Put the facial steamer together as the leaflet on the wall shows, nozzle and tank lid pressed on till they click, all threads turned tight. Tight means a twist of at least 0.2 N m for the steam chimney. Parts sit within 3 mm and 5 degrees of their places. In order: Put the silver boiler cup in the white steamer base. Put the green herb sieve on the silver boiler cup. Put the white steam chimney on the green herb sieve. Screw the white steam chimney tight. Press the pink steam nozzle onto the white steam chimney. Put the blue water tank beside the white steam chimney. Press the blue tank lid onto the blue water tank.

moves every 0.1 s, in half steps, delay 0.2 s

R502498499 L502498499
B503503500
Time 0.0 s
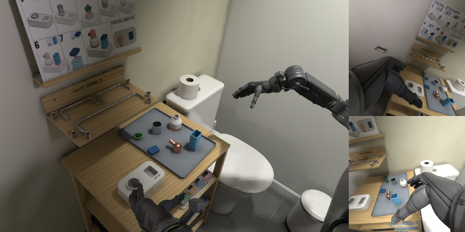C540 R579645453439567457451512587080t513490603i518589604m503590605r489590602l476588586e685647444 L501627332522548585597495477081t513510603i518411604m503411605r489410602l476412586e546652239

B512509500
R499500498 B524519500
B535528500
B543534500
B548538501
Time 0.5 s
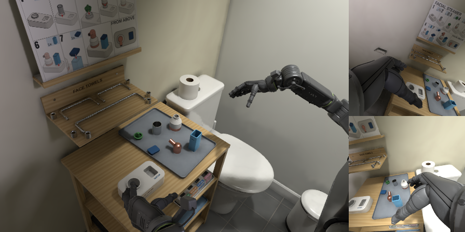C540 R573644453439566457451512587080t513490603i518589604m503590605r489590602l476588586e679647444 L495627333522548585597496477081t513510603i518411604m503411605r489410602l476412586e540652239

B550539501
B547537500
L505498496 B541532500
B532526500
B522517500
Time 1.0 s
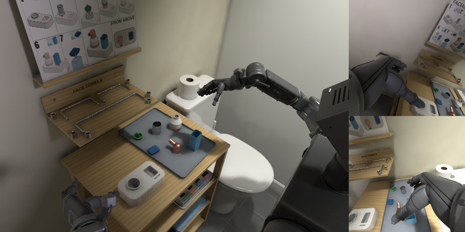C540 R540645453440567457451512586080t513490603i518589604m503590605r489590602l476588586e649647445 L462628333522548585597495477081t513510603i518411604m503411605r489410602l476412586e511652239

B510508500
hold
hold
hold
hold
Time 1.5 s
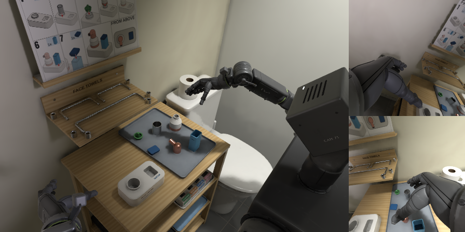C540 R531645453439567457451512586080t513490603i518589604m503590605r489590602l476588586e637647445 L453627332522548585597495477081t513510603i518411604m503411605r489410602l476412586e498653239

hold
hold
hold
hold
hold
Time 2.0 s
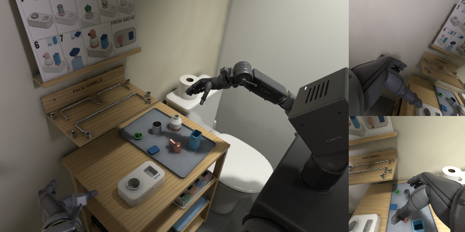C540 R531645453439567457451512586080t513490603i518589604m503590605r489590602l476588586e637647445 L453628333522548585597495477081t513510603i518411604m503411605r489410602l476412586e498652239

hold
hold
R498496494497500503500
R494492485488498508500e498502501
R483482470472496517500e496502501
R472470454451496525500e492502502
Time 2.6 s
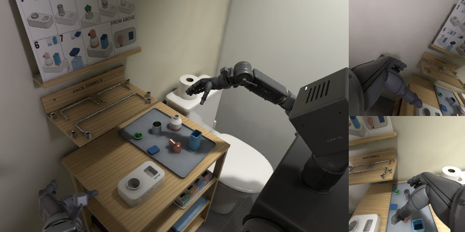C540 R531645453439566456451512586080t513490603i518589604m503590605r489590602l476588586e637647445 L453628333522548585597495477081t513510603i518411604m503411605r489410602l476412586e498652239

R461450438429494535500e490502503
R456430429404496543500e484504503
R456404429377496549500e484506503
R460380441348500551500e484508503
R465360466318500549500e478514502
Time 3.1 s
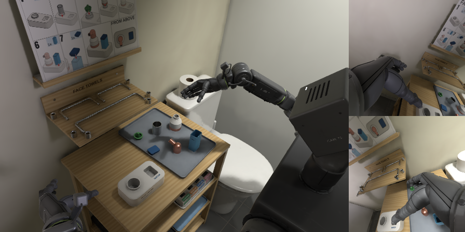C540 R525638444432538437445531578080t513490603i518589604m503590605r489590602l476588586e636648445 L453628333522548585597495477081t513510603i518411604m503411605r489410602l476412586e498652239

R473348502290500545500e473520502
R482354545263496538500e469524501
R487380589241488532500e464530498
R487422625222478527500
R482480645211470522500
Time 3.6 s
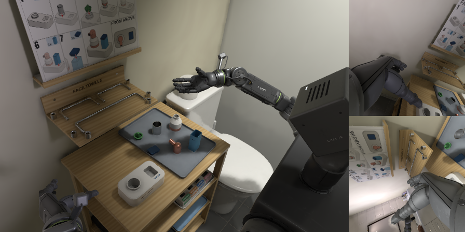C540 R518609438435441453429569512080t513490603i518589604m503590605r489590602l476588586e631650446 L453628333522548585597495477081t513510603i518411604m503411605r489410602l476412586e498652239

R474540645206464522500
R466598627208464521500e458534493
R461646595216470519500e458534492
R463682559227480513500e466530491
R471702523242494507500e472528489
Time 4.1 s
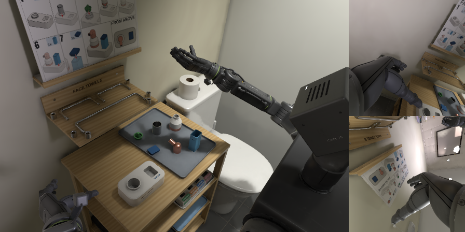C540 R514604467441460570432478430080t513490603i518589604m503590605r489590602l476588586e624656445 L453628333522548585597495477081t513510603i518411604m503411605r489410602l476412586e498652239

R486712494259508496500e478526490
R503708474282520487500e484526488
R519690459310526477500e490524488
R532664451340528472500e495520489
R535632450370526469500e498516492
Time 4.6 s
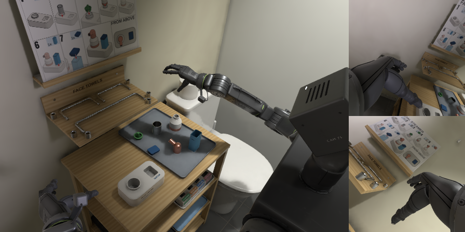C540 R508645473437571533437429532080t513490603i518589604m503590605r489590602l476588586e619661443 L453628333522548585597495477081t513510603i518411604m503411605r489410602l476412586e498652239

R535598456400522473500e498512494
R525564465433516478500e499508496
R517534480463510486500
R509516489
hold
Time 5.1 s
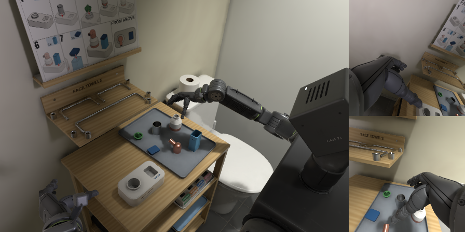C540 R514671462452583472440492579080t513490603i518589604m503590605r489590602l476588586e619665441 L453628333522548585597495477081t513510603i518411604m503411605r489410602l476412586e498652239

hold
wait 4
R504496499
hold
hold
hold
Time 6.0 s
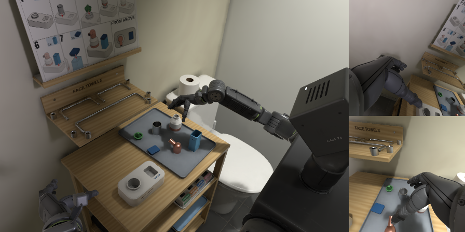C540 R515673461454582467441500581080t513490603i518589604m503590605r489590602l476588586e619665441 L453628333522548585597495477081t513510603i518411604m503411605r489410602l476412586e498652239

hold
Rm500498500
Ri498500500m500483498r500489501l500497502
Ri496500500m500460486r500467495l501480506
Ri496500500m501452466r501448474l505453495
Ri497500500m502466461r502457457l506448471
Rm502486471r502477462l504467461
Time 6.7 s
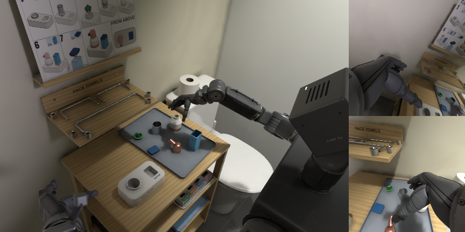C540 R516673461454582467441500581077t513490603i516589604m503571603r489577603l477582589e619665441 L453628333522548585597495477081t513510603i518411604m503411605r489410602l476412586e498652239

Rr500496479l501491470
Rr500499495l500500488
Rt500501500i500499500r500500496l500501495
R493500506t500506501i500494501
R479502514498498501500t500509501i500491501
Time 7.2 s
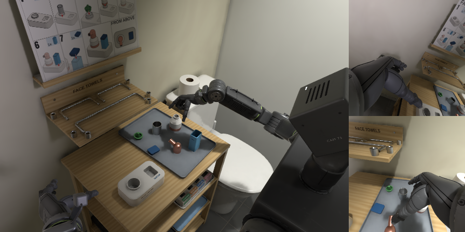C540 R516673461454582467441500581060t513489603i513589604m505537563r491534559l482533553e619665441 L453628333522548585597495477081t513510603i518411604m503411605r489410602l476412586e498652239

R462516528498496501500t500508501i500492501
R445536539500494500500t500503501
R432558547501494502500t500514501i500485501m500500498r500500498l501500499
R425572551501492502500t500501500i500498500m499500500r500500499l501500500
R429576550t500509500i500491500m500500499r500500499l501500499
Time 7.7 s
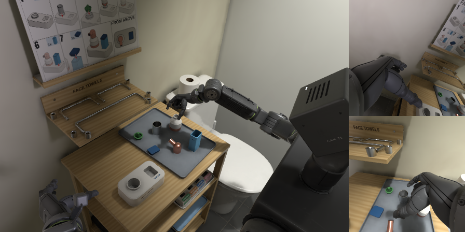C540 R511675464454582465440501580047t513498605i513579605m506537563r491534556l482533550e614665441 L453628333522548585597495477081t513510603i518411604m503411605r489410602l476412586e498652239

R438576543502494501500t500495499i500507499m500500501r500500501l500500501
R453568532502496499500
R467558524502496499500
R481542514
R490524507
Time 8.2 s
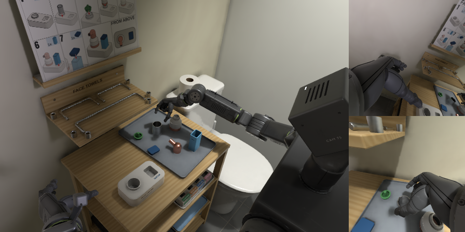C540 R498689473456582463436500577041t513502605i513576605m505537562r492534556l482533550e599667439 L453628333522548585597495477081t513510603i518411604m503411605r489410602l476412586e498652239

hold
hold
hold
hold
R504516499t500504500i500495500
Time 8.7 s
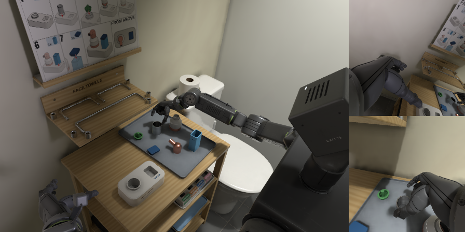C540 R495694475456582463435500576045t513500604i513578605m505537562r491534556l482533550e595667437 L453628332522548585597495477081t513510603i518411604m503411605r489410602l476412586e498653239

R504532499501500502500t500505500i500493500
R504542499t500505500
R502540499t500504500i500494500
R502534499t500504500i500494500
R502526499t500504500i500494500
R502516499t500504500i500495500
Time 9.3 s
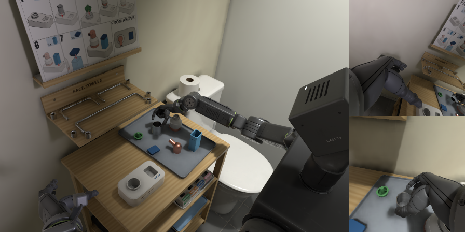C540 R495699475456582463435500576036t513505604i513571605m505537562r491534556l482533550e595669436 L453628333522548585597495477081t513510603i518411604m503411605r489410602l476412586e498653239

Rt500504500i500495500
Rt500504500i500495500
Rt500504500i500499500
Ri500498500r500500499l500500499
Rt500508499i500493499m500500498r500500498l500500498
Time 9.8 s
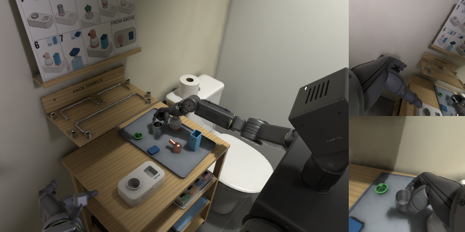C540 R495703475456582463435500576027t513510605i513564605m505537562r491534556l482533550e595670435 L453628332522548585597495477081t513510603i518411604m503411605r489410602l476412586e498653239

Rt500512499i501488498m500500497r500500497l501500498
Rl501500498
Rt500513499i501487498m500500497r500500498l501500498
Rm500500497r500500498
R504496499r500500498l500500498
R502480491t501513498m500500497r500500498l500500498
R498460480500498500500
R491442448500496500500m500500498r500500498l500501498
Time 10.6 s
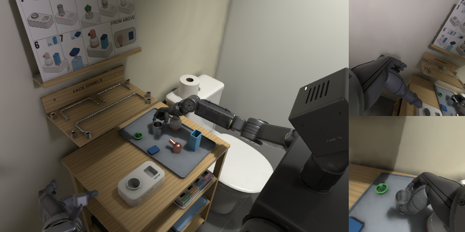C540 R495703475456582463435500576025t512512605i512563605m505537557r492533551l482533546e595670435 L453628332522548585597495477081t513510603i518411604m503411605r489410602l476412586e498653239

R484434417m500500498r500500498
R479438387500494500500
R476446369500494500500
R475456359500492500500m500501498r500501499l500501499e496516487
R474462353498492501500
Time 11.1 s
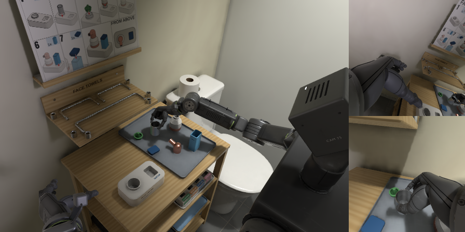C540 R492693462457582462434500575025t513512605i512563605m505537554r492533549l482534544e597671436 L453628333522548585597495477081t513510603i518411604m503411605r489410602l476412586e498653239

R472464354498492501500
R471468352
R471468352498494501500t500512498r500501499
R473468352500492500500
R473468352500492500500
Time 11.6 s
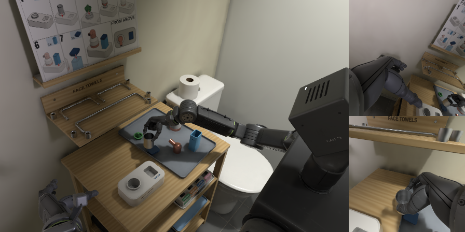C540 R487686435459582460431500572025t513512605i512563605m505538552r492534548l482535543e594674432 L453628332522548585597495477081t513510603i518411604m503411605r489410602l476412586e498652239

R474470353500492500500e441508463
R472476354498494501500e441492478
R473484360498494501500r499501499e443476492
R478498375498494501500e451478489
R483514399500494500500
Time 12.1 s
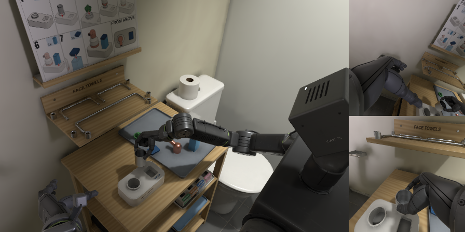C540 R481681406460582459428500569026t512512604i512562605m505538552r492535547l482535543e584677425 L453628332522548585597495477081t513510603i518411604m503411605r489410602l476412586e498652239

R490528432
R495536462
R501530481
hold
hold
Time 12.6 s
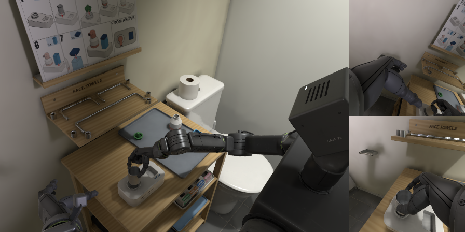C540 R478684390462582458426500567026t512512604i512562605m505538552r491536547l482535543e578676422 L453628332522548585597495477081t513510603i518411604m503411605r489410602l476412586e498652239

hold
R502498501
hold
hold
hold
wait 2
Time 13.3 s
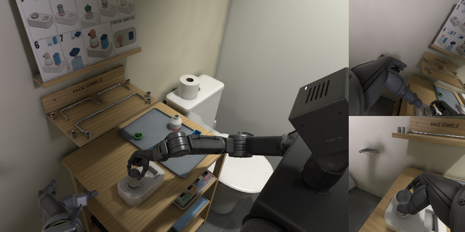C540 R478686390462582457426500567026t512512604i512562605m505538552r491536547l482535543e578677421 L453628332522548585597495477081t513510603i518411604m503411605r489410602l476412586e498652239

hold
R502500501
R501502504501500502500
R501504504502500501500
R501508502
R502510501
R502514499
R502514501
R502516501
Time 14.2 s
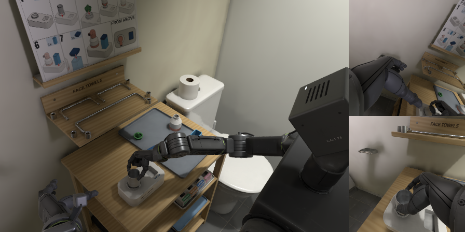C540 R478687390461582458426499567026t512512604i512562605m505538552r491536547l482535543e579677421 L453628332522548585597495477081t513510603i518411604m503411605r489410602l476412586e498652239

R502516501
R502516499
R502514499
R502514499
R504514501
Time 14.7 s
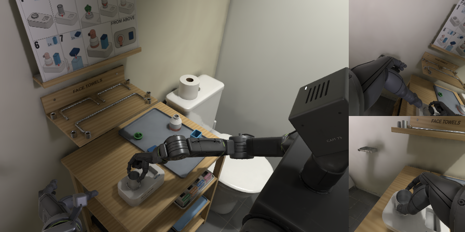C540 R478690390461582458426499567026t512512604i512562605m505538552r491536547l482535543e580678420 L453628332522548585597495477081t513510603i518411604m503411605r489410602l476412586e498652239

R504514501
R504514501
R502514499
R502514499
R502514499
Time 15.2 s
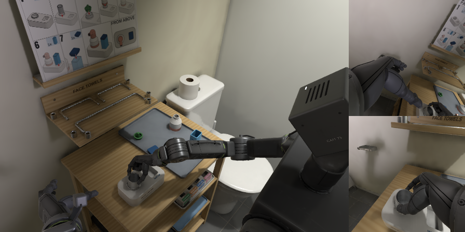C540 R478693390461582458426499567026t512512604i512563605m505538552r491536547l482535543e581680420 L453628332522548585597495477081t513510603i518411604m503411605r489410602l476412586e498652239

R502516501
R504516501
R504514501
R504514499
R502510499
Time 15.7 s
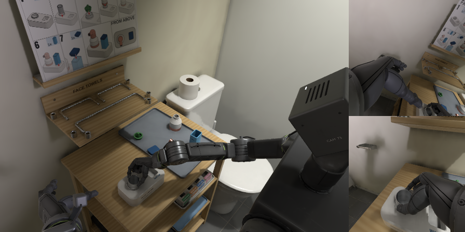C540 R478697390461582458426499567026t512512604i512563605m505538552r491536547l482535543e581681419 L453628332522548585597495477081t513510603i518411604m503411605r489410602l476412586e498652239

hold
hold
R504502501
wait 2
R502500501t500508499i501491498
Rt500502500i500498500
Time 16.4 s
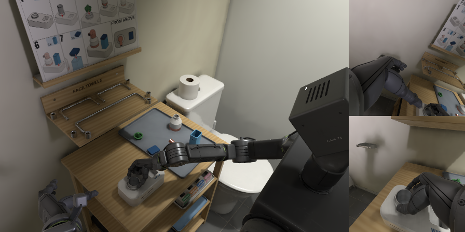C540 R478698390461582458426499567026t513511604i513563605m505538552r491536547l482535543e582681419 L453628332522548585597495477081t513510603i518411604m503411605r489410602l476412586e498652239

Rt500499500i500501500
Rt500499500i500502500
Rt500498500i500502500
R502498499t500498500i500502500
Rt500494500i500508500m500499502r500500501l500500501
Rt500494500i500509500m500499505r500498505l500500503
Rt500496500r500499504l500499503
Rm500500505r501498504l501498505
R502496501t500504500i500498500m500500506r500500505l501498505
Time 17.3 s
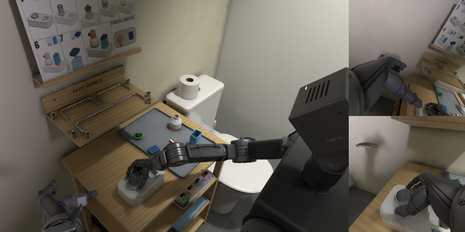C540 R478698390461582458426499567037t513505604i513573606m505537555r491534549l481535545e582681418 L453628332522548585597495477081t513510603i518411604m503411605r489410602l476412586e498652239

R497480505t500510500i500492500e491488511
R489460514t500511500i500489500r500500503
R474436533500504500500t500503500i500498500r500500501
R460420555500506500500t501507499i501495499m500500498r500500499l500500498
R453416581498510501500t501510499i501493499m500500497r500500497
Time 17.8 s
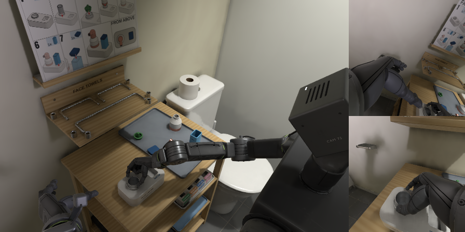C540 R477695391461582458426499567028t512511605i513566606m505537562r492534555l482533550e581680419 L453628332522548585597495477081t513510603i518411604m503411605r489410602l476412586e498652239

R454422599498514501500t501510499i501491499l501500498
R470444617499516502500t499500500i499500500m500500502r500500501l500500501
R490474630500516500500t499496501e506464534
R516510633500516500500e532482537
R534538630500516500500r500500501
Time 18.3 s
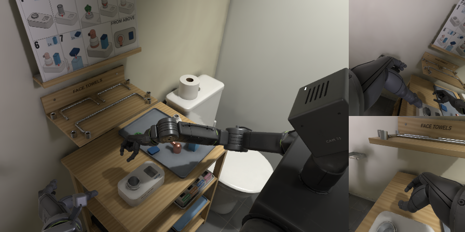C540 R468682408458582461431500572016t513519604i513560605m505537561r492534554l482533549e574671424 L453628332522548585597495477081t513510603i518411604m503411605r489410602l476412586e498652239

R549562619500516500500
R557574610500516500500
R562582605500516500500
R562584605500512500500
R559580610
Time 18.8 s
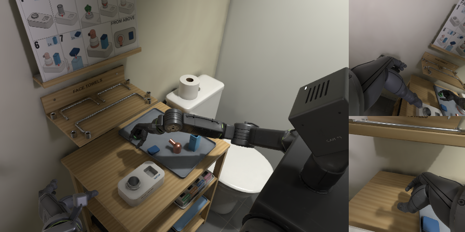C540 R475691431455582465438500579021t513516605i512563605m505537562r492534555l482533550e582671430 L453628332522548585597495477081t513510603i518411604m503411605r489410602l476412586e498652239

R551570616500504500500e542494521
R526538617
R500500613
R470464588
R452450562
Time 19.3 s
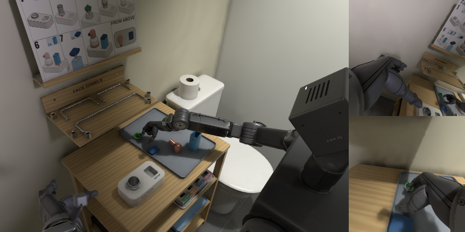C540 R483704453454582466442501581021t512516605i512563605m505537562r492534555l482533550e592672433 L453628333522548585597495477081t513510603i518411604m503411605r489410602l476412586e498653239

R451466539
R461492522
R479508513
hold
hold
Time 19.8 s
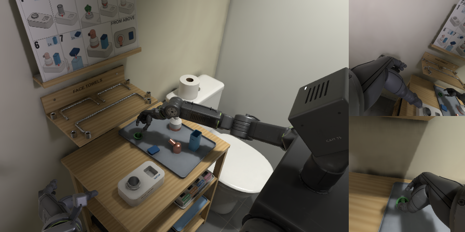C540 R475699464454582466442501581021t513516605i512563605m505537562r492534555l482533550e582664434 L453628332522548585597495477081t513510603i518411604m503411605r489410602l476412586e498653239

hold
R502498499
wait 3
R502514499501502502500t500506500i500496501
R502530499
R502540499t500506500i500495500
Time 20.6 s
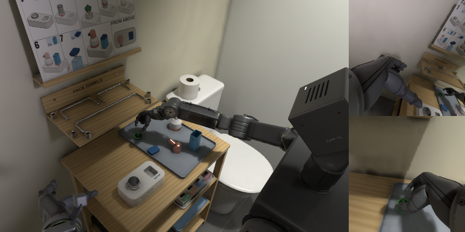C540 R474700464454582467442500581021t513516605i512563605m505537562r492534555l482533550e579664433 L453628332522548585597495477081t513510603i518411604m503411605r489410602l476412586e498653239

R502540499t500505500i500493500
R502532499t500505500i500493500
R502524499t500504500i501494500
R502514499t500505500i501493500
Rt500505500i501493500
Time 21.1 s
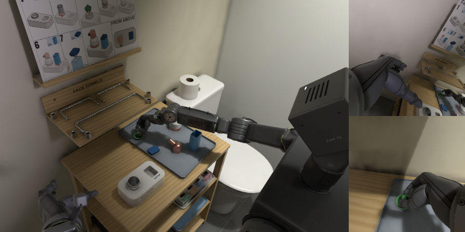C540 R474707464453582467443500582008t513524605i513554606m505537562r492534555l482533550e579666431 L453628332522548585597495477081t513510603i518411604m503411605r489410602l476412586e498653239

Rt500505500i501493500
Rt500501499i500497499
Rt500506498i501493497m500500499
Rt501510496i502489495m500500497r500500498l501500498
Rt501513496i502487495
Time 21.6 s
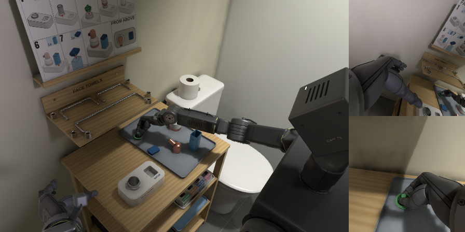C540 R474708464453582467443500582002t513527605i513549606m505537562r492534555l482533550e578666431 L453628332522548585597495477081t513510603i518411604m503411605r489410602l476412586e498653239

Rt501513496m500500497r500500497
Rm500500497l501500498
Rr500500498
R504494499m500500497r500500498l501500498
R506478492500498500500
R509456481500496500500m500500498r500500498l500500498
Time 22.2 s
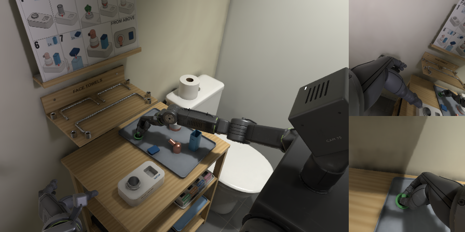C540 R474708464453582467443500582001t513529604i513548605m505537558r492534552l483533547e578666431 L453628332522548585597495477081t513510603i518411604m503411605r489410602l476412586e498653239

R515440452500494500500m500500498r500500498l500500498
R524432418500492500500e550508521
R531438387500490500500
R536446367500488500500m500501498r500501499l500501499
R537454356498486501500
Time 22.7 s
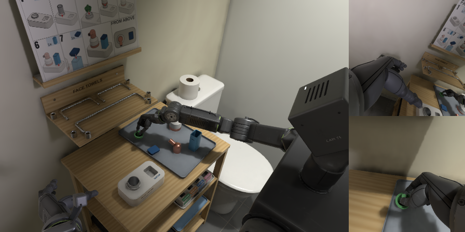C540 R475701458454582466441500581001t513529604i513548605m506537554r492533549l482533544e583667433 L453628332522548585597495477081t513510603i518411604m503411605r489410602l476412586e498653239

R534458353498486501500
R529462350498486501500
R523462350500486500500r500501499l500501499
R512458349500486500500
R502456349498486499500e464510475
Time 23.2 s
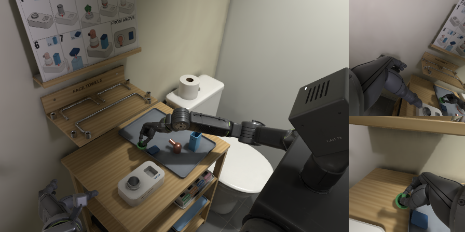C540 R482692432456582463435499576001t513529604i513548605m506538553r492534548l482534544e591672433 L453628332522548585597495477081t513510603i518411604m503411605r489410602l476412586e498652239

R490456351498488499500e445506468
R479460358498488501500r499501499e435502463
R476480376500490500500
R478502398500490500500
R487522433
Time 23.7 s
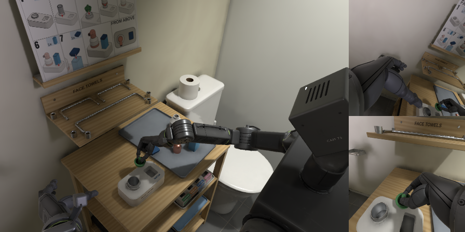C540 R482684404459582459429500570001t513529604i513548605m506538553r492535547l482535543e584674428 L453628332522548585597495477081t513510603i518411604m503411605r489410602l476412586e498652239

R495534462498494501500
R499530484
hold
hold
hold
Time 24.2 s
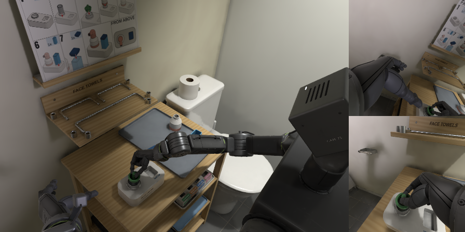C540 R479687390462582457426500567001t513529604i513548605m506538553r491536547l482535543e579677422 L453628332522548585597495477081t513510603i518411604m503411605r489410602l476412586e498652239

R502500501
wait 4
R501500502
R497502503
R497506503501500502500
R499510502
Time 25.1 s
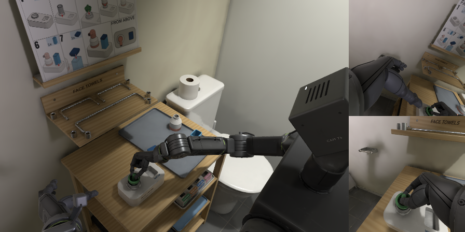C540 R478688390462582457425500567001t513529604i513548605m506538553r491536547l482535543e580677422 L453628332522548585597495477081t513510603i518411604m503411605r489410602l476412586e498652239

R501514502
R502514501
R502516501
R504516501
R504516499
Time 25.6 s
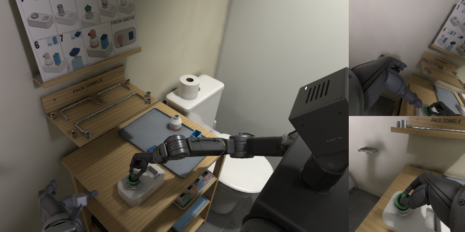C540 R478690390461582457425499567001t513529604i513548605m506538553r491536547l482535543e580678421 L453628332522548585597495477081t513510603i518411604m503411605r489410602l476412586e498652239

R502514499
R502510499
hold
hold
hold
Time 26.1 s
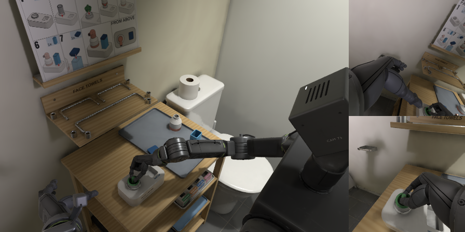C540 R478693390461581457425499567001t513529604i513548605m506538553r491536547l482535543e581679420 L453628332522548585597495477081t513510603i518411604m503411605r489410602l476412586e498652239

R502502501t501507498i501493498
R502500501t500501500i500499500
Rt500499500i500501500
Rt500498500i500501500
Rt500498500i500502500
Rt500498500i500503500
Rt499493500i499508500m500499502r500500501l500500501
Ri499508500m500499503r500499503l500499503
Rt500496500m500499506r500498506l501498504
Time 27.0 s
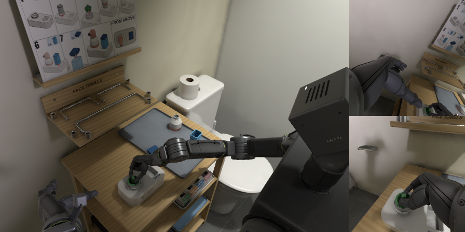C540 R478694390461582457425499567006t513525605i513551606m506538553r491536547l482535543e581679420 L453628332522548585597495477081t513510603i518411604m503411605r489410602l476412586e498652239

Rm500500503r500499504l501498505
Rm500498504l500500502
R502494501t500499500i500501500m500499503r500500502l500500501
R505474503502498499500t500493500i500506500m500499503l500500501
R508456514504494499500t500488500i500512500l501499502
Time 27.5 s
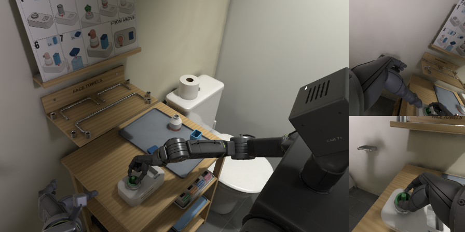C540 R478694390461582457425499567014t513520605i512559606m506536559r491534552l482533547e581679420 L453628332522548585597495477081t513510603i518411604m503411605r489410602l476412586e498652239

R522444546507488496500t500484500i500516500m500500502r500500502l500500501e507460546
R534446582511482495500t500482500i500517500m500501502l500500501e528450567
R548460613515478494500t500482499i500517498l500500501e550444579
R554472628515476494500t500486499i500513498r500500501
R558484635517474493500
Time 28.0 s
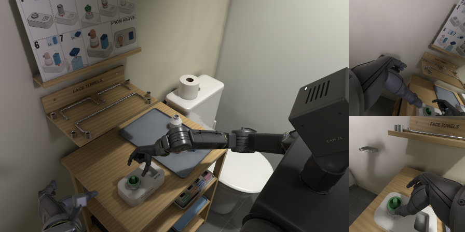C540 R481686398465584458422498562043t512501605i512579606m506536562r491534555l482533549e582675426 L453628332522548585597495477081t513510603i518411604m503411605r489410602l476412586e498652239

R559490637517474493500
R559496639517474493500
R560496641517474493500
R562498640517474493500
R559498639517472493500
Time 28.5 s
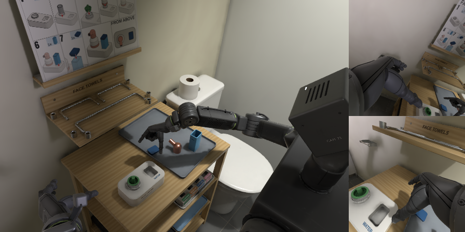C540 R491684423476590463412496547059t512491604i512589604m506537563r491534555l482532550e594665439 L453628332522548585597495477081t513510603i518411604m503411605r489410602l476412586e498652239

R559498639517472493500
R559500637517474493500
R559500637517474493500
R561502636517474493500
R561508636517474493500
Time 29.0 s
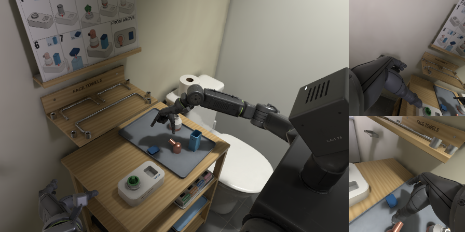C540 R503684450487594469405497531059t512490603i512589604m506537563r491534555l482532550e603657445 L453628333522548585597495477081t513510603i518411604m503411605r489410602l476412586e498653239

R558510635517474495500
R554520622517476495500
R547526605515478495500
R535536577513482494500
R523538551511486495500
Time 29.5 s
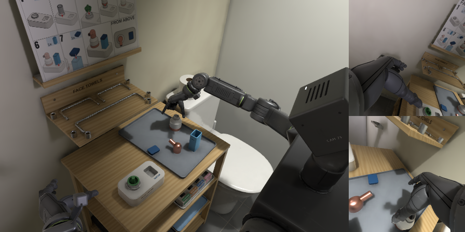C540 R513687476495597478401498514059t512490603i512589604m506537563r491534555l482532550e602653446 L453628333522548585597495477081t513510603i518411604m503411605r489410602l476412586e498653239

R514530527
hold
R505506503502498499500
hold
hold
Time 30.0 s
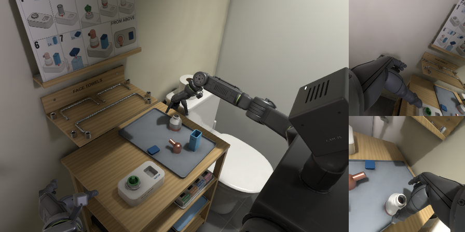C540 R517692485499598482400500506059t512490603i512589604m506537563r491534555l482532550e598652446 L453628333522548585597495477081t513510603i518411604m503411605r489410602l476412586e498653239

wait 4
R501498498
hold
hold
hold
Ri501500500
Ri502500500m499500504
Rt500499500i504500500m499504520
Ri506501500m499524537
Ri506501500m499543537
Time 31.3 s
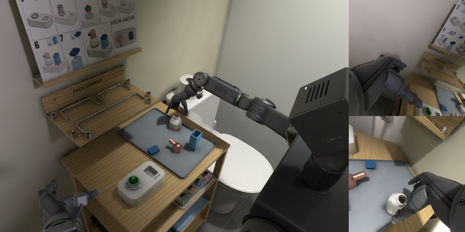C540 R517692485499598483400500506059t512491603i513588604m505536563r491534555l482532550e598652446 L453628333522548585597495477081t513510603i518411604m503411605r489410602l476412586e498653239

Rm499542522
Rm502533506
Rm502517500
hold
R502504499t500503501i500493501m501495500
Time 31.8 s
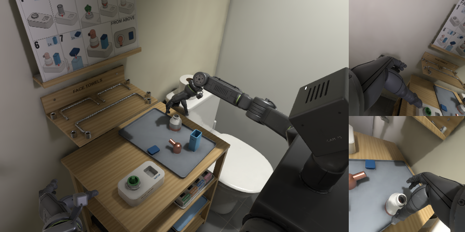C540 R517692485499598483400500506080t512490603i520589604m504581606r491534555l482532550e598652446 L453628333522548585597495477081t513510603i518411604m503411605r489410602l476412586e498653239

R502520499t500504501i500491501m500495500
R502540499i500492501m500495500
R502550499t500506500i500494500m500495500
R502554499t500506500i500494500m500495500
R502548499t500505500i500495500m500495500
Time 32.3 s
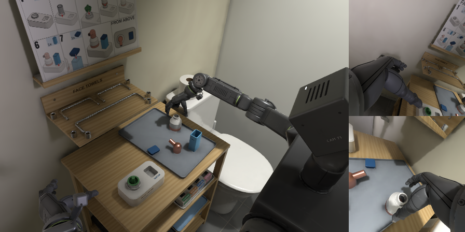C540 R517695485499598483400500506076t512493604i520581605m505584605r491534555l482532550e597652446 L453628333522548585597495477081t513510603i518411604m503411605r489410602l476412586e498653239

R502538499t500506500i500494500m500495500
R502528499t500506500i500494500m500495500
R502520499t500506500i500495500m500495500
R502514499t500506500i500499500m500495500
R502508499t500505500m500495500
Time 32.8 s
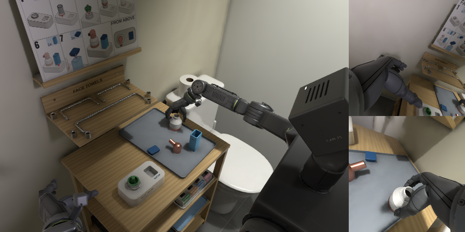C540 R517704485499598482400500506059t513502604i520572605m505576605r491534555l482532550e595656444 L453628333522548585597495477081t513510603i518411604m503411605r489410602l476412586e498653239

Rt500501500m500495500
Rt500505500i499497500m500498500
Rt500511500i499494500m500496499r500500498l501501498
Rt500518499i499492500m500494499
Rm500493499r500500497
Ri500491500m500492499l500500498
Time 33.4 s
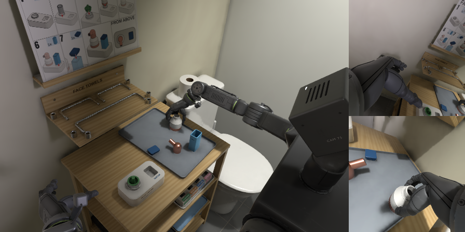C540 R517705485499598483400500506053t513505604i520571605m505572605r491534554l482533549e595656443 L453628332522548585597495477081t513510603i518411604m503411605r489410602l476412586e498652239

Rr500500498
Rr500500498l500500498
R501496498500498500500
R500478492500496500500t501517499i499492499r500500498l501501498
R494458479500490500500e509484508
R482440451500482500500r500500498l500501498e513482509
R471434421500476500500
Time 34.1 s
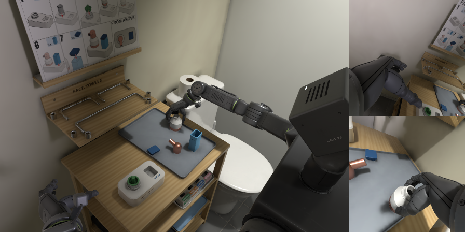C540 R517705485499598482400500505052t512506604i521570606m505572605r492534551l482534546e595656443 L453628333522548585597495477081t513510603i518411604m503411605r489410602l476412586e498653239

R458436393500470500500
R452444379500468500500r500501498l500501499
R447452370500466500500
R446458366500464500500e474490497
R445462364498464501500e470484496
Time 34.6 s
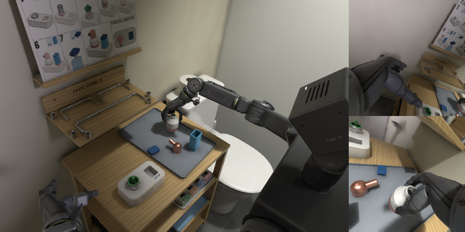C540 R511694471502599483400500490052t512506605i520570605m505572605r492534548l482535544e597654445 L453628333522548585597495477081t513510603i518411604m503411605r489410602l476412586e498653239

R445464364498464501500r500501499e459480495
R445464362498466501500e450476494
R445466362498466501500e442480488
R445466362498466501500e437474485
R445466364498464501500e427472480
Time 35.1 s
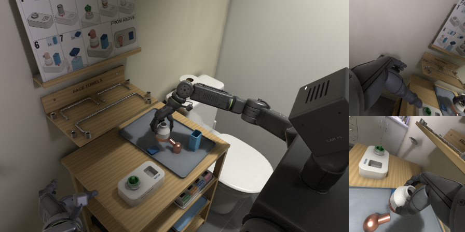C540 R501687446506599484405501468052t512506605i520570605m505572605r492536547l482535543e591651444 L453628333522548585597495477081t513510603i518411604m503411605r489410602l476412586e498653239

R445464364498464501500e423474473
R447464363500464500500e420466469
R447466363500466500500e418464463
R448470365501466502500
R449480367499468502500
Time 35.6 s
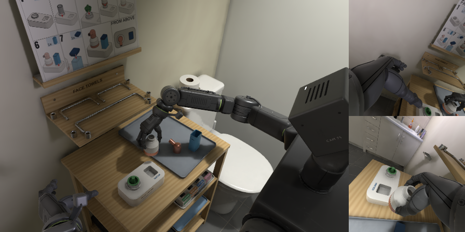C540 R490680419510598485415500447052t512506605i520570605m505572605r492536547l482535543e578646440 L453628332522548585597495477081t513510603i518411604m503411605r489410602l476412586e498652239

R451492375498468501500t502517498e417484439
R459512395498472501500e429484444
R471530423500478500500
R485542455501486502500
R494544479
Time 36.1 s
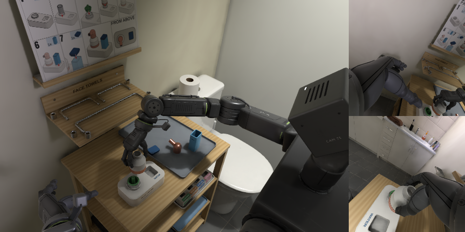C540 R480677395513598488429500430052t513506604i520570605m505572605r492536547l482535543e562642431 L453628332522548585597495477081t513510603i518411604m503411605r489410602l476412586e498652239

R500532494
hold
hold
hold
hold
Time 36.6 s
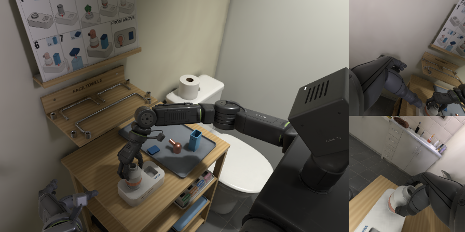C540 R477685389513599489433500425052t513506604i520570605m505572605r492536547l482535543e559644427 L453628333522548585597495477081t513510603i518411604m503411605r489410602l476412586e498652239

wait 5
R504498501
hold
hold
hold
hold
R502500499
R501504498502500499500
R501508498t500516499
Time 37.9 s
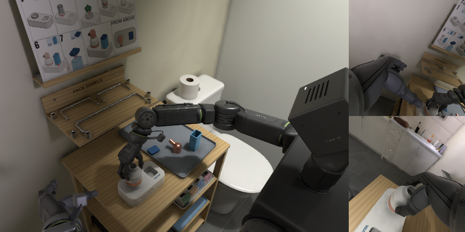C540 R478685389513599489433500425052t513506604i520570605m505572605r492536547l482535543e559644427 L453628332522548585597495477081t513510603i518411604m503411605r489410602l476412586e498652239

R502510499
R504512499
R504514501
R504514499
R502516501
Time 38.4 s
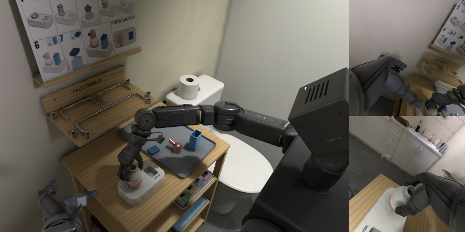C540 R478687389513599489433501425052t513506604i520570605m505572605r492536547l482535543e559644426 L453628332522548585597495477081t513510603i518411604m503411605r489410602l476412586e498652239

R502516499
R502516499
R504514499
R504512501
R504508501
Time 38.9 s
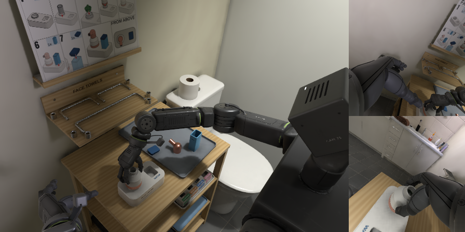C540 R477690389513599489433501426052t513506604i520570605m505572605r492536547l482535543e559646426 L453628332522548585597495477081t513510603i518411604m503411605r489410602l476412586e498652239

R502504501
hold
hold
hold
R502504501500540500500
R503504503500582500500
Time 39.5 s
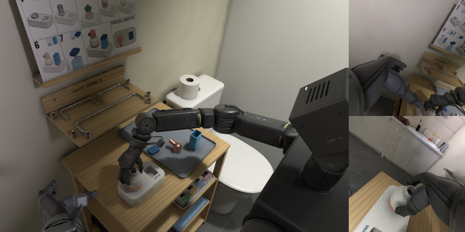C540 R478691389513599489433501425052t513506604i521570605m506571605r492536547l482535543e559647426 L453628332522548585597495477081t513510603i518411604m503411605r489410602l476412586e498652239

R506504505500616500500
R506504505499630502500
R507504504499636502500
R507504502499638502500e506500505
R507504502499638502500
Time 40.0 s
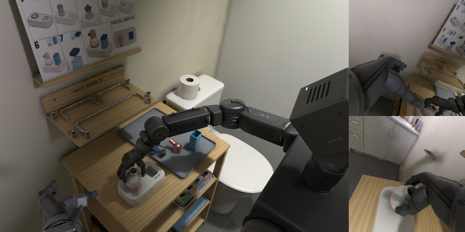C540 R478691389506599485404502473052t513506604i521570605m506572605r492536547l482535543e565646432 L453628332522548585597495477081t513510603i518411604m503411605r489410602l476412586e498652239

R507504502499640502500e459492468
R506504500499640504500e436460454
R506504498501640502500e410396435
R508504498502640501500e393342404 Le500500500
R507504502502634501500e396332378
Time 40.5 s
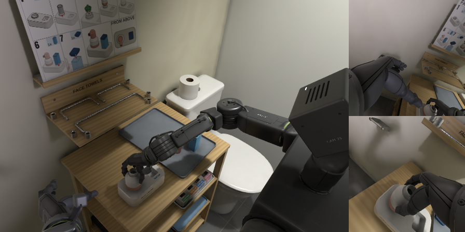C540 R478691389492599485419502559052t513507604i521571605m506573605r492536547l482535543e562644430 L453628332522548585597495477081t513510603i518411604m503411605r489410602l476412586e498652239

R507502504504602501500t501514499i498489500m499489500e425372393
R506500507
hold
hold
hold
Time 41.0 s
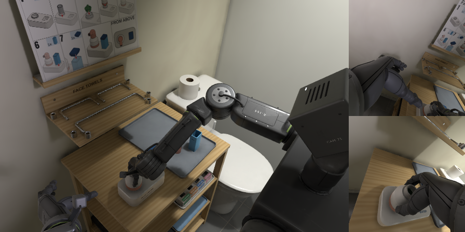C540 R478691389484599495475500597052t513507605i521571605m505573605r492536547l482535543e546619413 L453628332522548585597495477081t513510603i518411604m503411605r489410602l476412586e498652239

Ri499491499m500493499
Rt498513499i499494499m500495499
Rt499504500i500498500m500498500
R506500500t500499500i500501500m500501500
R506500498t500499500i500501500
R506500498501494502500t500498500i500502500m500502500
R506500498501462502500t499498500i499502500m500502500e521514537
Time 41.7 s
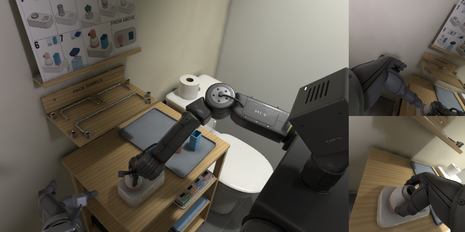C540 R478692390484599496477500597054t515505605i521571605m506572605r492536547l482535543e545618412 L453628332522548585597495477081t513510603i518411604m503411605r489410602l476412586e498652239

R504500499501422502500t499495500i499506500m500506500r500499501l500499501e541522567
R502498501501392502500t499496500i499507500r500498503l500500502
R501498504501374502500t499498500i499505500r500499505l500499503e565500585
R501498504501368502500t499500500i500501500r500499504l501497504
R501498502500366500500t499500500l501498504
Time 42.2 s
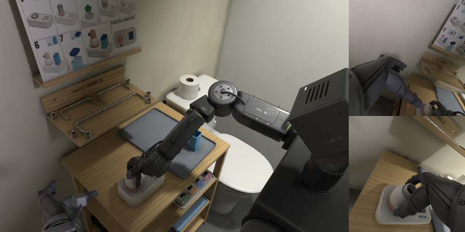C540 R478692389486599491450500586064t514500605i520578605m506578606r492535548l482535544e550620419 L453628332522548585597495477081t513510603i518411604m503411605r489410602l476412586e498652239

R501498502498370501500i500499500r500501503e543478541
R501498502498376501500r500500504l500500502
R499494502497386503500r500500503
R495492504497394505500l500500501e516540518
R492492502498398507500l500500501e514594519 Le500500500
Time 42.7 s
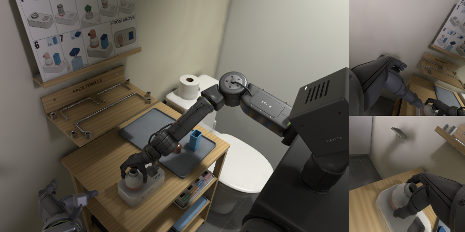C540 R479693389500599484402503518066t513500605i520579605m506579605r492534554l482533549e560617430 L453628332522548585597495477081t513510603i518411604m503411605r489410602l476412586e498653239

R494496502497392505500
R499498502497380503500
R502500499496370501500
R503498495496368501500e427556409
R504498493495398504500
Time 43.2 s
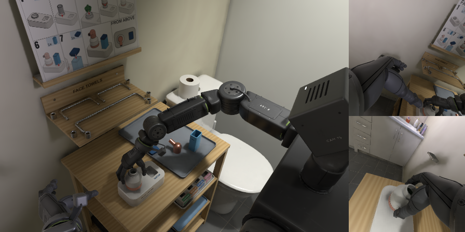C540 R477692390510599487413502450066t513500605i520579605m506579605r492534555l482533550e561631432 L453628333522548585597495477081t513510603i518411604m503411605r489410602l476412586e498653239

hold
R506496498499472502500
hold
hold
hold
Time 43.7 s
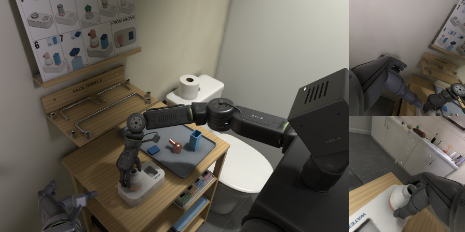C540 R478692389516598492458499409066t513500605i520579605m506579605r492534555l482533550e551638420 L453628332522548585597495477081t513510603i518411604m503411605r489410602l476412586e498653239

Rt500502500i500498500m500498500
Rt500505500i500495500m500495500
Ri500495500
Rt499505500i500495500m500495500
Rt499505500i500495500m500495500
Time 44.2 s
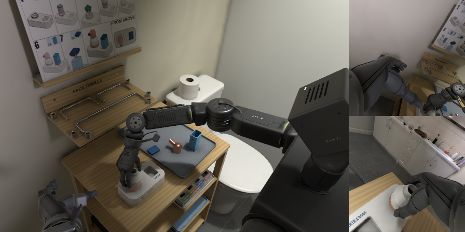C540 R478692389516598493459500409062t513501605i520577605m506577605r492534555l482533550e551638419 L453628332522548585597495477081t513510603i518411604m503411605r489410602l476412586e498653239

Rt500505500i500495500m500495500
Rt500501500i500499500m500499500
Rt500507500i500497500m499497499r500500499l500500499
Rt500513499i499494500m499494499r500500497l501500498
Rt501516499i499492500m500492499
R504498499500504500500l501500498
R502500501500536500500t501516499i499491500m500491499r500500498l501500498
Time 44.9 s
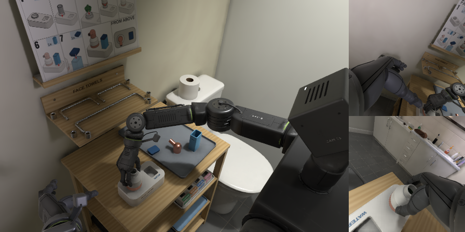C540 R478692389516598493459500409053t513507604i520572605m505573605r492534553l482533549e551638419 L453628332522548585597495477081t513510603i518411604m503411605r489410602l476412586e498653239

R503500503500574500500r500500498e550480564
R505500503501610502500r500500498l500500498
R505500503501626502500
R506498500497622503500t499516499r500500498l500500498e535392540 Le500500500
R506498500495608504500
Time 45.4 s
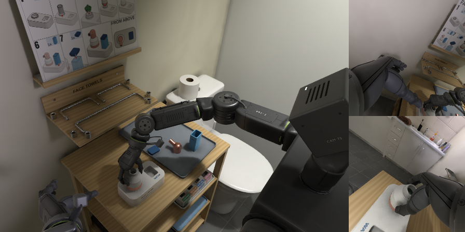C540 R478692389513599490428502430052t514507605i520572606m506572605r492534551l483533546e557636427 L453627332522548585597495477081t513510603i518411604m503411605r489410602l476412586e498653239

R509500502495596504500e490376480
R511500501496594501500t499517498m500493499r499501498l500501499e491430484
R510500499498598499500e500500500
R506500500498608501500e497542503
R505500503499622502500t502514499i499489500m500489499r500501499l500501499
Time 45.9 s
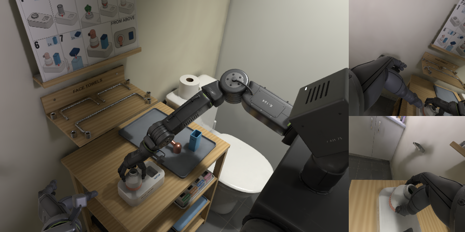C540 R478692389502599484400501493052t512508605i520572606m506573605r492534548l482533544e560615430 L453628332522548585597495477081t513510603i518411604m503411605r489410602l476412586e498653239

R505500503499632504500
R504498501501636504500e443520440
R506500498501638502500e429494415
R506500498502638501500e424486397
R506498498502624499500e428476390
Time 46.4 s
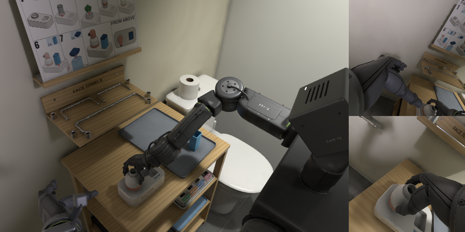C540 R478692389489598486425501566052t513508605i521572606m506573605r492535547l482534543e556622427 L453628332522548585597495477081t513510603i518411604m503411605r489410602l476412586e498653239

R506498498502588499500t500516498i499491499m499492499r500501500l500501500e450478415
hold
hold
hold
hold
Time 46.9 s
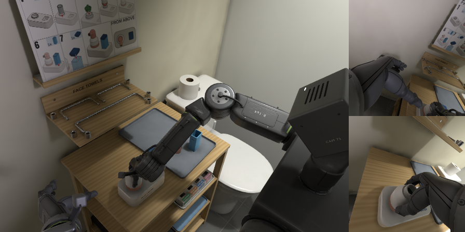C540 R478692389483598496479500598052t513507604i521571606m506572606r492536547l482535543e545618411 L453628332522548585597495477081t513510603i518411604m503411605r489410602l476412586e498653239

hold
Rt500510500i499495500m500495500
R506496498t500502500i500499500m500499500
Rt500499500i500501500m500501500
R506496498500492500500t500499500i500502500m500502500
R504498501500460500500t500498500i500502500m500502500e519512538
R502498501500422500500t500497500i500502500m500502500
R501500504500390500500t499495500i499505500m500505500r500500501l500499502e558514591
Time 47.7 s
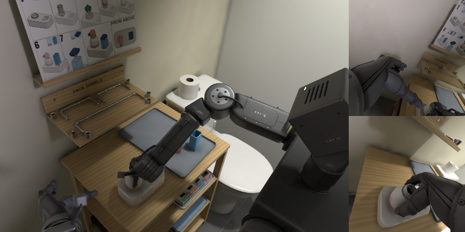C540 R478692389483599497481500598055t514505604i521573606m506574606r492536547l482535543e545617410 L453628332522548585597495477081t513510603i518411604m503411605r489410602l476412586e498653239

R501498504500374500500r500497503
R501498502498368501500r500498505l501498505
R501496502499366502500r500499503l500499503
R502498501499368502500r500500502l500500503e552506556
R502498501499370502500r500500502l500500501
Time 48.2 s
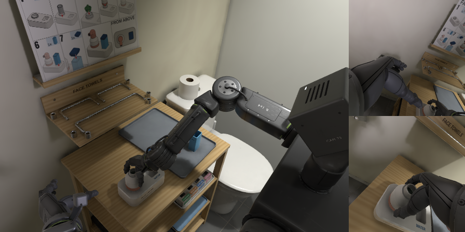C540 R478692389490599487426501567066t513500605i520578606m506579606r492534550l482534545e554618424 L453628333522548585597495477081t513510603i518411604m503411605r489410602l476412586e498653240

R499496502499378502500l500500501
R495492504499386504500m499500500r500500502l500500501e516542518
R492492502498390507500m499499499r500500502e513590515
R494494502497386505500r500500502l501499502e502620499
R498498501497376503500
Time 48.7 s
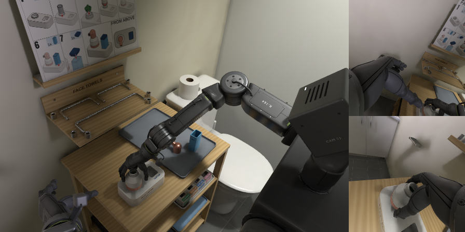C540 R479693389505599484401503490067t513499604i520579606m506579606r492534553l482534548e561619431 L453628332522548585597495477081t513510603i518411604m503411605r489410602l476412586e498653239

R502500499496368501500
R503498495494374502500e430550412
R504498493495410504500
R505496494497448503500
hold
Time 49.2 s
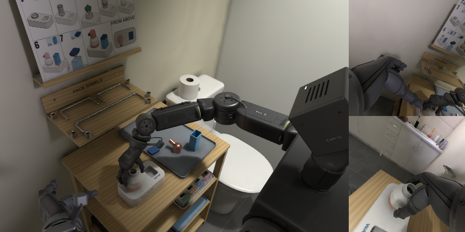C540 R477693390515598491437502423066t513499604i520579606m505578605r492534555l482533550e556638426 L453628333522548585597495477081t513510603i518411604m503411605r489410602l476412586e498653240

hold
hold
hold
R502498499500500500500t500504500i500497500m500496500
Rt500505500i500496500m500495500
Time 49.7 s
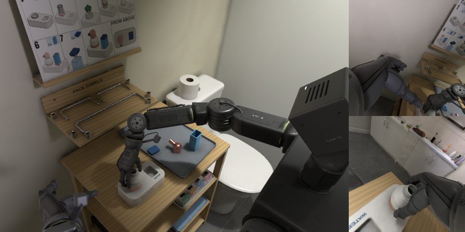C540 R478692389516598492456500410066t513499604i520579606m505578605r492534555l482533550e552638420 L453628333522548585597495477081t513510603i518411604m503411605r489410602l476412586e498653240

Rt500505500i500496500m500495501
Rt500505500i500496500m500495501
Rt500505500i500496500m500495500
Rt500501500i500496500m501500500
Ri500496500
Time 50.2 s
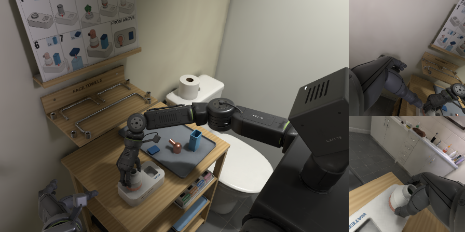C540 R478692389516598492456500410056t513505604i520574606m505573606r492534555l482533550e552638420 L453628332522548585597495477081t513510603i518411604m503411605r489410602l476412586e498653240

Rt500504500i500499500m500498499
Rt500511500i499497500m500494499r500500498l500500498
Rt501517499i499494500m499491499
R504500501500512500500i499493500r500500497l501500498
R505500503500548500500t501516499i500492500m500491499l501500498
R505500503500586500500r500500498e556472571
R506500505501616502500r500500498l500500498
R507500502501628502500r500500498l500500498
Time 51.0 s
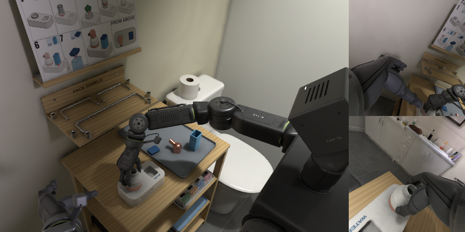C540 R478692389515598491446501416052t513507605i520572606m505572605r492534552l483533548e553638422 L453628332522548585597495477081t513510603i518411604m503411605r489410602l476412586e498653240

R507500502499622502500
R508500500497612503500r500500498l500500498e508400506
R510500499494610502500e502444499
R510500499496616501500e497490497
R508500500497628503500r500501498l500501499e483516486
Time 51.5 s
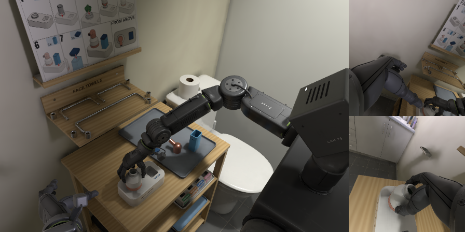C540 R478693390504599485402501479052t514507605i521572606m506572605r492533550l482533545e561623432 L453628332522548585597495477081t513510603i518411604m503411605r489410602l476412586e498653239

R506500498499634504500e466530470
R504500499499638504500t501513499i498490500m499488499e450520450
R503500497501640504500e432504424
R503500497501640502500r499501499l500501499e422492404
R505500496502640499500e418472382
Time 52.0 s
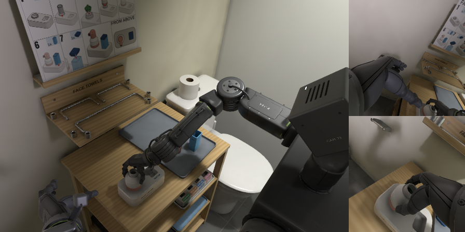C540 R478693389491598485418501557052t513508605i521573606m505573605r492534548l482534544e558623429 L453628332522548585597495477081t513510603i518411604m503411605r489410602l476412586e498653240

R505498496502618499500t501516499m500491499e431462387
R506498498502578499500
R506498498502542499500
hold
hold
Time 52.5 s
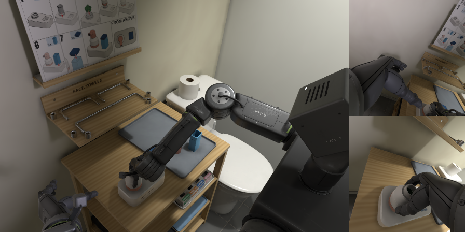C540 R478693389483598496480500598052t513507605i520572606m505572605r491535547l482535543e545618411 L453628332522548585597495477081t513510603i518411604m503411605r489410602l476412586e498653240

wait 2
Rt500508500i500496500m500496500
R504496499t500499500i500499500m500499500
Ri500501500m500501500
R504498499500492500500t500498500i500502500m500501500
R504498501500460500500t500498500i500502500m500502500e520514540
R503498503500422500500t500497500i500502500m500503500
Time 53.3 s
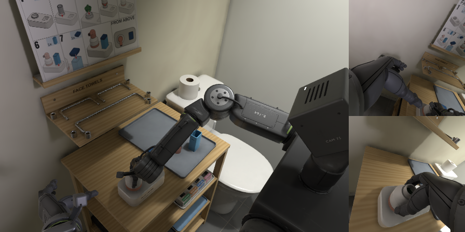C540 R478693389483598497485500599055t514505605i521573606m505573606r491535547l482535543e544617409 L453628332522548585597495477081t513510603i518411604m503411605r489410602l476412586e498653240

R501500504500390500500t499496500i499504500m500506500r500499503l500500502
R501498504500374500500l500499502
R501498502500368500500m500502500r500499506l500498505e568512589
R502498501501366502500l500499503
R502498501499364502500
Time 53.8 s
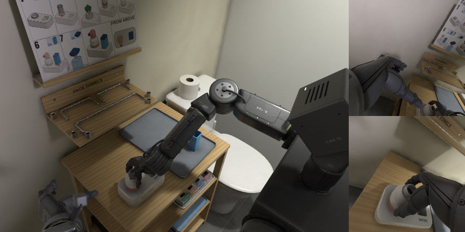C540 R478693389487599490441500581064t514501605i520578606m505579606r491534549l482534544e551618420 L453628333522548585597495477081t513510603i518411604m503411605r489410602l476412586e498653240

R502498501499366502500r500500502l501500501
R499496502499374502500t499500500r500500502l501500501
R495494504499386504500
R492492502497392505500l500500501e513586515 Le498498501
R494494502497386505500r500500501l500500501e503620503
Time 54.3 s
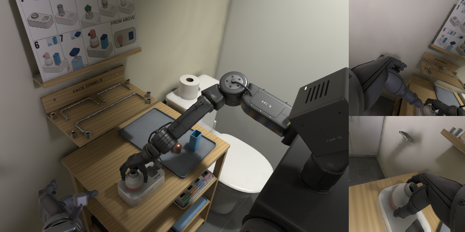C540 R479694389502599484400503506066t513500605i520579606m505579606r492534554l482533548e560618431 L453628333522548585597495477081t513510603i518411604m503411605r489410602l476412586e498653240

R499498502497376503500l500500501
R502498499497366503500l500500501
R503498495494378502500e437554420
R504498493494414502500
hold
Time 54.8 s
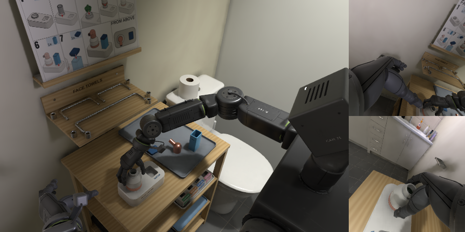C540 R478693390513599489423503436066t512500605i520579606m505579606r492534555l482533549e559635429 L453628333522548585597495477081t513510603i518411604m503411605r489410602l476412586e498653240

R506498498499480502500
R504498501
hold
hold
hold
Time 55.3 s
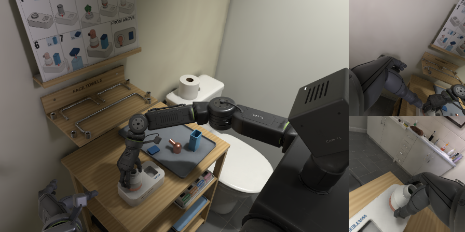C540 R478693389515598492453500412065t512500605i520579606m505579606r492534556l482533550e553638422 L453628332522548585597495477081t513510603i518411604m503411605r489410602l476412586e498653240

Rt500503500i500497500m500496500
hold
Rt500503500i500497500m500496500
Rt500503500i500497500m500495500
Rt500503500i500497500m500495500
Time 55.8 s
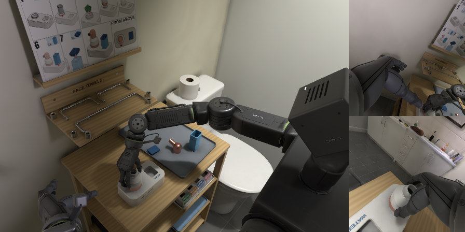C540 R478693389515598492453500412061t513502605i520576606m505576606r492534556l482533550e553638421 L453628332522548585597495477081t513510603i518411604m503411605r489410602l476412586e498653240

Rt500503500i500497500m500495500
Rt500503500i500497500m500501500
Rt500498500i500497500
Rt500499500i500502500m500499499
Rt500505500i500499500m500496499r500500499
Rt501512500i500496500m500493499r500500498l501500498
Rt501516499i500493500m500491499r500500497
R504498501500516500500
R503500503500552500500i499493500m500490499r500500498l501500498
R503500503500590500500r500500498e557466567
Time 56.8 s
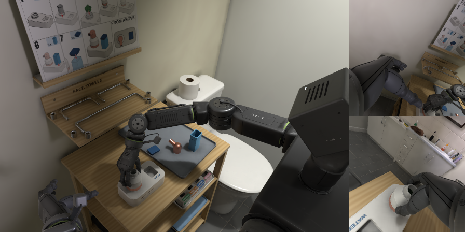C540 R478693389515599492453500412053t513507605i520572606m505572605r492534554l482533548e553638421 L453628332522548585597495477081t513510603i518411604m503411605r489410602l476412586e498653240

R505500503500616500500r500500498l500500498
R507500502499624502500t500514499r500500498l500500498
R507500502497618503500
R510500499497608503500t499514499r500500498l500501498e504400501
R510500499496604501500e499448496
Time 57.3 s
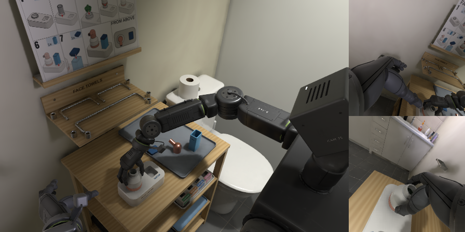C540 R477693389510599487415502448052t514507605i520572606m506572605r492533551l482533546e560631431 L453627332522548585597495477081t513510603i518411604m503411605r489410602l476412586e498653240

R510502499496614501500e494490493
R508500500499624502500r500501499l500501499
R506500500499634504500
R504500499499638504500e447524447
R504502499501640502500e431506422
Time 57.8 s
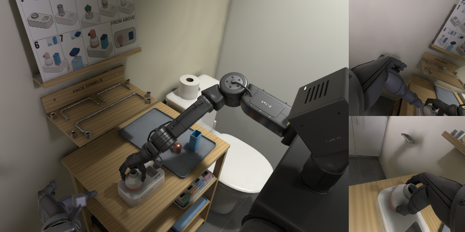C540 R478693389499599483402502518052t513509605i520573606m506574605r492534549l482534544e560620431 L453628332522548585597495477081t513510603i518411604m503411605r489410602l476412586e498653240

R506502498501640502500t499512499i499491499m499489498r500501499e424498405
R506502498502640499500e420482384
R508500498502622499500t502514499i499493499e430466381
R508498498502584499500t506514499i498494500r499501499e450470408
Rt511515500
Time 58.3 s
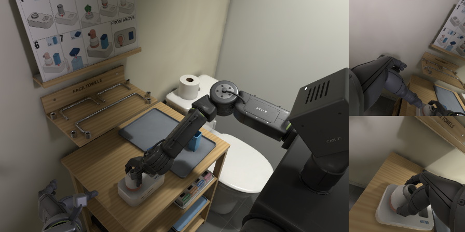C540 R478694389484598491453501588052t509507604i521571605m506572605r492535548l482535543e549621418 L453628332522548585597495477081t513510603i518411604m503411605r489410602l476412586e498653240

hold
Rt513514500
hold
Rt514514500i497493500
hold
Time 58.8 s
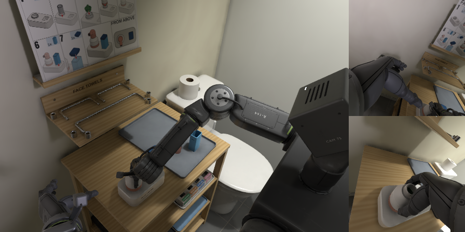C540 R478693389482598497486500599051t507507604i521572605m506572605r491536547l482535543e544617408 L453628333522548585597495477081t513510603i518411604m503411605r489410602l476412586e498653240

Rt511512500i498494500m499493499
Rt504504500i500498500m500497500
R502496499t499500500i501500500m500501500
Rt500499500i500501500m500501500
Rt500498500i500502500m500502500
Rt501498500i500503500m500502500
Rt501495500i500505500m500505500r500500501l500500501
Rt503492500i499508500m500508500r500500503
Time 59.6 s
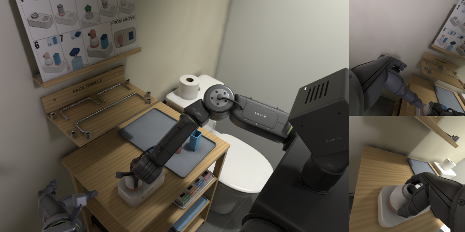C540 R478693389483598498487500599056t507505604i521574606m506574605r491536547l482535543e544617407 L453628332522548585597495477081t513510603i518411604m503411605r489410602l476412586e498653240

Rt504493500r500499503l500498504
Rt504495500r500498505l500499503
R504492499t503503500i499496500m499496500r500498506l501498506
R504472499i499496500e501478496
R505446503500502500500e507454496
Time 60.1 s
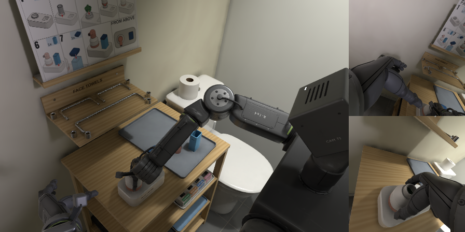C540 R478693389483598498488500599072t511497604i520582606m506582605r491534552l481534546e544617407 L453628332522548585597495477081t513510603i518411604m503411605r489410602l476412586e498653240

R513420515499506498500t501504501e514428498
R527412536499512496500t501500500i500499500e525416507
R550432564498520494500e538424529
R571464592498526492500t500499500e546446549
R582494609499530490500e546456549
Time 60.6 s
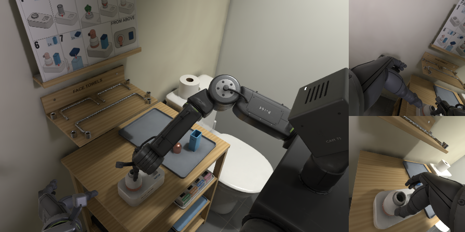C540 R480682392483599498491500600062t513502605i520578606m505577606r491533555l482532550e545608407 L453628332522548585597495477081t513510603i518411604m503411605r489410602l476412586e498653240

R589512618499532490500e546468551
R590524622499534488500e547480553
R592528621499534488500e548494559
R592532621499534488500e550504563
R589534620499532490500e549512561
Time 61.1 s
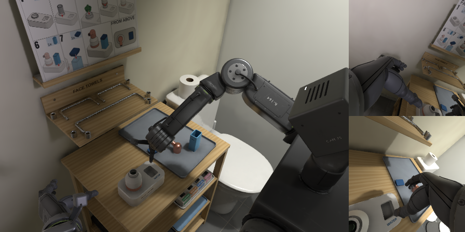C540 R495681413489599500511501599063t513502605i520577606m505577606r491533555l482532550e554598417 L453628332522548585597495477081t513510603i518411604m503411605r489410602l476412586e498653240

R589540618499532490500e548518559
R585544613499532490500e545524554
R578548602499530490500e537532548
R567550587500526492500e528534538
R550552563500522494500e514536525
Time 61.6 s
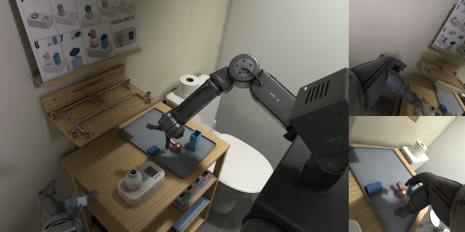C540 R511689435496600500532501595063t513502605i520577606m505577606r491533555l482532550e564600428 L453628332522548585597495477081t513510603i518411604m503411605r489410602l476412586e498653240

R533548542501516496500
R519534522
hold
R505506503
hold
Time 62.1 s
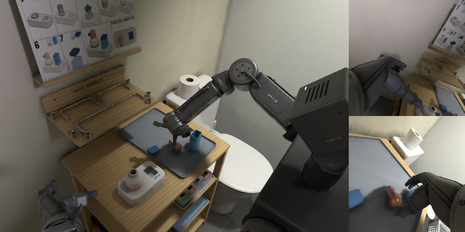C540 R519697446500600500543500590063t513502605i520577606m505577606r491533555l482532550e567606434 L453628332522548585597495477081t513510603i518411604m503411605r489410602l476412586e498653240

hold
R502516501498502501500t500502500i500498500m500496500
R502534501498504501500t500503500i500497500m500495500
R502548501i500497500m500495500
R502550499t500503500i500497500m500495500
R502542499t500503500i500497500m500495500
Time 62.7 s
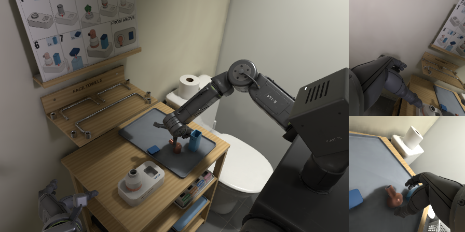C540 R519700446500600500544500590059t513503605i520576606m505574606r491533555l482532550e567608434 L453628332522548585597495477081t513510603i518411604m503411605r489410602l476412586e498653240

R502534499t500503500i500497500m500495500
R502526501t500503500i500497500m500495500
R502520501t500503500i500497500m500495500
R502514501t500503500i500496500m500494500
Rt500503500i500496500m500494500
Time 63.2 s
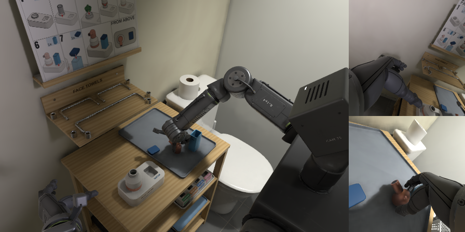C540 R519708446500600500545500589049t513507605i519571606m505567606r491533555l482532550e565614434 L453628332522548585597495477081t513510603i518411604m503411605r489410602l476412586e498653240

Rt500504500i500496500m500494500
Rt500504500i500495500m500494500
Rt500504500i500495500m500494500
Rt500501500i500494500m500499500
Rt499500499i500494499
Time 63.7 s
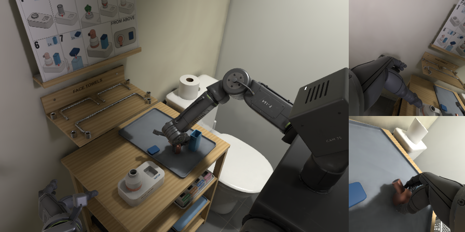C540 R519710446500600500545500589037t513512605i519565606m505559606r491533555l482532550e564615434 L453628332522548585597495477081t513510603i518411604m503411605r489410602l476412586e498653240

Ri500494499
Ri500494500
Rt500505500i500499500m500497499
Rt501514499i500497499m500493498r500501498l500501498
Rt502522496i499494497m500490496r500500497l501500498
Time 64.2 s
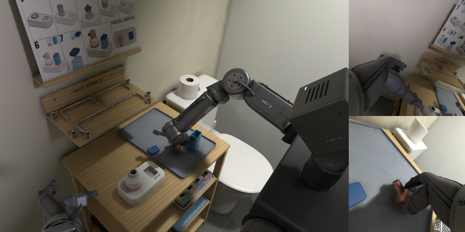C540 R519710446500600500545500589034t512510604i520558605m505558606r491533555l482532550e564615434 L453628332522548585597495477081t513510603i518411604m503411605r489410602l476412586e498653240

R502496499t502520497i499492498l501500498
R501482498500490500500t501515498i499493499m500492497r500500498l501500498e501482498
R498468494500478500500r500500498l501500498e506468498
R495458489500466500500r500500498e510458499
R491456482500456500500r500500498l500500498e512456499
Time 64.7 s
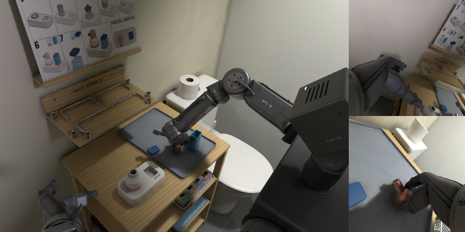C540 R519709446500600500544500590031t513513605i520558605m505557605r491534553l482533548e564615434 L453628332522548585597495477081t513510603i518411604m503411605r489410602l476412586e498653240

R487458477500450500500
R483462472500448500500r500500498l500500498
R481464470500448500500
R478466467500448500500r500501498l500501498e519484509
R478468467500446500500e520490511
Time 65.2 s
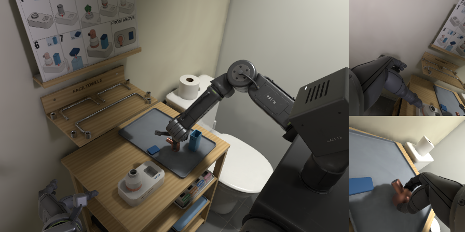C540 R517702443500600500518500598031t513513605i520558605m505557605r492533550l482533545e567607434 L453628332522548585597495477081t513510603i518411604m503411605r489410602l476412586e498653240

R477470465500446500500e520490511
R478472467500446500500r500501499l500501499e523496514
R477472465500448500500e523502516
R477474465500448500500e530514525
R477474463501448502500e528514523
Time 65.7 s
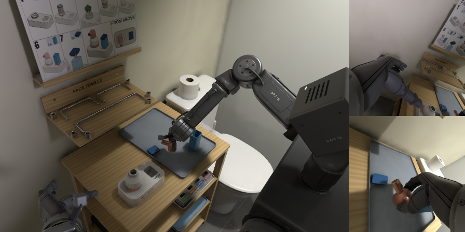C540 R512696436501600500483500599031t513513605i520558605m505557605r492534548l482534543e570603435 L453628332522548585597495477081t513510603i518411604m503411605r489410602l476412586e498653240

R477474463499446502500e530520525
R475474464499446502500r500501499l500501500e524512518
R475474464498446501500e524514518
R475474466500448500500e522516517
R475476464500448500500e517516514
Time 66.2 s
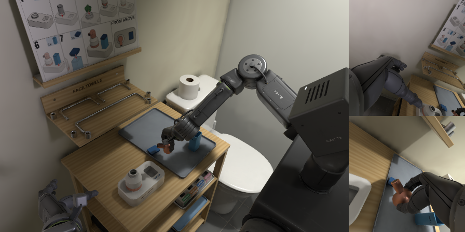C540 R507691429500600500450500587031t513513605i520558605m505556605r492535547l482535543e576606439 L453628332522548585597495477081t513510603i518411604m503411605r489410602l476412586e498653240

R475476466501448502500e513506509
R477476463501446502500m500493497e509496504
R477476463501446502500e506490500
R477476463501446502500e504490499
R475476464498448501500e498484494
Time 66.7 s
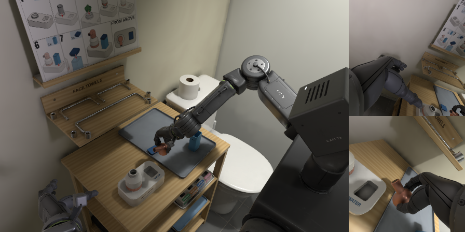C540 R502687422501600500423500564031t513513605i520558605m505557605r492536547l481535542e579607441 L453628332522548585597495477081t513510603i518411604m503411605r489410602l476412586e498653240

R475476464498448501500t501516497i499493498
R475476464498446501500t501515497m499493498
R475476464501446502500
R475476464501446502500
R476476461501448502500
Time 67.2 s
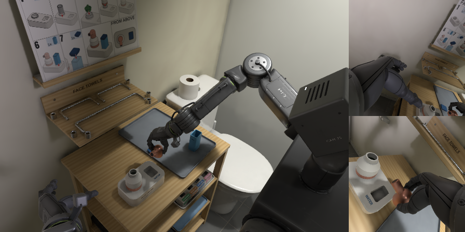C540 R497682415501600500406501534031t513513605i520558605m505557605r492536547l481535542e579604440 L453628332522548585597495477081t513510603i518411604m503411605r489410602l476412586e498653240

R475476464498448501500
R475476464498448501500
R475476464498446501500
R474476462501446502500
R474478462501446502500
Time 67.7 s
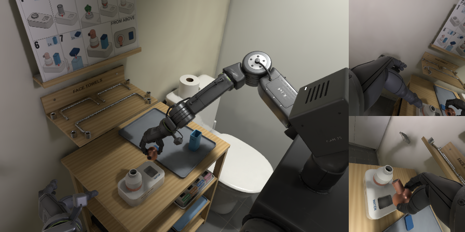C540 R492678408501600500400501499031t513513604i520558605m504557605r492536547l481535542e576602438 L453628332522548585597495477081t513510603i518411604m503411605r489410602l476412586e498653240

R474480462501446502500
R474480462498446501500
R474482462498446501500
R474482462498446501500t501516497e468546491
R474486460501446502500t501518497i499491498m500491497e462546484
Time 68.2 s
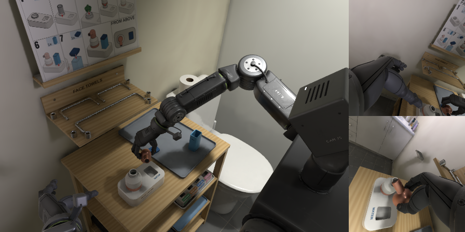C540 R486674401500600501407501464031t513513604i520558605m504557605r492536547l481535542e573606438 L453628332522548585597495477081t513510603i518411604m503411605r489410602l476412586e498653240

R476488459501446502500t501520496i499490497e458544479
R474496460501446502500t501521495m500490496
R477504463498448501500
R481520472498456501500
R491530482500466500500
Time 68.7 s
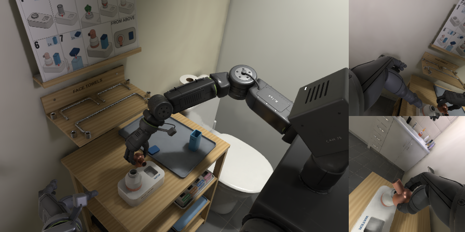C540 R481672393500600500425501434030t513514604i520558605m504556605r492536547l481535542e566615435 L453628332522548585597495477081t513510603i518411604m503411605r489410602l476412586e498653240

R497526490501478502500
hold
hold
hold
R502500501
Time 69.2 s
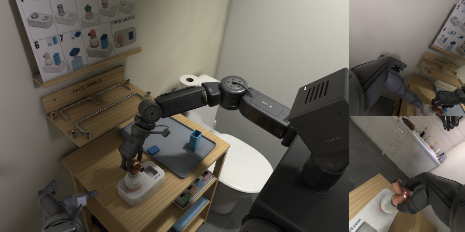C540 R478676389500600500441500419030t513514604i520558605m504556605r492536547l481535542e560623431 L453628332522548585597495477081t513510603i518411604m503411605r489410602l476412586e498653240

hold
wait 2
R500500500496496501500
R498502499492494502500
R498506499
R499510498
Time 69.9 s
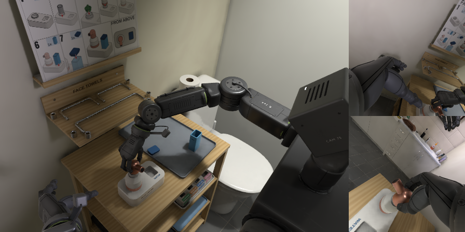C540 R478676389500600499442499418030t513514604i520558605m504556605r492536547l481535542e560623431 L453628332522548585597495477081t513510603i518411604m503411605r489410602l476412586e498653240

R502512499499498502500
R502512499
R502512499
R502512501
hold
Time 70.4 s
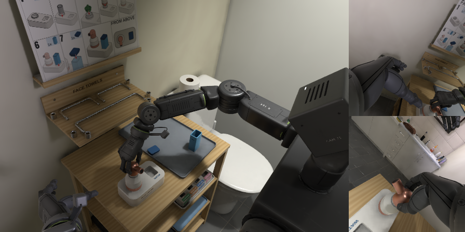C540 R477678389499600497444496417030t513514604i520558605m504557605r492536547l481535542e560626431 L453628332522548585597495477081t513510603i518411604m503411605r489410602l476412586e498653240

hold
hold
Rt501525494i498488497m500489496
R504510501t502533490i498484495m500485494
R504514501t502534488i498483494m500484493
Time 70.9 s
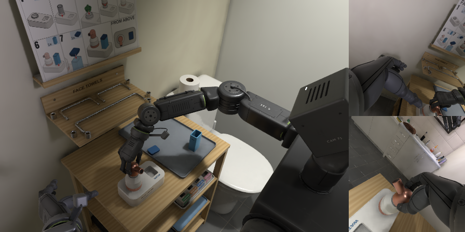C540 R477679389498600497444496417030t513514604i520558605m504556605r492536547l481535542e560627431 L453628332522548585597495477081t513510603i518411604m503411605r489410602l476412586e498653240

R504518501t503536488i498481494m500482493
R502520499
R502522501
R502524501
R502528501
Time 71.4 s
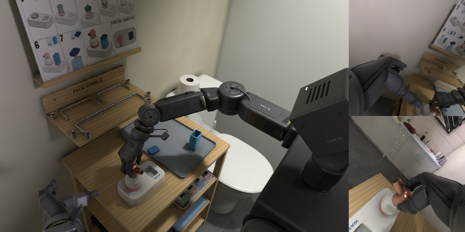C540 R477680389498600497444496417029t512514604i520557605m505556605r492536547l481535542e560628431 L453627332522548585597495477081t513510603i518411604m503411605r489410602l476412586e498653240

R502530501499500498500e494512495
R502528501e494510495
hold
hold
hold
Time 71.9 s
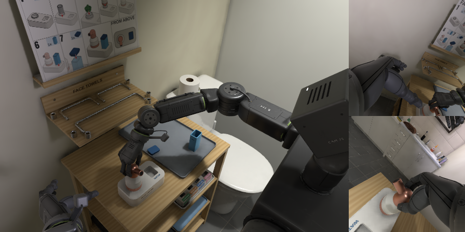C540 R477682389498600497444496417029t512514604i520557605m505556605r492536547l481535542e559628430 L453627332522548585597495477081t513510603i518411604m503411605r489410602l476412586e498653240

hold
R503516503t504534489i498484495
R505508503t503531491i498485496m500484494
R505500503t503529492i498486496m500485494
R504496501t503527493i498487497m500486495
R504494501t502526493
Rt502525494i499488497m499487495
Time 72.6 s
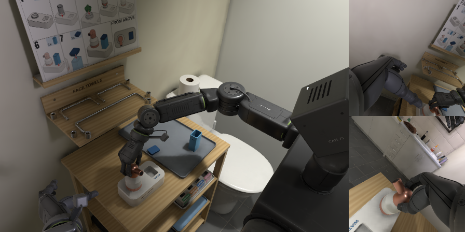C540 R477681389499600497444497417030t512514604i520558605m506556605r492536547l481535542e559628430 L453628332522548585597495477081t513510603i518411604m503411605r489410602l476412586e498653240

Rt502524494
hold
Rt502523494
hold
R504498501t501517497i498491498m500490497
Rt500506499i499497499m500496499
R504500501t500499500i500501500m500501500
Rt500499500
Rt500498500i500502500m500502500
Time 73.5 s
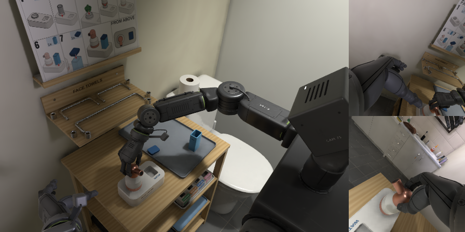C540 R477681389499600497444496417031t512514604i520559606m505557606r492536547l481535542e560628430 L453628332522548585597495477081t513510603i518411604m503411605r489410602l476412586e498653240

Rt500498500i500502500m500502500
Rt500495500i500507500m500507500r500499501l500499501
Rt500492500i500511500m500513499l501498502
Rt500495500m500511499r500500504l501497504
Rt500499500i499505499m500506499r500499504l501499505
Rr500499506l500500503
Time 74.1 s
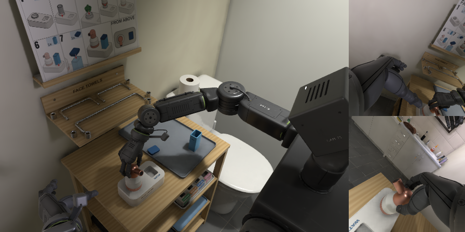C540 R477681389499600496444496417045t512508604i521566606m505566606r492535547l481534543e560628431 L453628332522548585597495477081t513510603i518411604m503411605r489410602l476412586e498653240

Rl500499502
Rr500500504l500500501
R502496499t500498500i500502500m500502500r500500502l500500501
R502478499t500497500i500503500m500503500l500500501
R504454501l500500502
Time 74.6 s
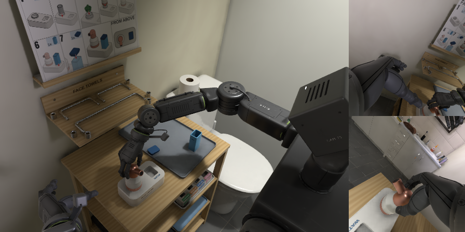C540 R477681389499600496444496417051t512507604i520571605m505572605r492534554l482532548e560628431 L453628332522548585597495477081t513510603i518411604m503411605r489410602l476412586e498653240

R510430507498508501500
R520420517496518499500e530446523
R537432535493530498500e551448539
R555454553491538496500
R567476566491544496500
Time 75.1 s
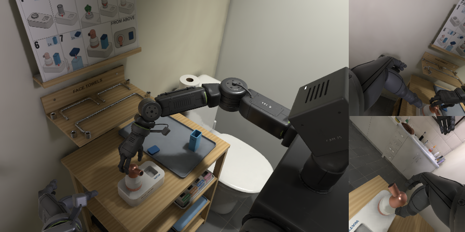C540 R478673390499600496442496419057t512504604i520574605m505574605r492534555l482533550e561623432 L453628332522548585597495477081t513510603i518411604m503411605r489410602l476412586e498653240

R573492572489548497500
R574502574489548497500e598476550
R576508574489550497500e598478544
R575510572491548496500
R575512572491548496500
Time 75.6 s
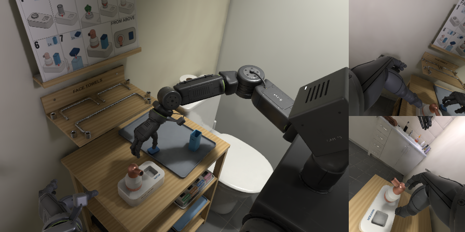C540 R489668401498600490421493439057t512504604i520574605m505574605r492534555l482533550e577616443 L453628333522548585597495477081t513510603i518411604m503411605r489410602l476412586e498653240

R575514572489548497500
R574514574489548497500
R574516574489548497500e590490515
R576516574491548496500e588486510
R575516572490550495500
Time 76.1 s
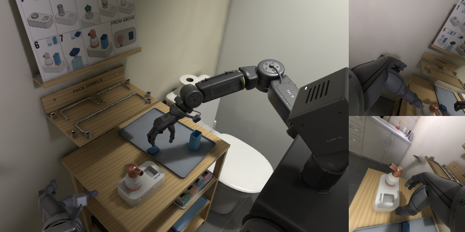C540 R503670415496599484406491468057t512504604i520574605m505574605r492534555l482533550e596613449 L453628332522548585597495477081t513510603i518411604m503411605r489410602l476412586e498653240

R575516572490550495500
R575516572489550497500
R575518570489548497500
R575518570491548496500
R573520570491548496500e586532494
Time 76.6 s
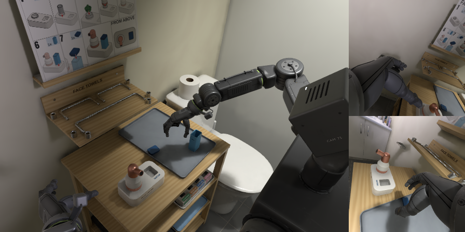C540 R516673429492598479400492501057t512504604i520574605m505574605r492534555l482533550e614612451 L453628332522548585597495477081t513510603i518411604m503411605r489410602l476412586e498653240

R573524570491548496500
R573528570491548496500
R570534567491548496500
R564538562491546496500
R552544549491542496500
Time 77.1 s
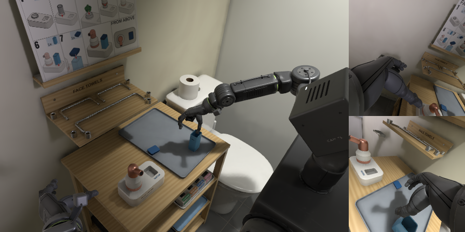C540 R530678443487596476406495533057t512504604i520574605m505574605r492534555l482533550e630618449 L453628333522548585597495477081t513510603i518411604m503411605r489410602l476412586e498653240

R537544535493534496500
R523534520495524497500
hold
hold
hold
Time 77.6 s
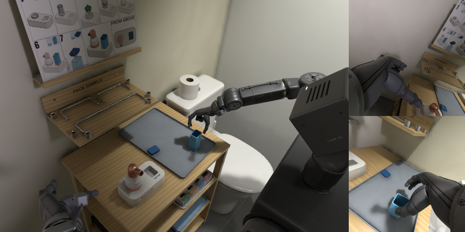C540 R539685452482595474417500556057t512504604i520574605m505574605r492534555l482533550e638622447 L453628333522548585597495477081t513510603i518411604m503411605r489410602l476412586e498653240

hold
hold
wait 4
R499516498t500506500i500494500m500495500
R499532498502500501500
R499540498i500494500m500495500
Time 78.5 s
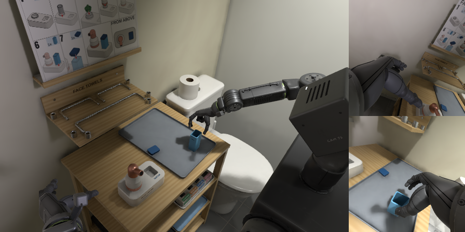C540 R539686453482595474419500558057t512504604i520574605m505574605r492534555l482533550e639623447 L453628333522548585597495477081t513510603i518411604m503411605r489410602l476412586e498653240

R501538498t500505500i500495500m500495500
R501530498t500504500i500495500m500495500
R501524498t500504500i500495500m500495500
R502516499t500504500i500495500m500495500
R502508499t500504500i500496500m500495500
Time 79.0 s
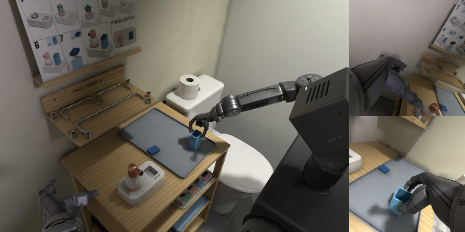C540 R539693452482595475419499558040t512512604i520565605m505566605r492534555l482533550e637624448 L453628333522548585597495477081t513510603i518411604m503411605r489410602l476412586e498653240

Rt500504500i500496500m500495500
Rt500499500i500501500m500495500
Rt500503499i500499500m500498499
Rt501510498i500497499m500497498r500500498l501500498
Rt501517497i499493499m500495498
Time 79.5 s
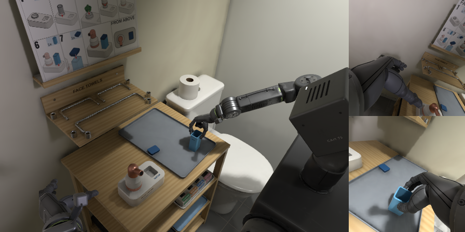C540 R539695452482595475419499558034t512514605i520561605m505560606r492534555l482533550e636625448 L453628333522548585597495477081t513510603i518411604m503411605r489410602l476412586e498653240

Rm500493498r500500497
Ri499493499m500492498l501500498
Ri499492499r500500498
R501496498500498500500r500500498l500500498
R496480495500490500500r500500498l500500498
R490462488500480500500
R477450478500468500500r500500498l500500498
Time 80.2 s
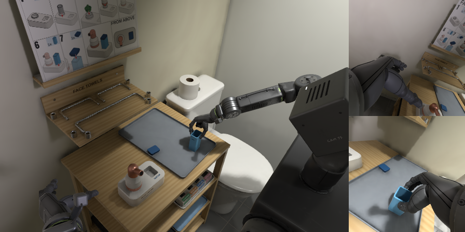C540 R539695452482595475419499558031t513517604i520561605m505561605r492534552l483533547e636625448 L453628333522548585597495477081t513510603i518411604m503411605r489410602l476412586e498653240

R463446465500460500500
R451452454500454500500
R444458445500450500500r499501498l500501499
R441464442500450500500
R441468440500448500500
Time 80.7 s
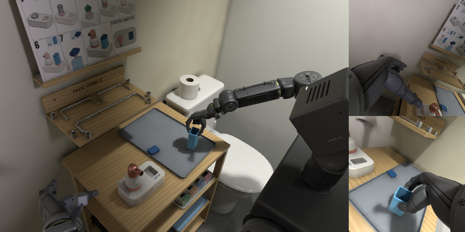C540 R534687448487595472409500541031t513517604i519561605m505561605r492534549l482533544e633622449 L453627333522548585597495477081t513510603i518411604m503411605r489410602l476412586e498653240

R440472438500448500500
R440474438498448501500
R438476439498450501500
R438478437499450502500
R438478437501450502500
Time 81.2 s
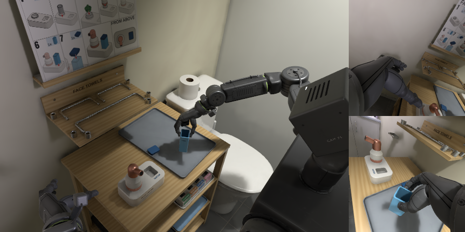C540 R523681437498595470400501508031t513517604i519561605m505561605r491535548l482534544e619620451 L453628333522548585597495477081t513510603i518411604m503411605r489410602l476412586e498653240

R438480437501448502500e407508494
R438480437500448500500e403504489
R438480437498448501500
R438482437498450501500
R440486436499450502500
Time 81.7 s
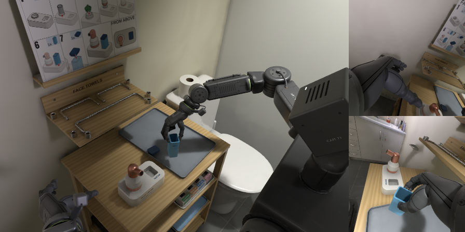C540 R511677425508595471403501475031t513517604i519561605m505561605r491535548l482534544e603621451 L453628333522548585597495477081t513510603i518411604m503411605r489410602l476412586e498653240

R440490436501450502500
R440494436501450502500
R442504438500450500500
R446514445500454500500e399520448
R463528459500464500500
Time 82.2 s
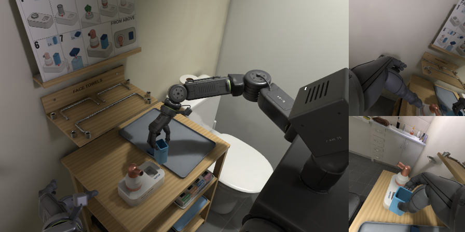C540 R500675413517595475417500444031t513517604i519561605m505561605r491535548l482534544e583624446 L453628332522548585597495477081t513510603i518411604m503411605r489410602l476412586e498653240

R478534475501474502500
R492530488
hold
hold
hold
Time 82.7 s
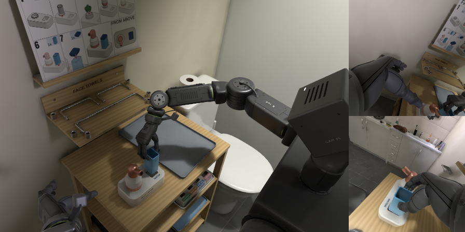C540 R492680406523595479433500426031t513517604i519561605m505561605r491535548l482534544e569628439 L453628332522548585597495477081t513510603i518411604m503411605r489410602l476412586e498653240

R502498499500500500500
hold
hold
hold
hold
hold
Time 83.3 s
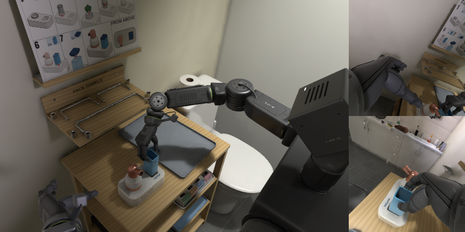C540 R492680406523595480433500425031t513517604i519561605m505561605r491535548l482534544e569629438 L453628332522548585597495477081t513510603i518411604m503411605r489410602l476412586e498653240

R504498501
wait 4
R503502495504500499500
R504504491510500499500
R503506489512500499500
R504508493
R505508494
R503508497500500500500
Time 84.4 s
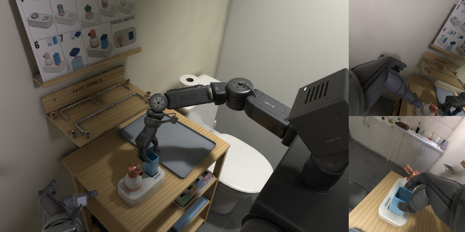C540 R492681405524596484433504426031t513517604i519561605m505561605r491535548l482534544e569628438 L453628332522548585597495477081t513510603i518411604m503411605r489410602l476412586e498653240

R504506499496500499500
R503508503491500498500
R502510508489500499500
R501514510489498499500t500514497i500492498m500493498r500501499l500501499
R502498499502500499500
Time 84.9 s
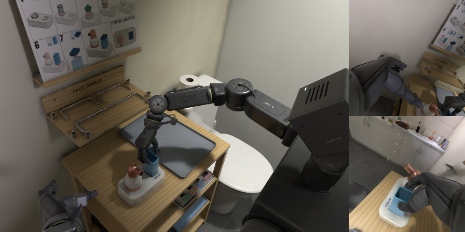C540 R492682404524595482433503426031t513517604i519561605m505561605r491535548l482534544e568629438 L453628332522548585597495477081t513510603i518411604m503411605r489410602l476412586e498653240

R505498496504500501500
hold
hold
hold
hold
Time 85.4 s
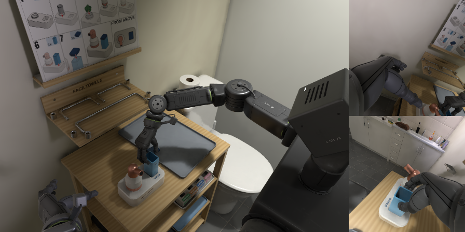C540 R492682404524595482433503425031t512517604i520560605m505561605r491535547l482535543e568629438 L453628332522548585597495477081t513510603i518411604m503411605r489410602l476412586e498653240

R502492506494500500500
R501488510489500499500
R501486512489500499500
hold
hold
hold
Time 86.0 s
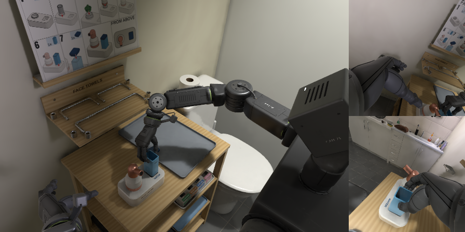C540 R492681405525595479433501425031t512517604i520560605m505561605r491535547l482535543e568630438 L453628332522548585597495477081t513510603i518411604m503411605r489410602l476412586e498653240

hold
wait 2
R503500497502502501500
R504502491509504504500
R505504488516506504500
R503506489
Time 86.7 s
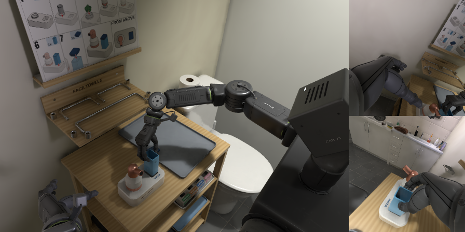C540 R492681406525594478433500426031t512517604i520560605m505561605r491535547l482535543e568630438 L453628332522548585597495477081t513510603i518411604m503411605r489410602l476412586e498653240

R504508493t502514497r500501500
R503506495
R503506497498500501500
R504506499496500499500
R503508503491500498500
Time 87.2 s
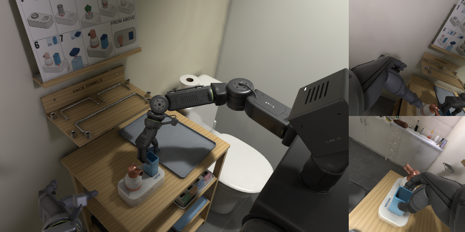C540 R492682404523596483431504427031t512517604i520560605m505561605r492536547l482535543e569628438 L453628332522548585597495477081t513510603i518411604m503411605r489410602l476412586e498653240

R502508508489500499500
R501510510489500499500
R501512510491500498500
R502514506
R502514501
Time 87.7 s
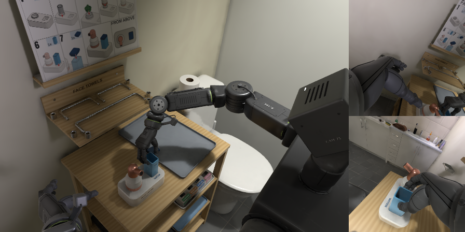C540 R492684405524595478431500427031t512517604i520560605m505561605r492536547l482535543e569631438 L453628332522548585597495477081t513510603i518411604m503411605r489410602l476412586e498653240

R502514501
R502514501
R502516501
R502516499
R502514499
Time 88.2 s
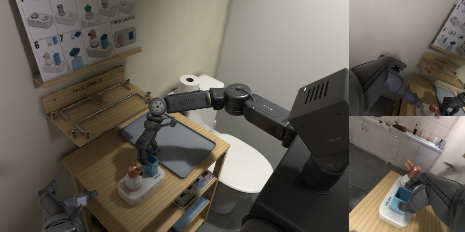C540 R492687405524594477432500427031t512517604i520560605m505561605r492536547l482535543e568634437 L453628332522548585597495477081t513510603i518411604m503411605r489410602l476412586e498653240

hold
hold
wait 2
R504500501t501508499i499496499m500497500
R504498501t500501500i500499500m500499500e500492500
Rt500499500i500501500m500501500
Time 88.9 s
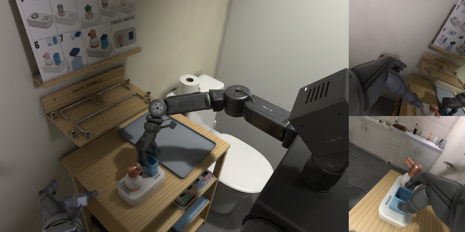C540 R492689405524594477431499427031t513516604i520560605m505560605r492536547l482535543e568635437 L453628332522548585597495477081t513510603i518411604m503411605r489410602l476412586e498653240

Rt500499500i500502500m500502500
Rt500498500i500503500m500502500
Rt500498500i500503500m500503500
Rt500493500i500508500m500508500r500500501l500499502
Rt500495500r500500503l500498505
Rt500496500r500499503l500499504
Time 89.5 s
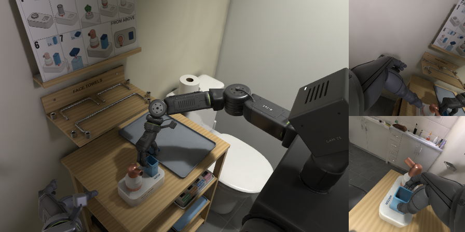C540 R492689405524594477431500427037t513513604i520563605m505563605r492536547l482535543e568634437 L453628332522548585597495477081t513510603i518411604m503411605r489410602l476412586e498653240

Rr500498505
R502496499t500499500i500502500m500502500r500499503l501500501
R502480501500504500500t500496500i500505500m500504500r500500503l501500501
R503464503500510500500t500496500m500504500r500500502l500500501
R505458515500522500500l500500501
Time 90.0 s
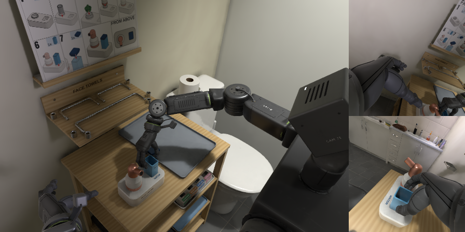C540 R492688405524594477431500427049t512508604i520570605m506571605r492534552l482533547e568634437 L453628332522548585597495477081t513510603i518411604m503411605r489410602l476412586e498653240

R506464527500534500500l500500501
R505478540500544500500r500500501l500500501
R508490548498550501500l500500501
R506500550499552502500e547482526 Le498500501
R507506552499552502500r500499501l501500501
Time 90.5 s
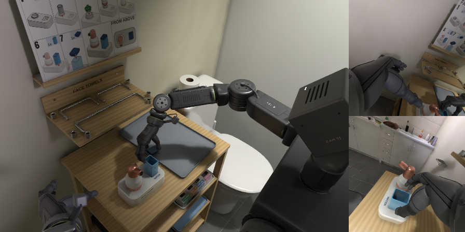C540 R492683408521594474421500438057t512504604i520575605m506574605r492534554l482533549e573630441 L453628332522548585597495477081t513510603i518411604m503411605r489410602l476412586e498653240

R507510552500552500500
R507510552500552500500
R508512550500550500500
R508514548500550500500
R508516548500550500500
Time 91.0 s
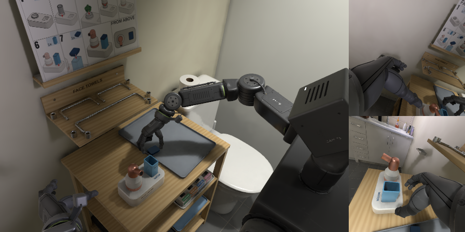C540 R492684418510594468405500468057t512504604i520575605m506574605r492534556l482533550e582627445 L453628332522548585597495477081t513510603i518411604m503411605r489410602l476412586e498653240

R506518548500552500500
R506518548500552500500e513462502
R508520548500552500500e504458499
R507520546500552500500e499458496
R507522544500552500500e494462493
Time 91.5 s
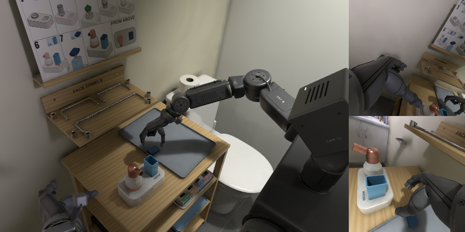C540 R493687427499594466400500502057t512504604i520575605m506574605r492534556l482533550e587623447 L453628332522548585597495477081t513510603i518411604m503411605r489410602l476412586e498653240

R506526542501552502500e490470493
R507528540500550500500e490484495
R506532536500550500500e498510501
R506534534498550501500e506536507
R505538530501552502500
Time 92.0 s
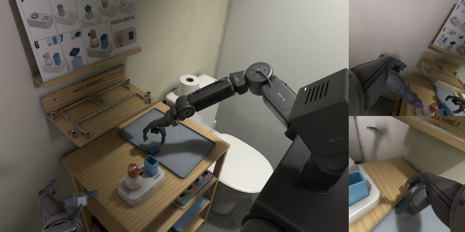C540 R493692436488594469407500535057t512504604i520575605m506574605r492534556l482533550e587616447 L453628332522548585597495477081t513510603i518411604m503411605r489410602l476412586e498653240

R503540526501554502500
R504544520501554502500
R504544513501550502500
R504532507501538502500
R503518503
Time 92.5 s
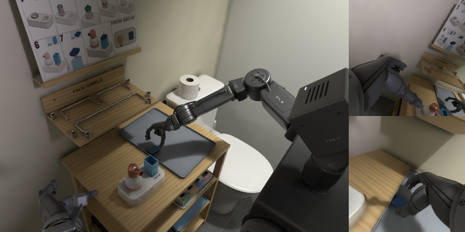C540 R493699442479594474423501564057t512504604i520575605m506574605r492534556l482533550e588624448 L453628333522548585597495477081t513510603i518411604m503411605r489410602l476412586e498653240

hold
hold
hold
hold
R502516499t500503500i499496500m500497500
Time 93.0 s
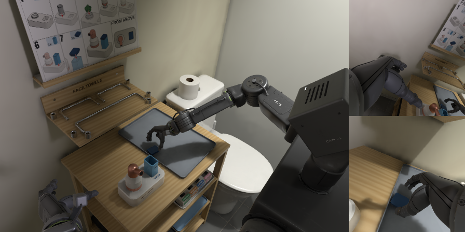C540 R493704443474594478435500576057t512504604i520575605m506574605r492534556l482533550e587629448 L453628332522548585597495477081t513510603i518411604m503411605r489410602l476412586e498653240

R502532499t500505500i499494500m500495500
R502542499t500505500m500495500e490524495
R502540499t500505500i500495500m500495500e488522493
R502534499t500505500i500495500m500495500
R502524501t500505500i500495500m500495500
R502516501t500504500i500495500m500495500
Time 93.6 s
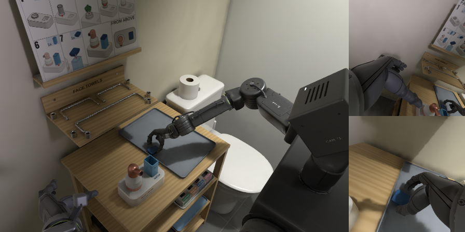C540 R493709443474594478435500576047t513509604i520569605m506569605r492534556l482533550e586633447 L453628332522548585597495477081t513510603i518411604m503411605r489410602l476412586e498653240

Rt500504500i500495500m500495500
Rt500504500i500496500m500495500
Rt500504500i500496500m500495500
Rt500501500i501500500m500499500
Rt501509499i500497500m500497499r500500499l500500499
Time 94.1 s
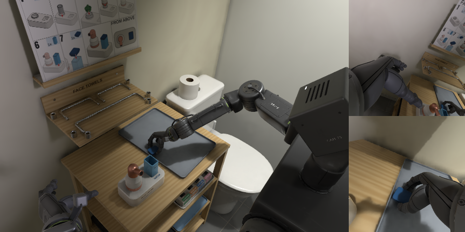C540 R493712443474594478435500576034t513515605i520561605m506561605r492534556l482533550e585635446 L453628332522548585597495477081t513510603i518411604m503411605r489410602l476412586e498653240

Rt501517496i499493498m499493497r500500497l500500498
Rt502521495i499490498m499490497
Rl501500498
Rt501521495i499489498m500489497r500500498l501500498
R502496499500498500500r500500498
R501480498500488500500r500500498l500500498
R502462493500478500500r500500498l500500498
R500448485500466500500
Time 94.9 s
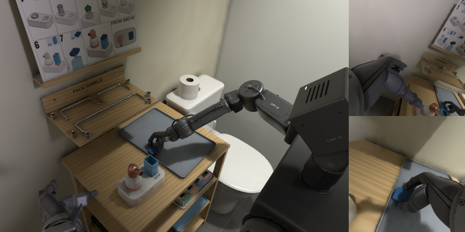C540 R493712443474594478435500576030t513517605i520560605m505560605r492533551l483533546e585635446 L453628332522548585597495477081t513510603i518411604m503411605r489410602l476412586e498653240

R500444477500456500500t502521494r500500498l500500498
R500444471500450500500
R499444467500448500500e502448499
R500444465499448502500e504464501
R499444463499448502500r500501499l500501499e511482503
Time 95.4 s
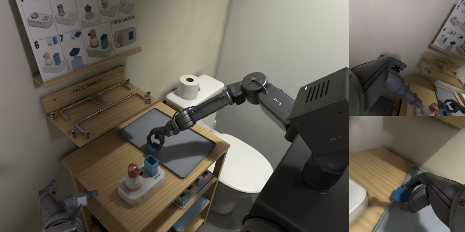C540 R493703439481594472418500558030t513517604i520560605m505560605r492533549l482533544e586627447 L453628332522548585597495477081t513510603i518411604m503411605r489410602l476412586e498653240

R499446461499446502500e509498504
R498446459500446500500
R498448457500444500500
R500448456500446500500i499489497r499501499l500501500
R500450456498444501500
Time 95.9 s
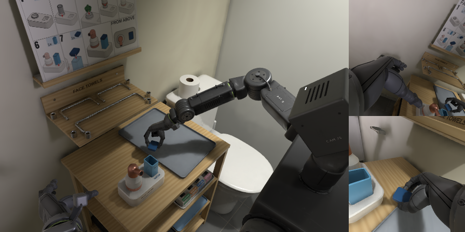C540 R493693432491594467404500527030t513517604i520560605m505560605r492534548l482534543e588622448 L453628332522548585597495477081t513510603i518411604m503411605r489410602l476412586e498653240

R500450456498446501500
R500450456498446501500
R499450454501446502500r500501500
R499452454501446502500
R499452452501446502500
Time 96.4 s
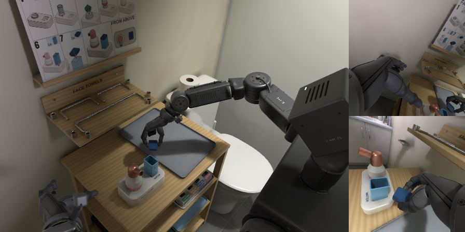C540 R493684424503594466400500491030t513517604i520560605m505560605r491535547l482535543e587626448 L453628332522548585597495477081t513510603i518411604m503411605r489410602l476412586e498653240

R500456450500446500500e455500482
R499458448500446500500e450494479
R498466444500446500500
R498476442498446501500
R499500448498446501500
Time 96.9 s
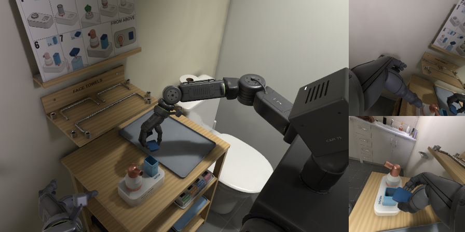C540 R492675415515594470410500457030t513517604i520560605m505560605r491536547l482535543e581627445 L453628332522548585597495477081t513510603i518411604m503411605r489410602l476412586e498653240

R500524458500448500500e444520466
R500540473500456500500e453522468
R502546485500466500500e461524472
R502536493e472518481
Re486512489
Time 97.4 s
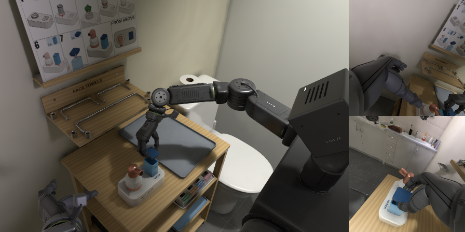C540 R492677406524594476429500429030t513517604i520560605m505560605r491536547l482535543e571629439 L453628332522548585597495477081t513510603i518411604m503411605r489410602l476412586e498653240

hold
hold
hold
hold
hold
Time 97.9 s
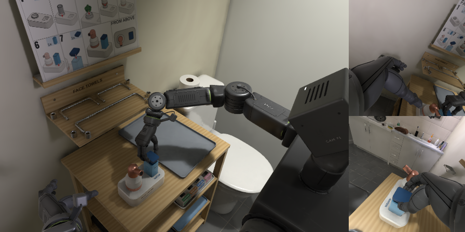C540 R492681406525594477434500425030t513517604i520560605m505560605r491536547l482535543e568631437 L453628332522548585597495477081t513510603i518411604m503411605r489410602l476412586e498653240

R502500499502500499500
R500502500501500498500
R500506500
R500510500
R502514499
R502514499
hold
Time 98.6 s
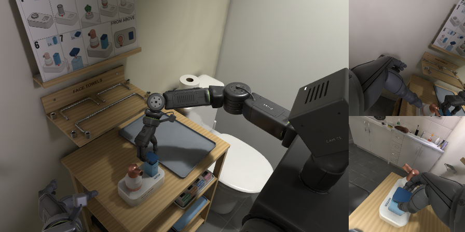C540 R492682406527594478434501425030t513517604i520560605m505560605r491536547l482535543e567632437 L453628332522548585597495477081t513510603i518411604m503411605r489410602l476412586e498653240

hold
hold
R504500501
hold
hold
hold
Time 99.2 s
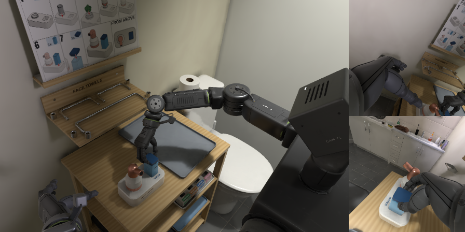C540 R491684406527594478434501425030t513517604i520560605m505560605r491536547l482535543e567633436 L453628332522548585597495477081t513510603i518411604m503411605r489410602l476412586e498653240

R502496499t501513498i499493499m500493498
Rt500502500i500499500m500499500
R502492499t500499500i500501500m500501500
R502490501t500499500i500502500m500502500
R504482501t500499500i500502500m500502500
R504476501t500498500i500503500m500503500
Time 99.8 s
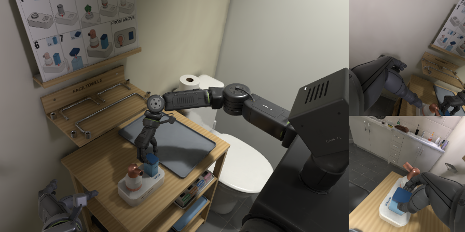C540 R491684406527594478434501425033t512515605i520561605m506561606r491536547l482535543e567633436 L453628332522548585597495477081t513510603i518411604m503411605r489410602l476412586e498653240

R512472505t500495500i500505500m500505500r500500501l500499502
R517476509t500496500r500497503l500498503
R528482519t500498500r500498505l501498505
R536492523r500499503l500500503
R533500521r500500502l500500503
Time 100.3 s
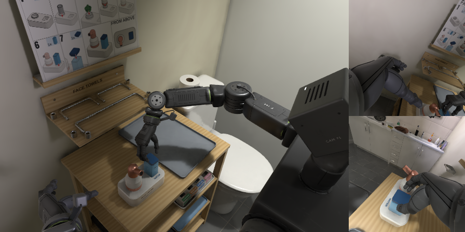C540 R492680406526594478434501425042t512511605i520566605m506567606r491535548l481534544e568631437 L453628332522548585597495477081t513510603i518411604m503411605r489410602l476412586e498653240

R528506517r500500502
R517512509
R510516505r500500502l501500501
R504520501r500500502e499504498
R504522501
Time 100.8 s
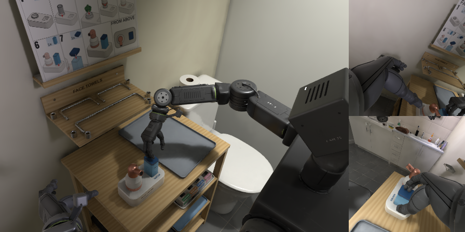C540 R497680410526594478434501425044t512511605i520567605m506567606r491533553l481533549e573631441 L453628332522548585597495477081t513510603i518411604m503411605r489410602l476412586e498653240

R504526501l500500501
R504528501m499501501
R504528501m498502502
Rm498502503
Rm498503505
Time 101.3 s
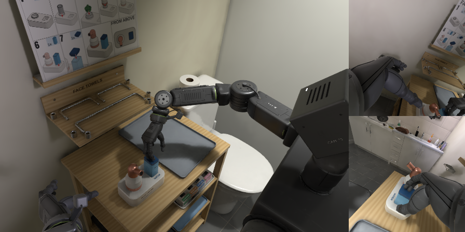C540 R497682410525594477434499425043t512511605i520567605m507566603r492533555l482533550e573632441 L453627332522548585597495477081t513510603i518411604m503411605r489410602l476412586e498653240

Rm497504505
Rm497504506
Rm497505506
R505520503t500497500i500504500m496508507
R506504505t500492500i500509500m496516506
R508484506t500486500i500514500m495525504
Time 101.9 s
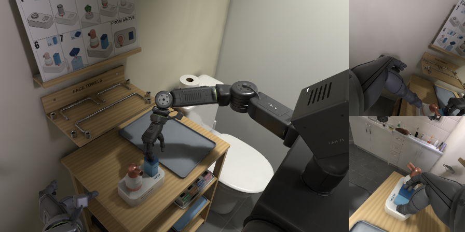C540 R497682410524594476434498425043t512511605i520567605m506566603r492533555l482533550e573632441 L453627332522548585597495477081t513510603i518411604m503411605r489410602l476412586e498653240

R522460512t500483499i500516499m494532500
R542442521t500486499i500513499m495530497
R570430534m500512497e565458535
R595434547i500503499m504495500e587460539
R612448557m505489501
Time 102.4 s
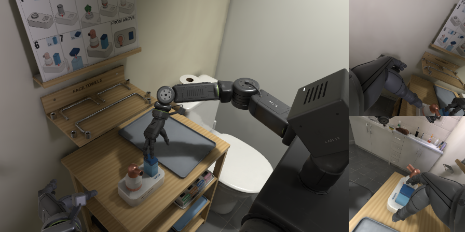C540 R500676412526594477434500425080t512492604i520588605m500600605r492533555l482533550e576630442 L452628333522548585597495477081t513510603i518411604m503411605r489410602l476412586e498653240

R619462563
R617472566
R614484562
R601502552m500499500e587500514
R581518541
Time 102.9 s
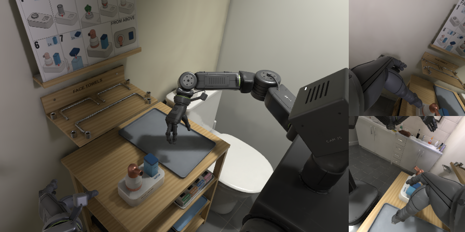C540 R521667423526594478433501425080t512490603i520586605m505590605r492533555l482533550e595624450 L453628333522548585597495477081t513510603i518411604m503411605r489410602l476412586e498653240

R552522527
hold
R512506505
hold
hold
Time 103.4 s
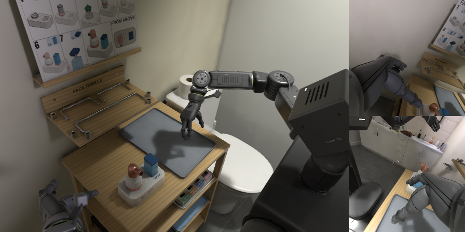C540 R533670430526594478434501425080t512490603i520586605m505590605r492533555l482533550e608625452 L453627333522548585597495477081t513510603i518411604m503411605r489410602l476412586e498653240

hold
hold
R502500499
hold
hold
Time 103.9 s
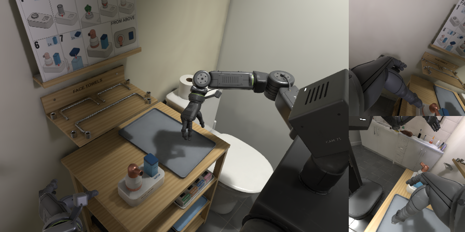C540 R533670430527594478434501425080t512490603i520586605m505590605r492533555l482533550e609625452 L453628333522548585597495477081t513510603i518411604m503411605r489410602l476412586e498653240

hold
hold
hold
hold
hold
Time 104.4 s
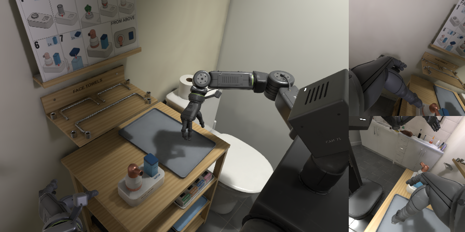C540 R533670430527594478434501425080t512490603i520586605m505590605r492533555l482533550e609625452 L453628333522548585597495477081t513510603i518411604m503411605r489410602l476412586e498653240

done
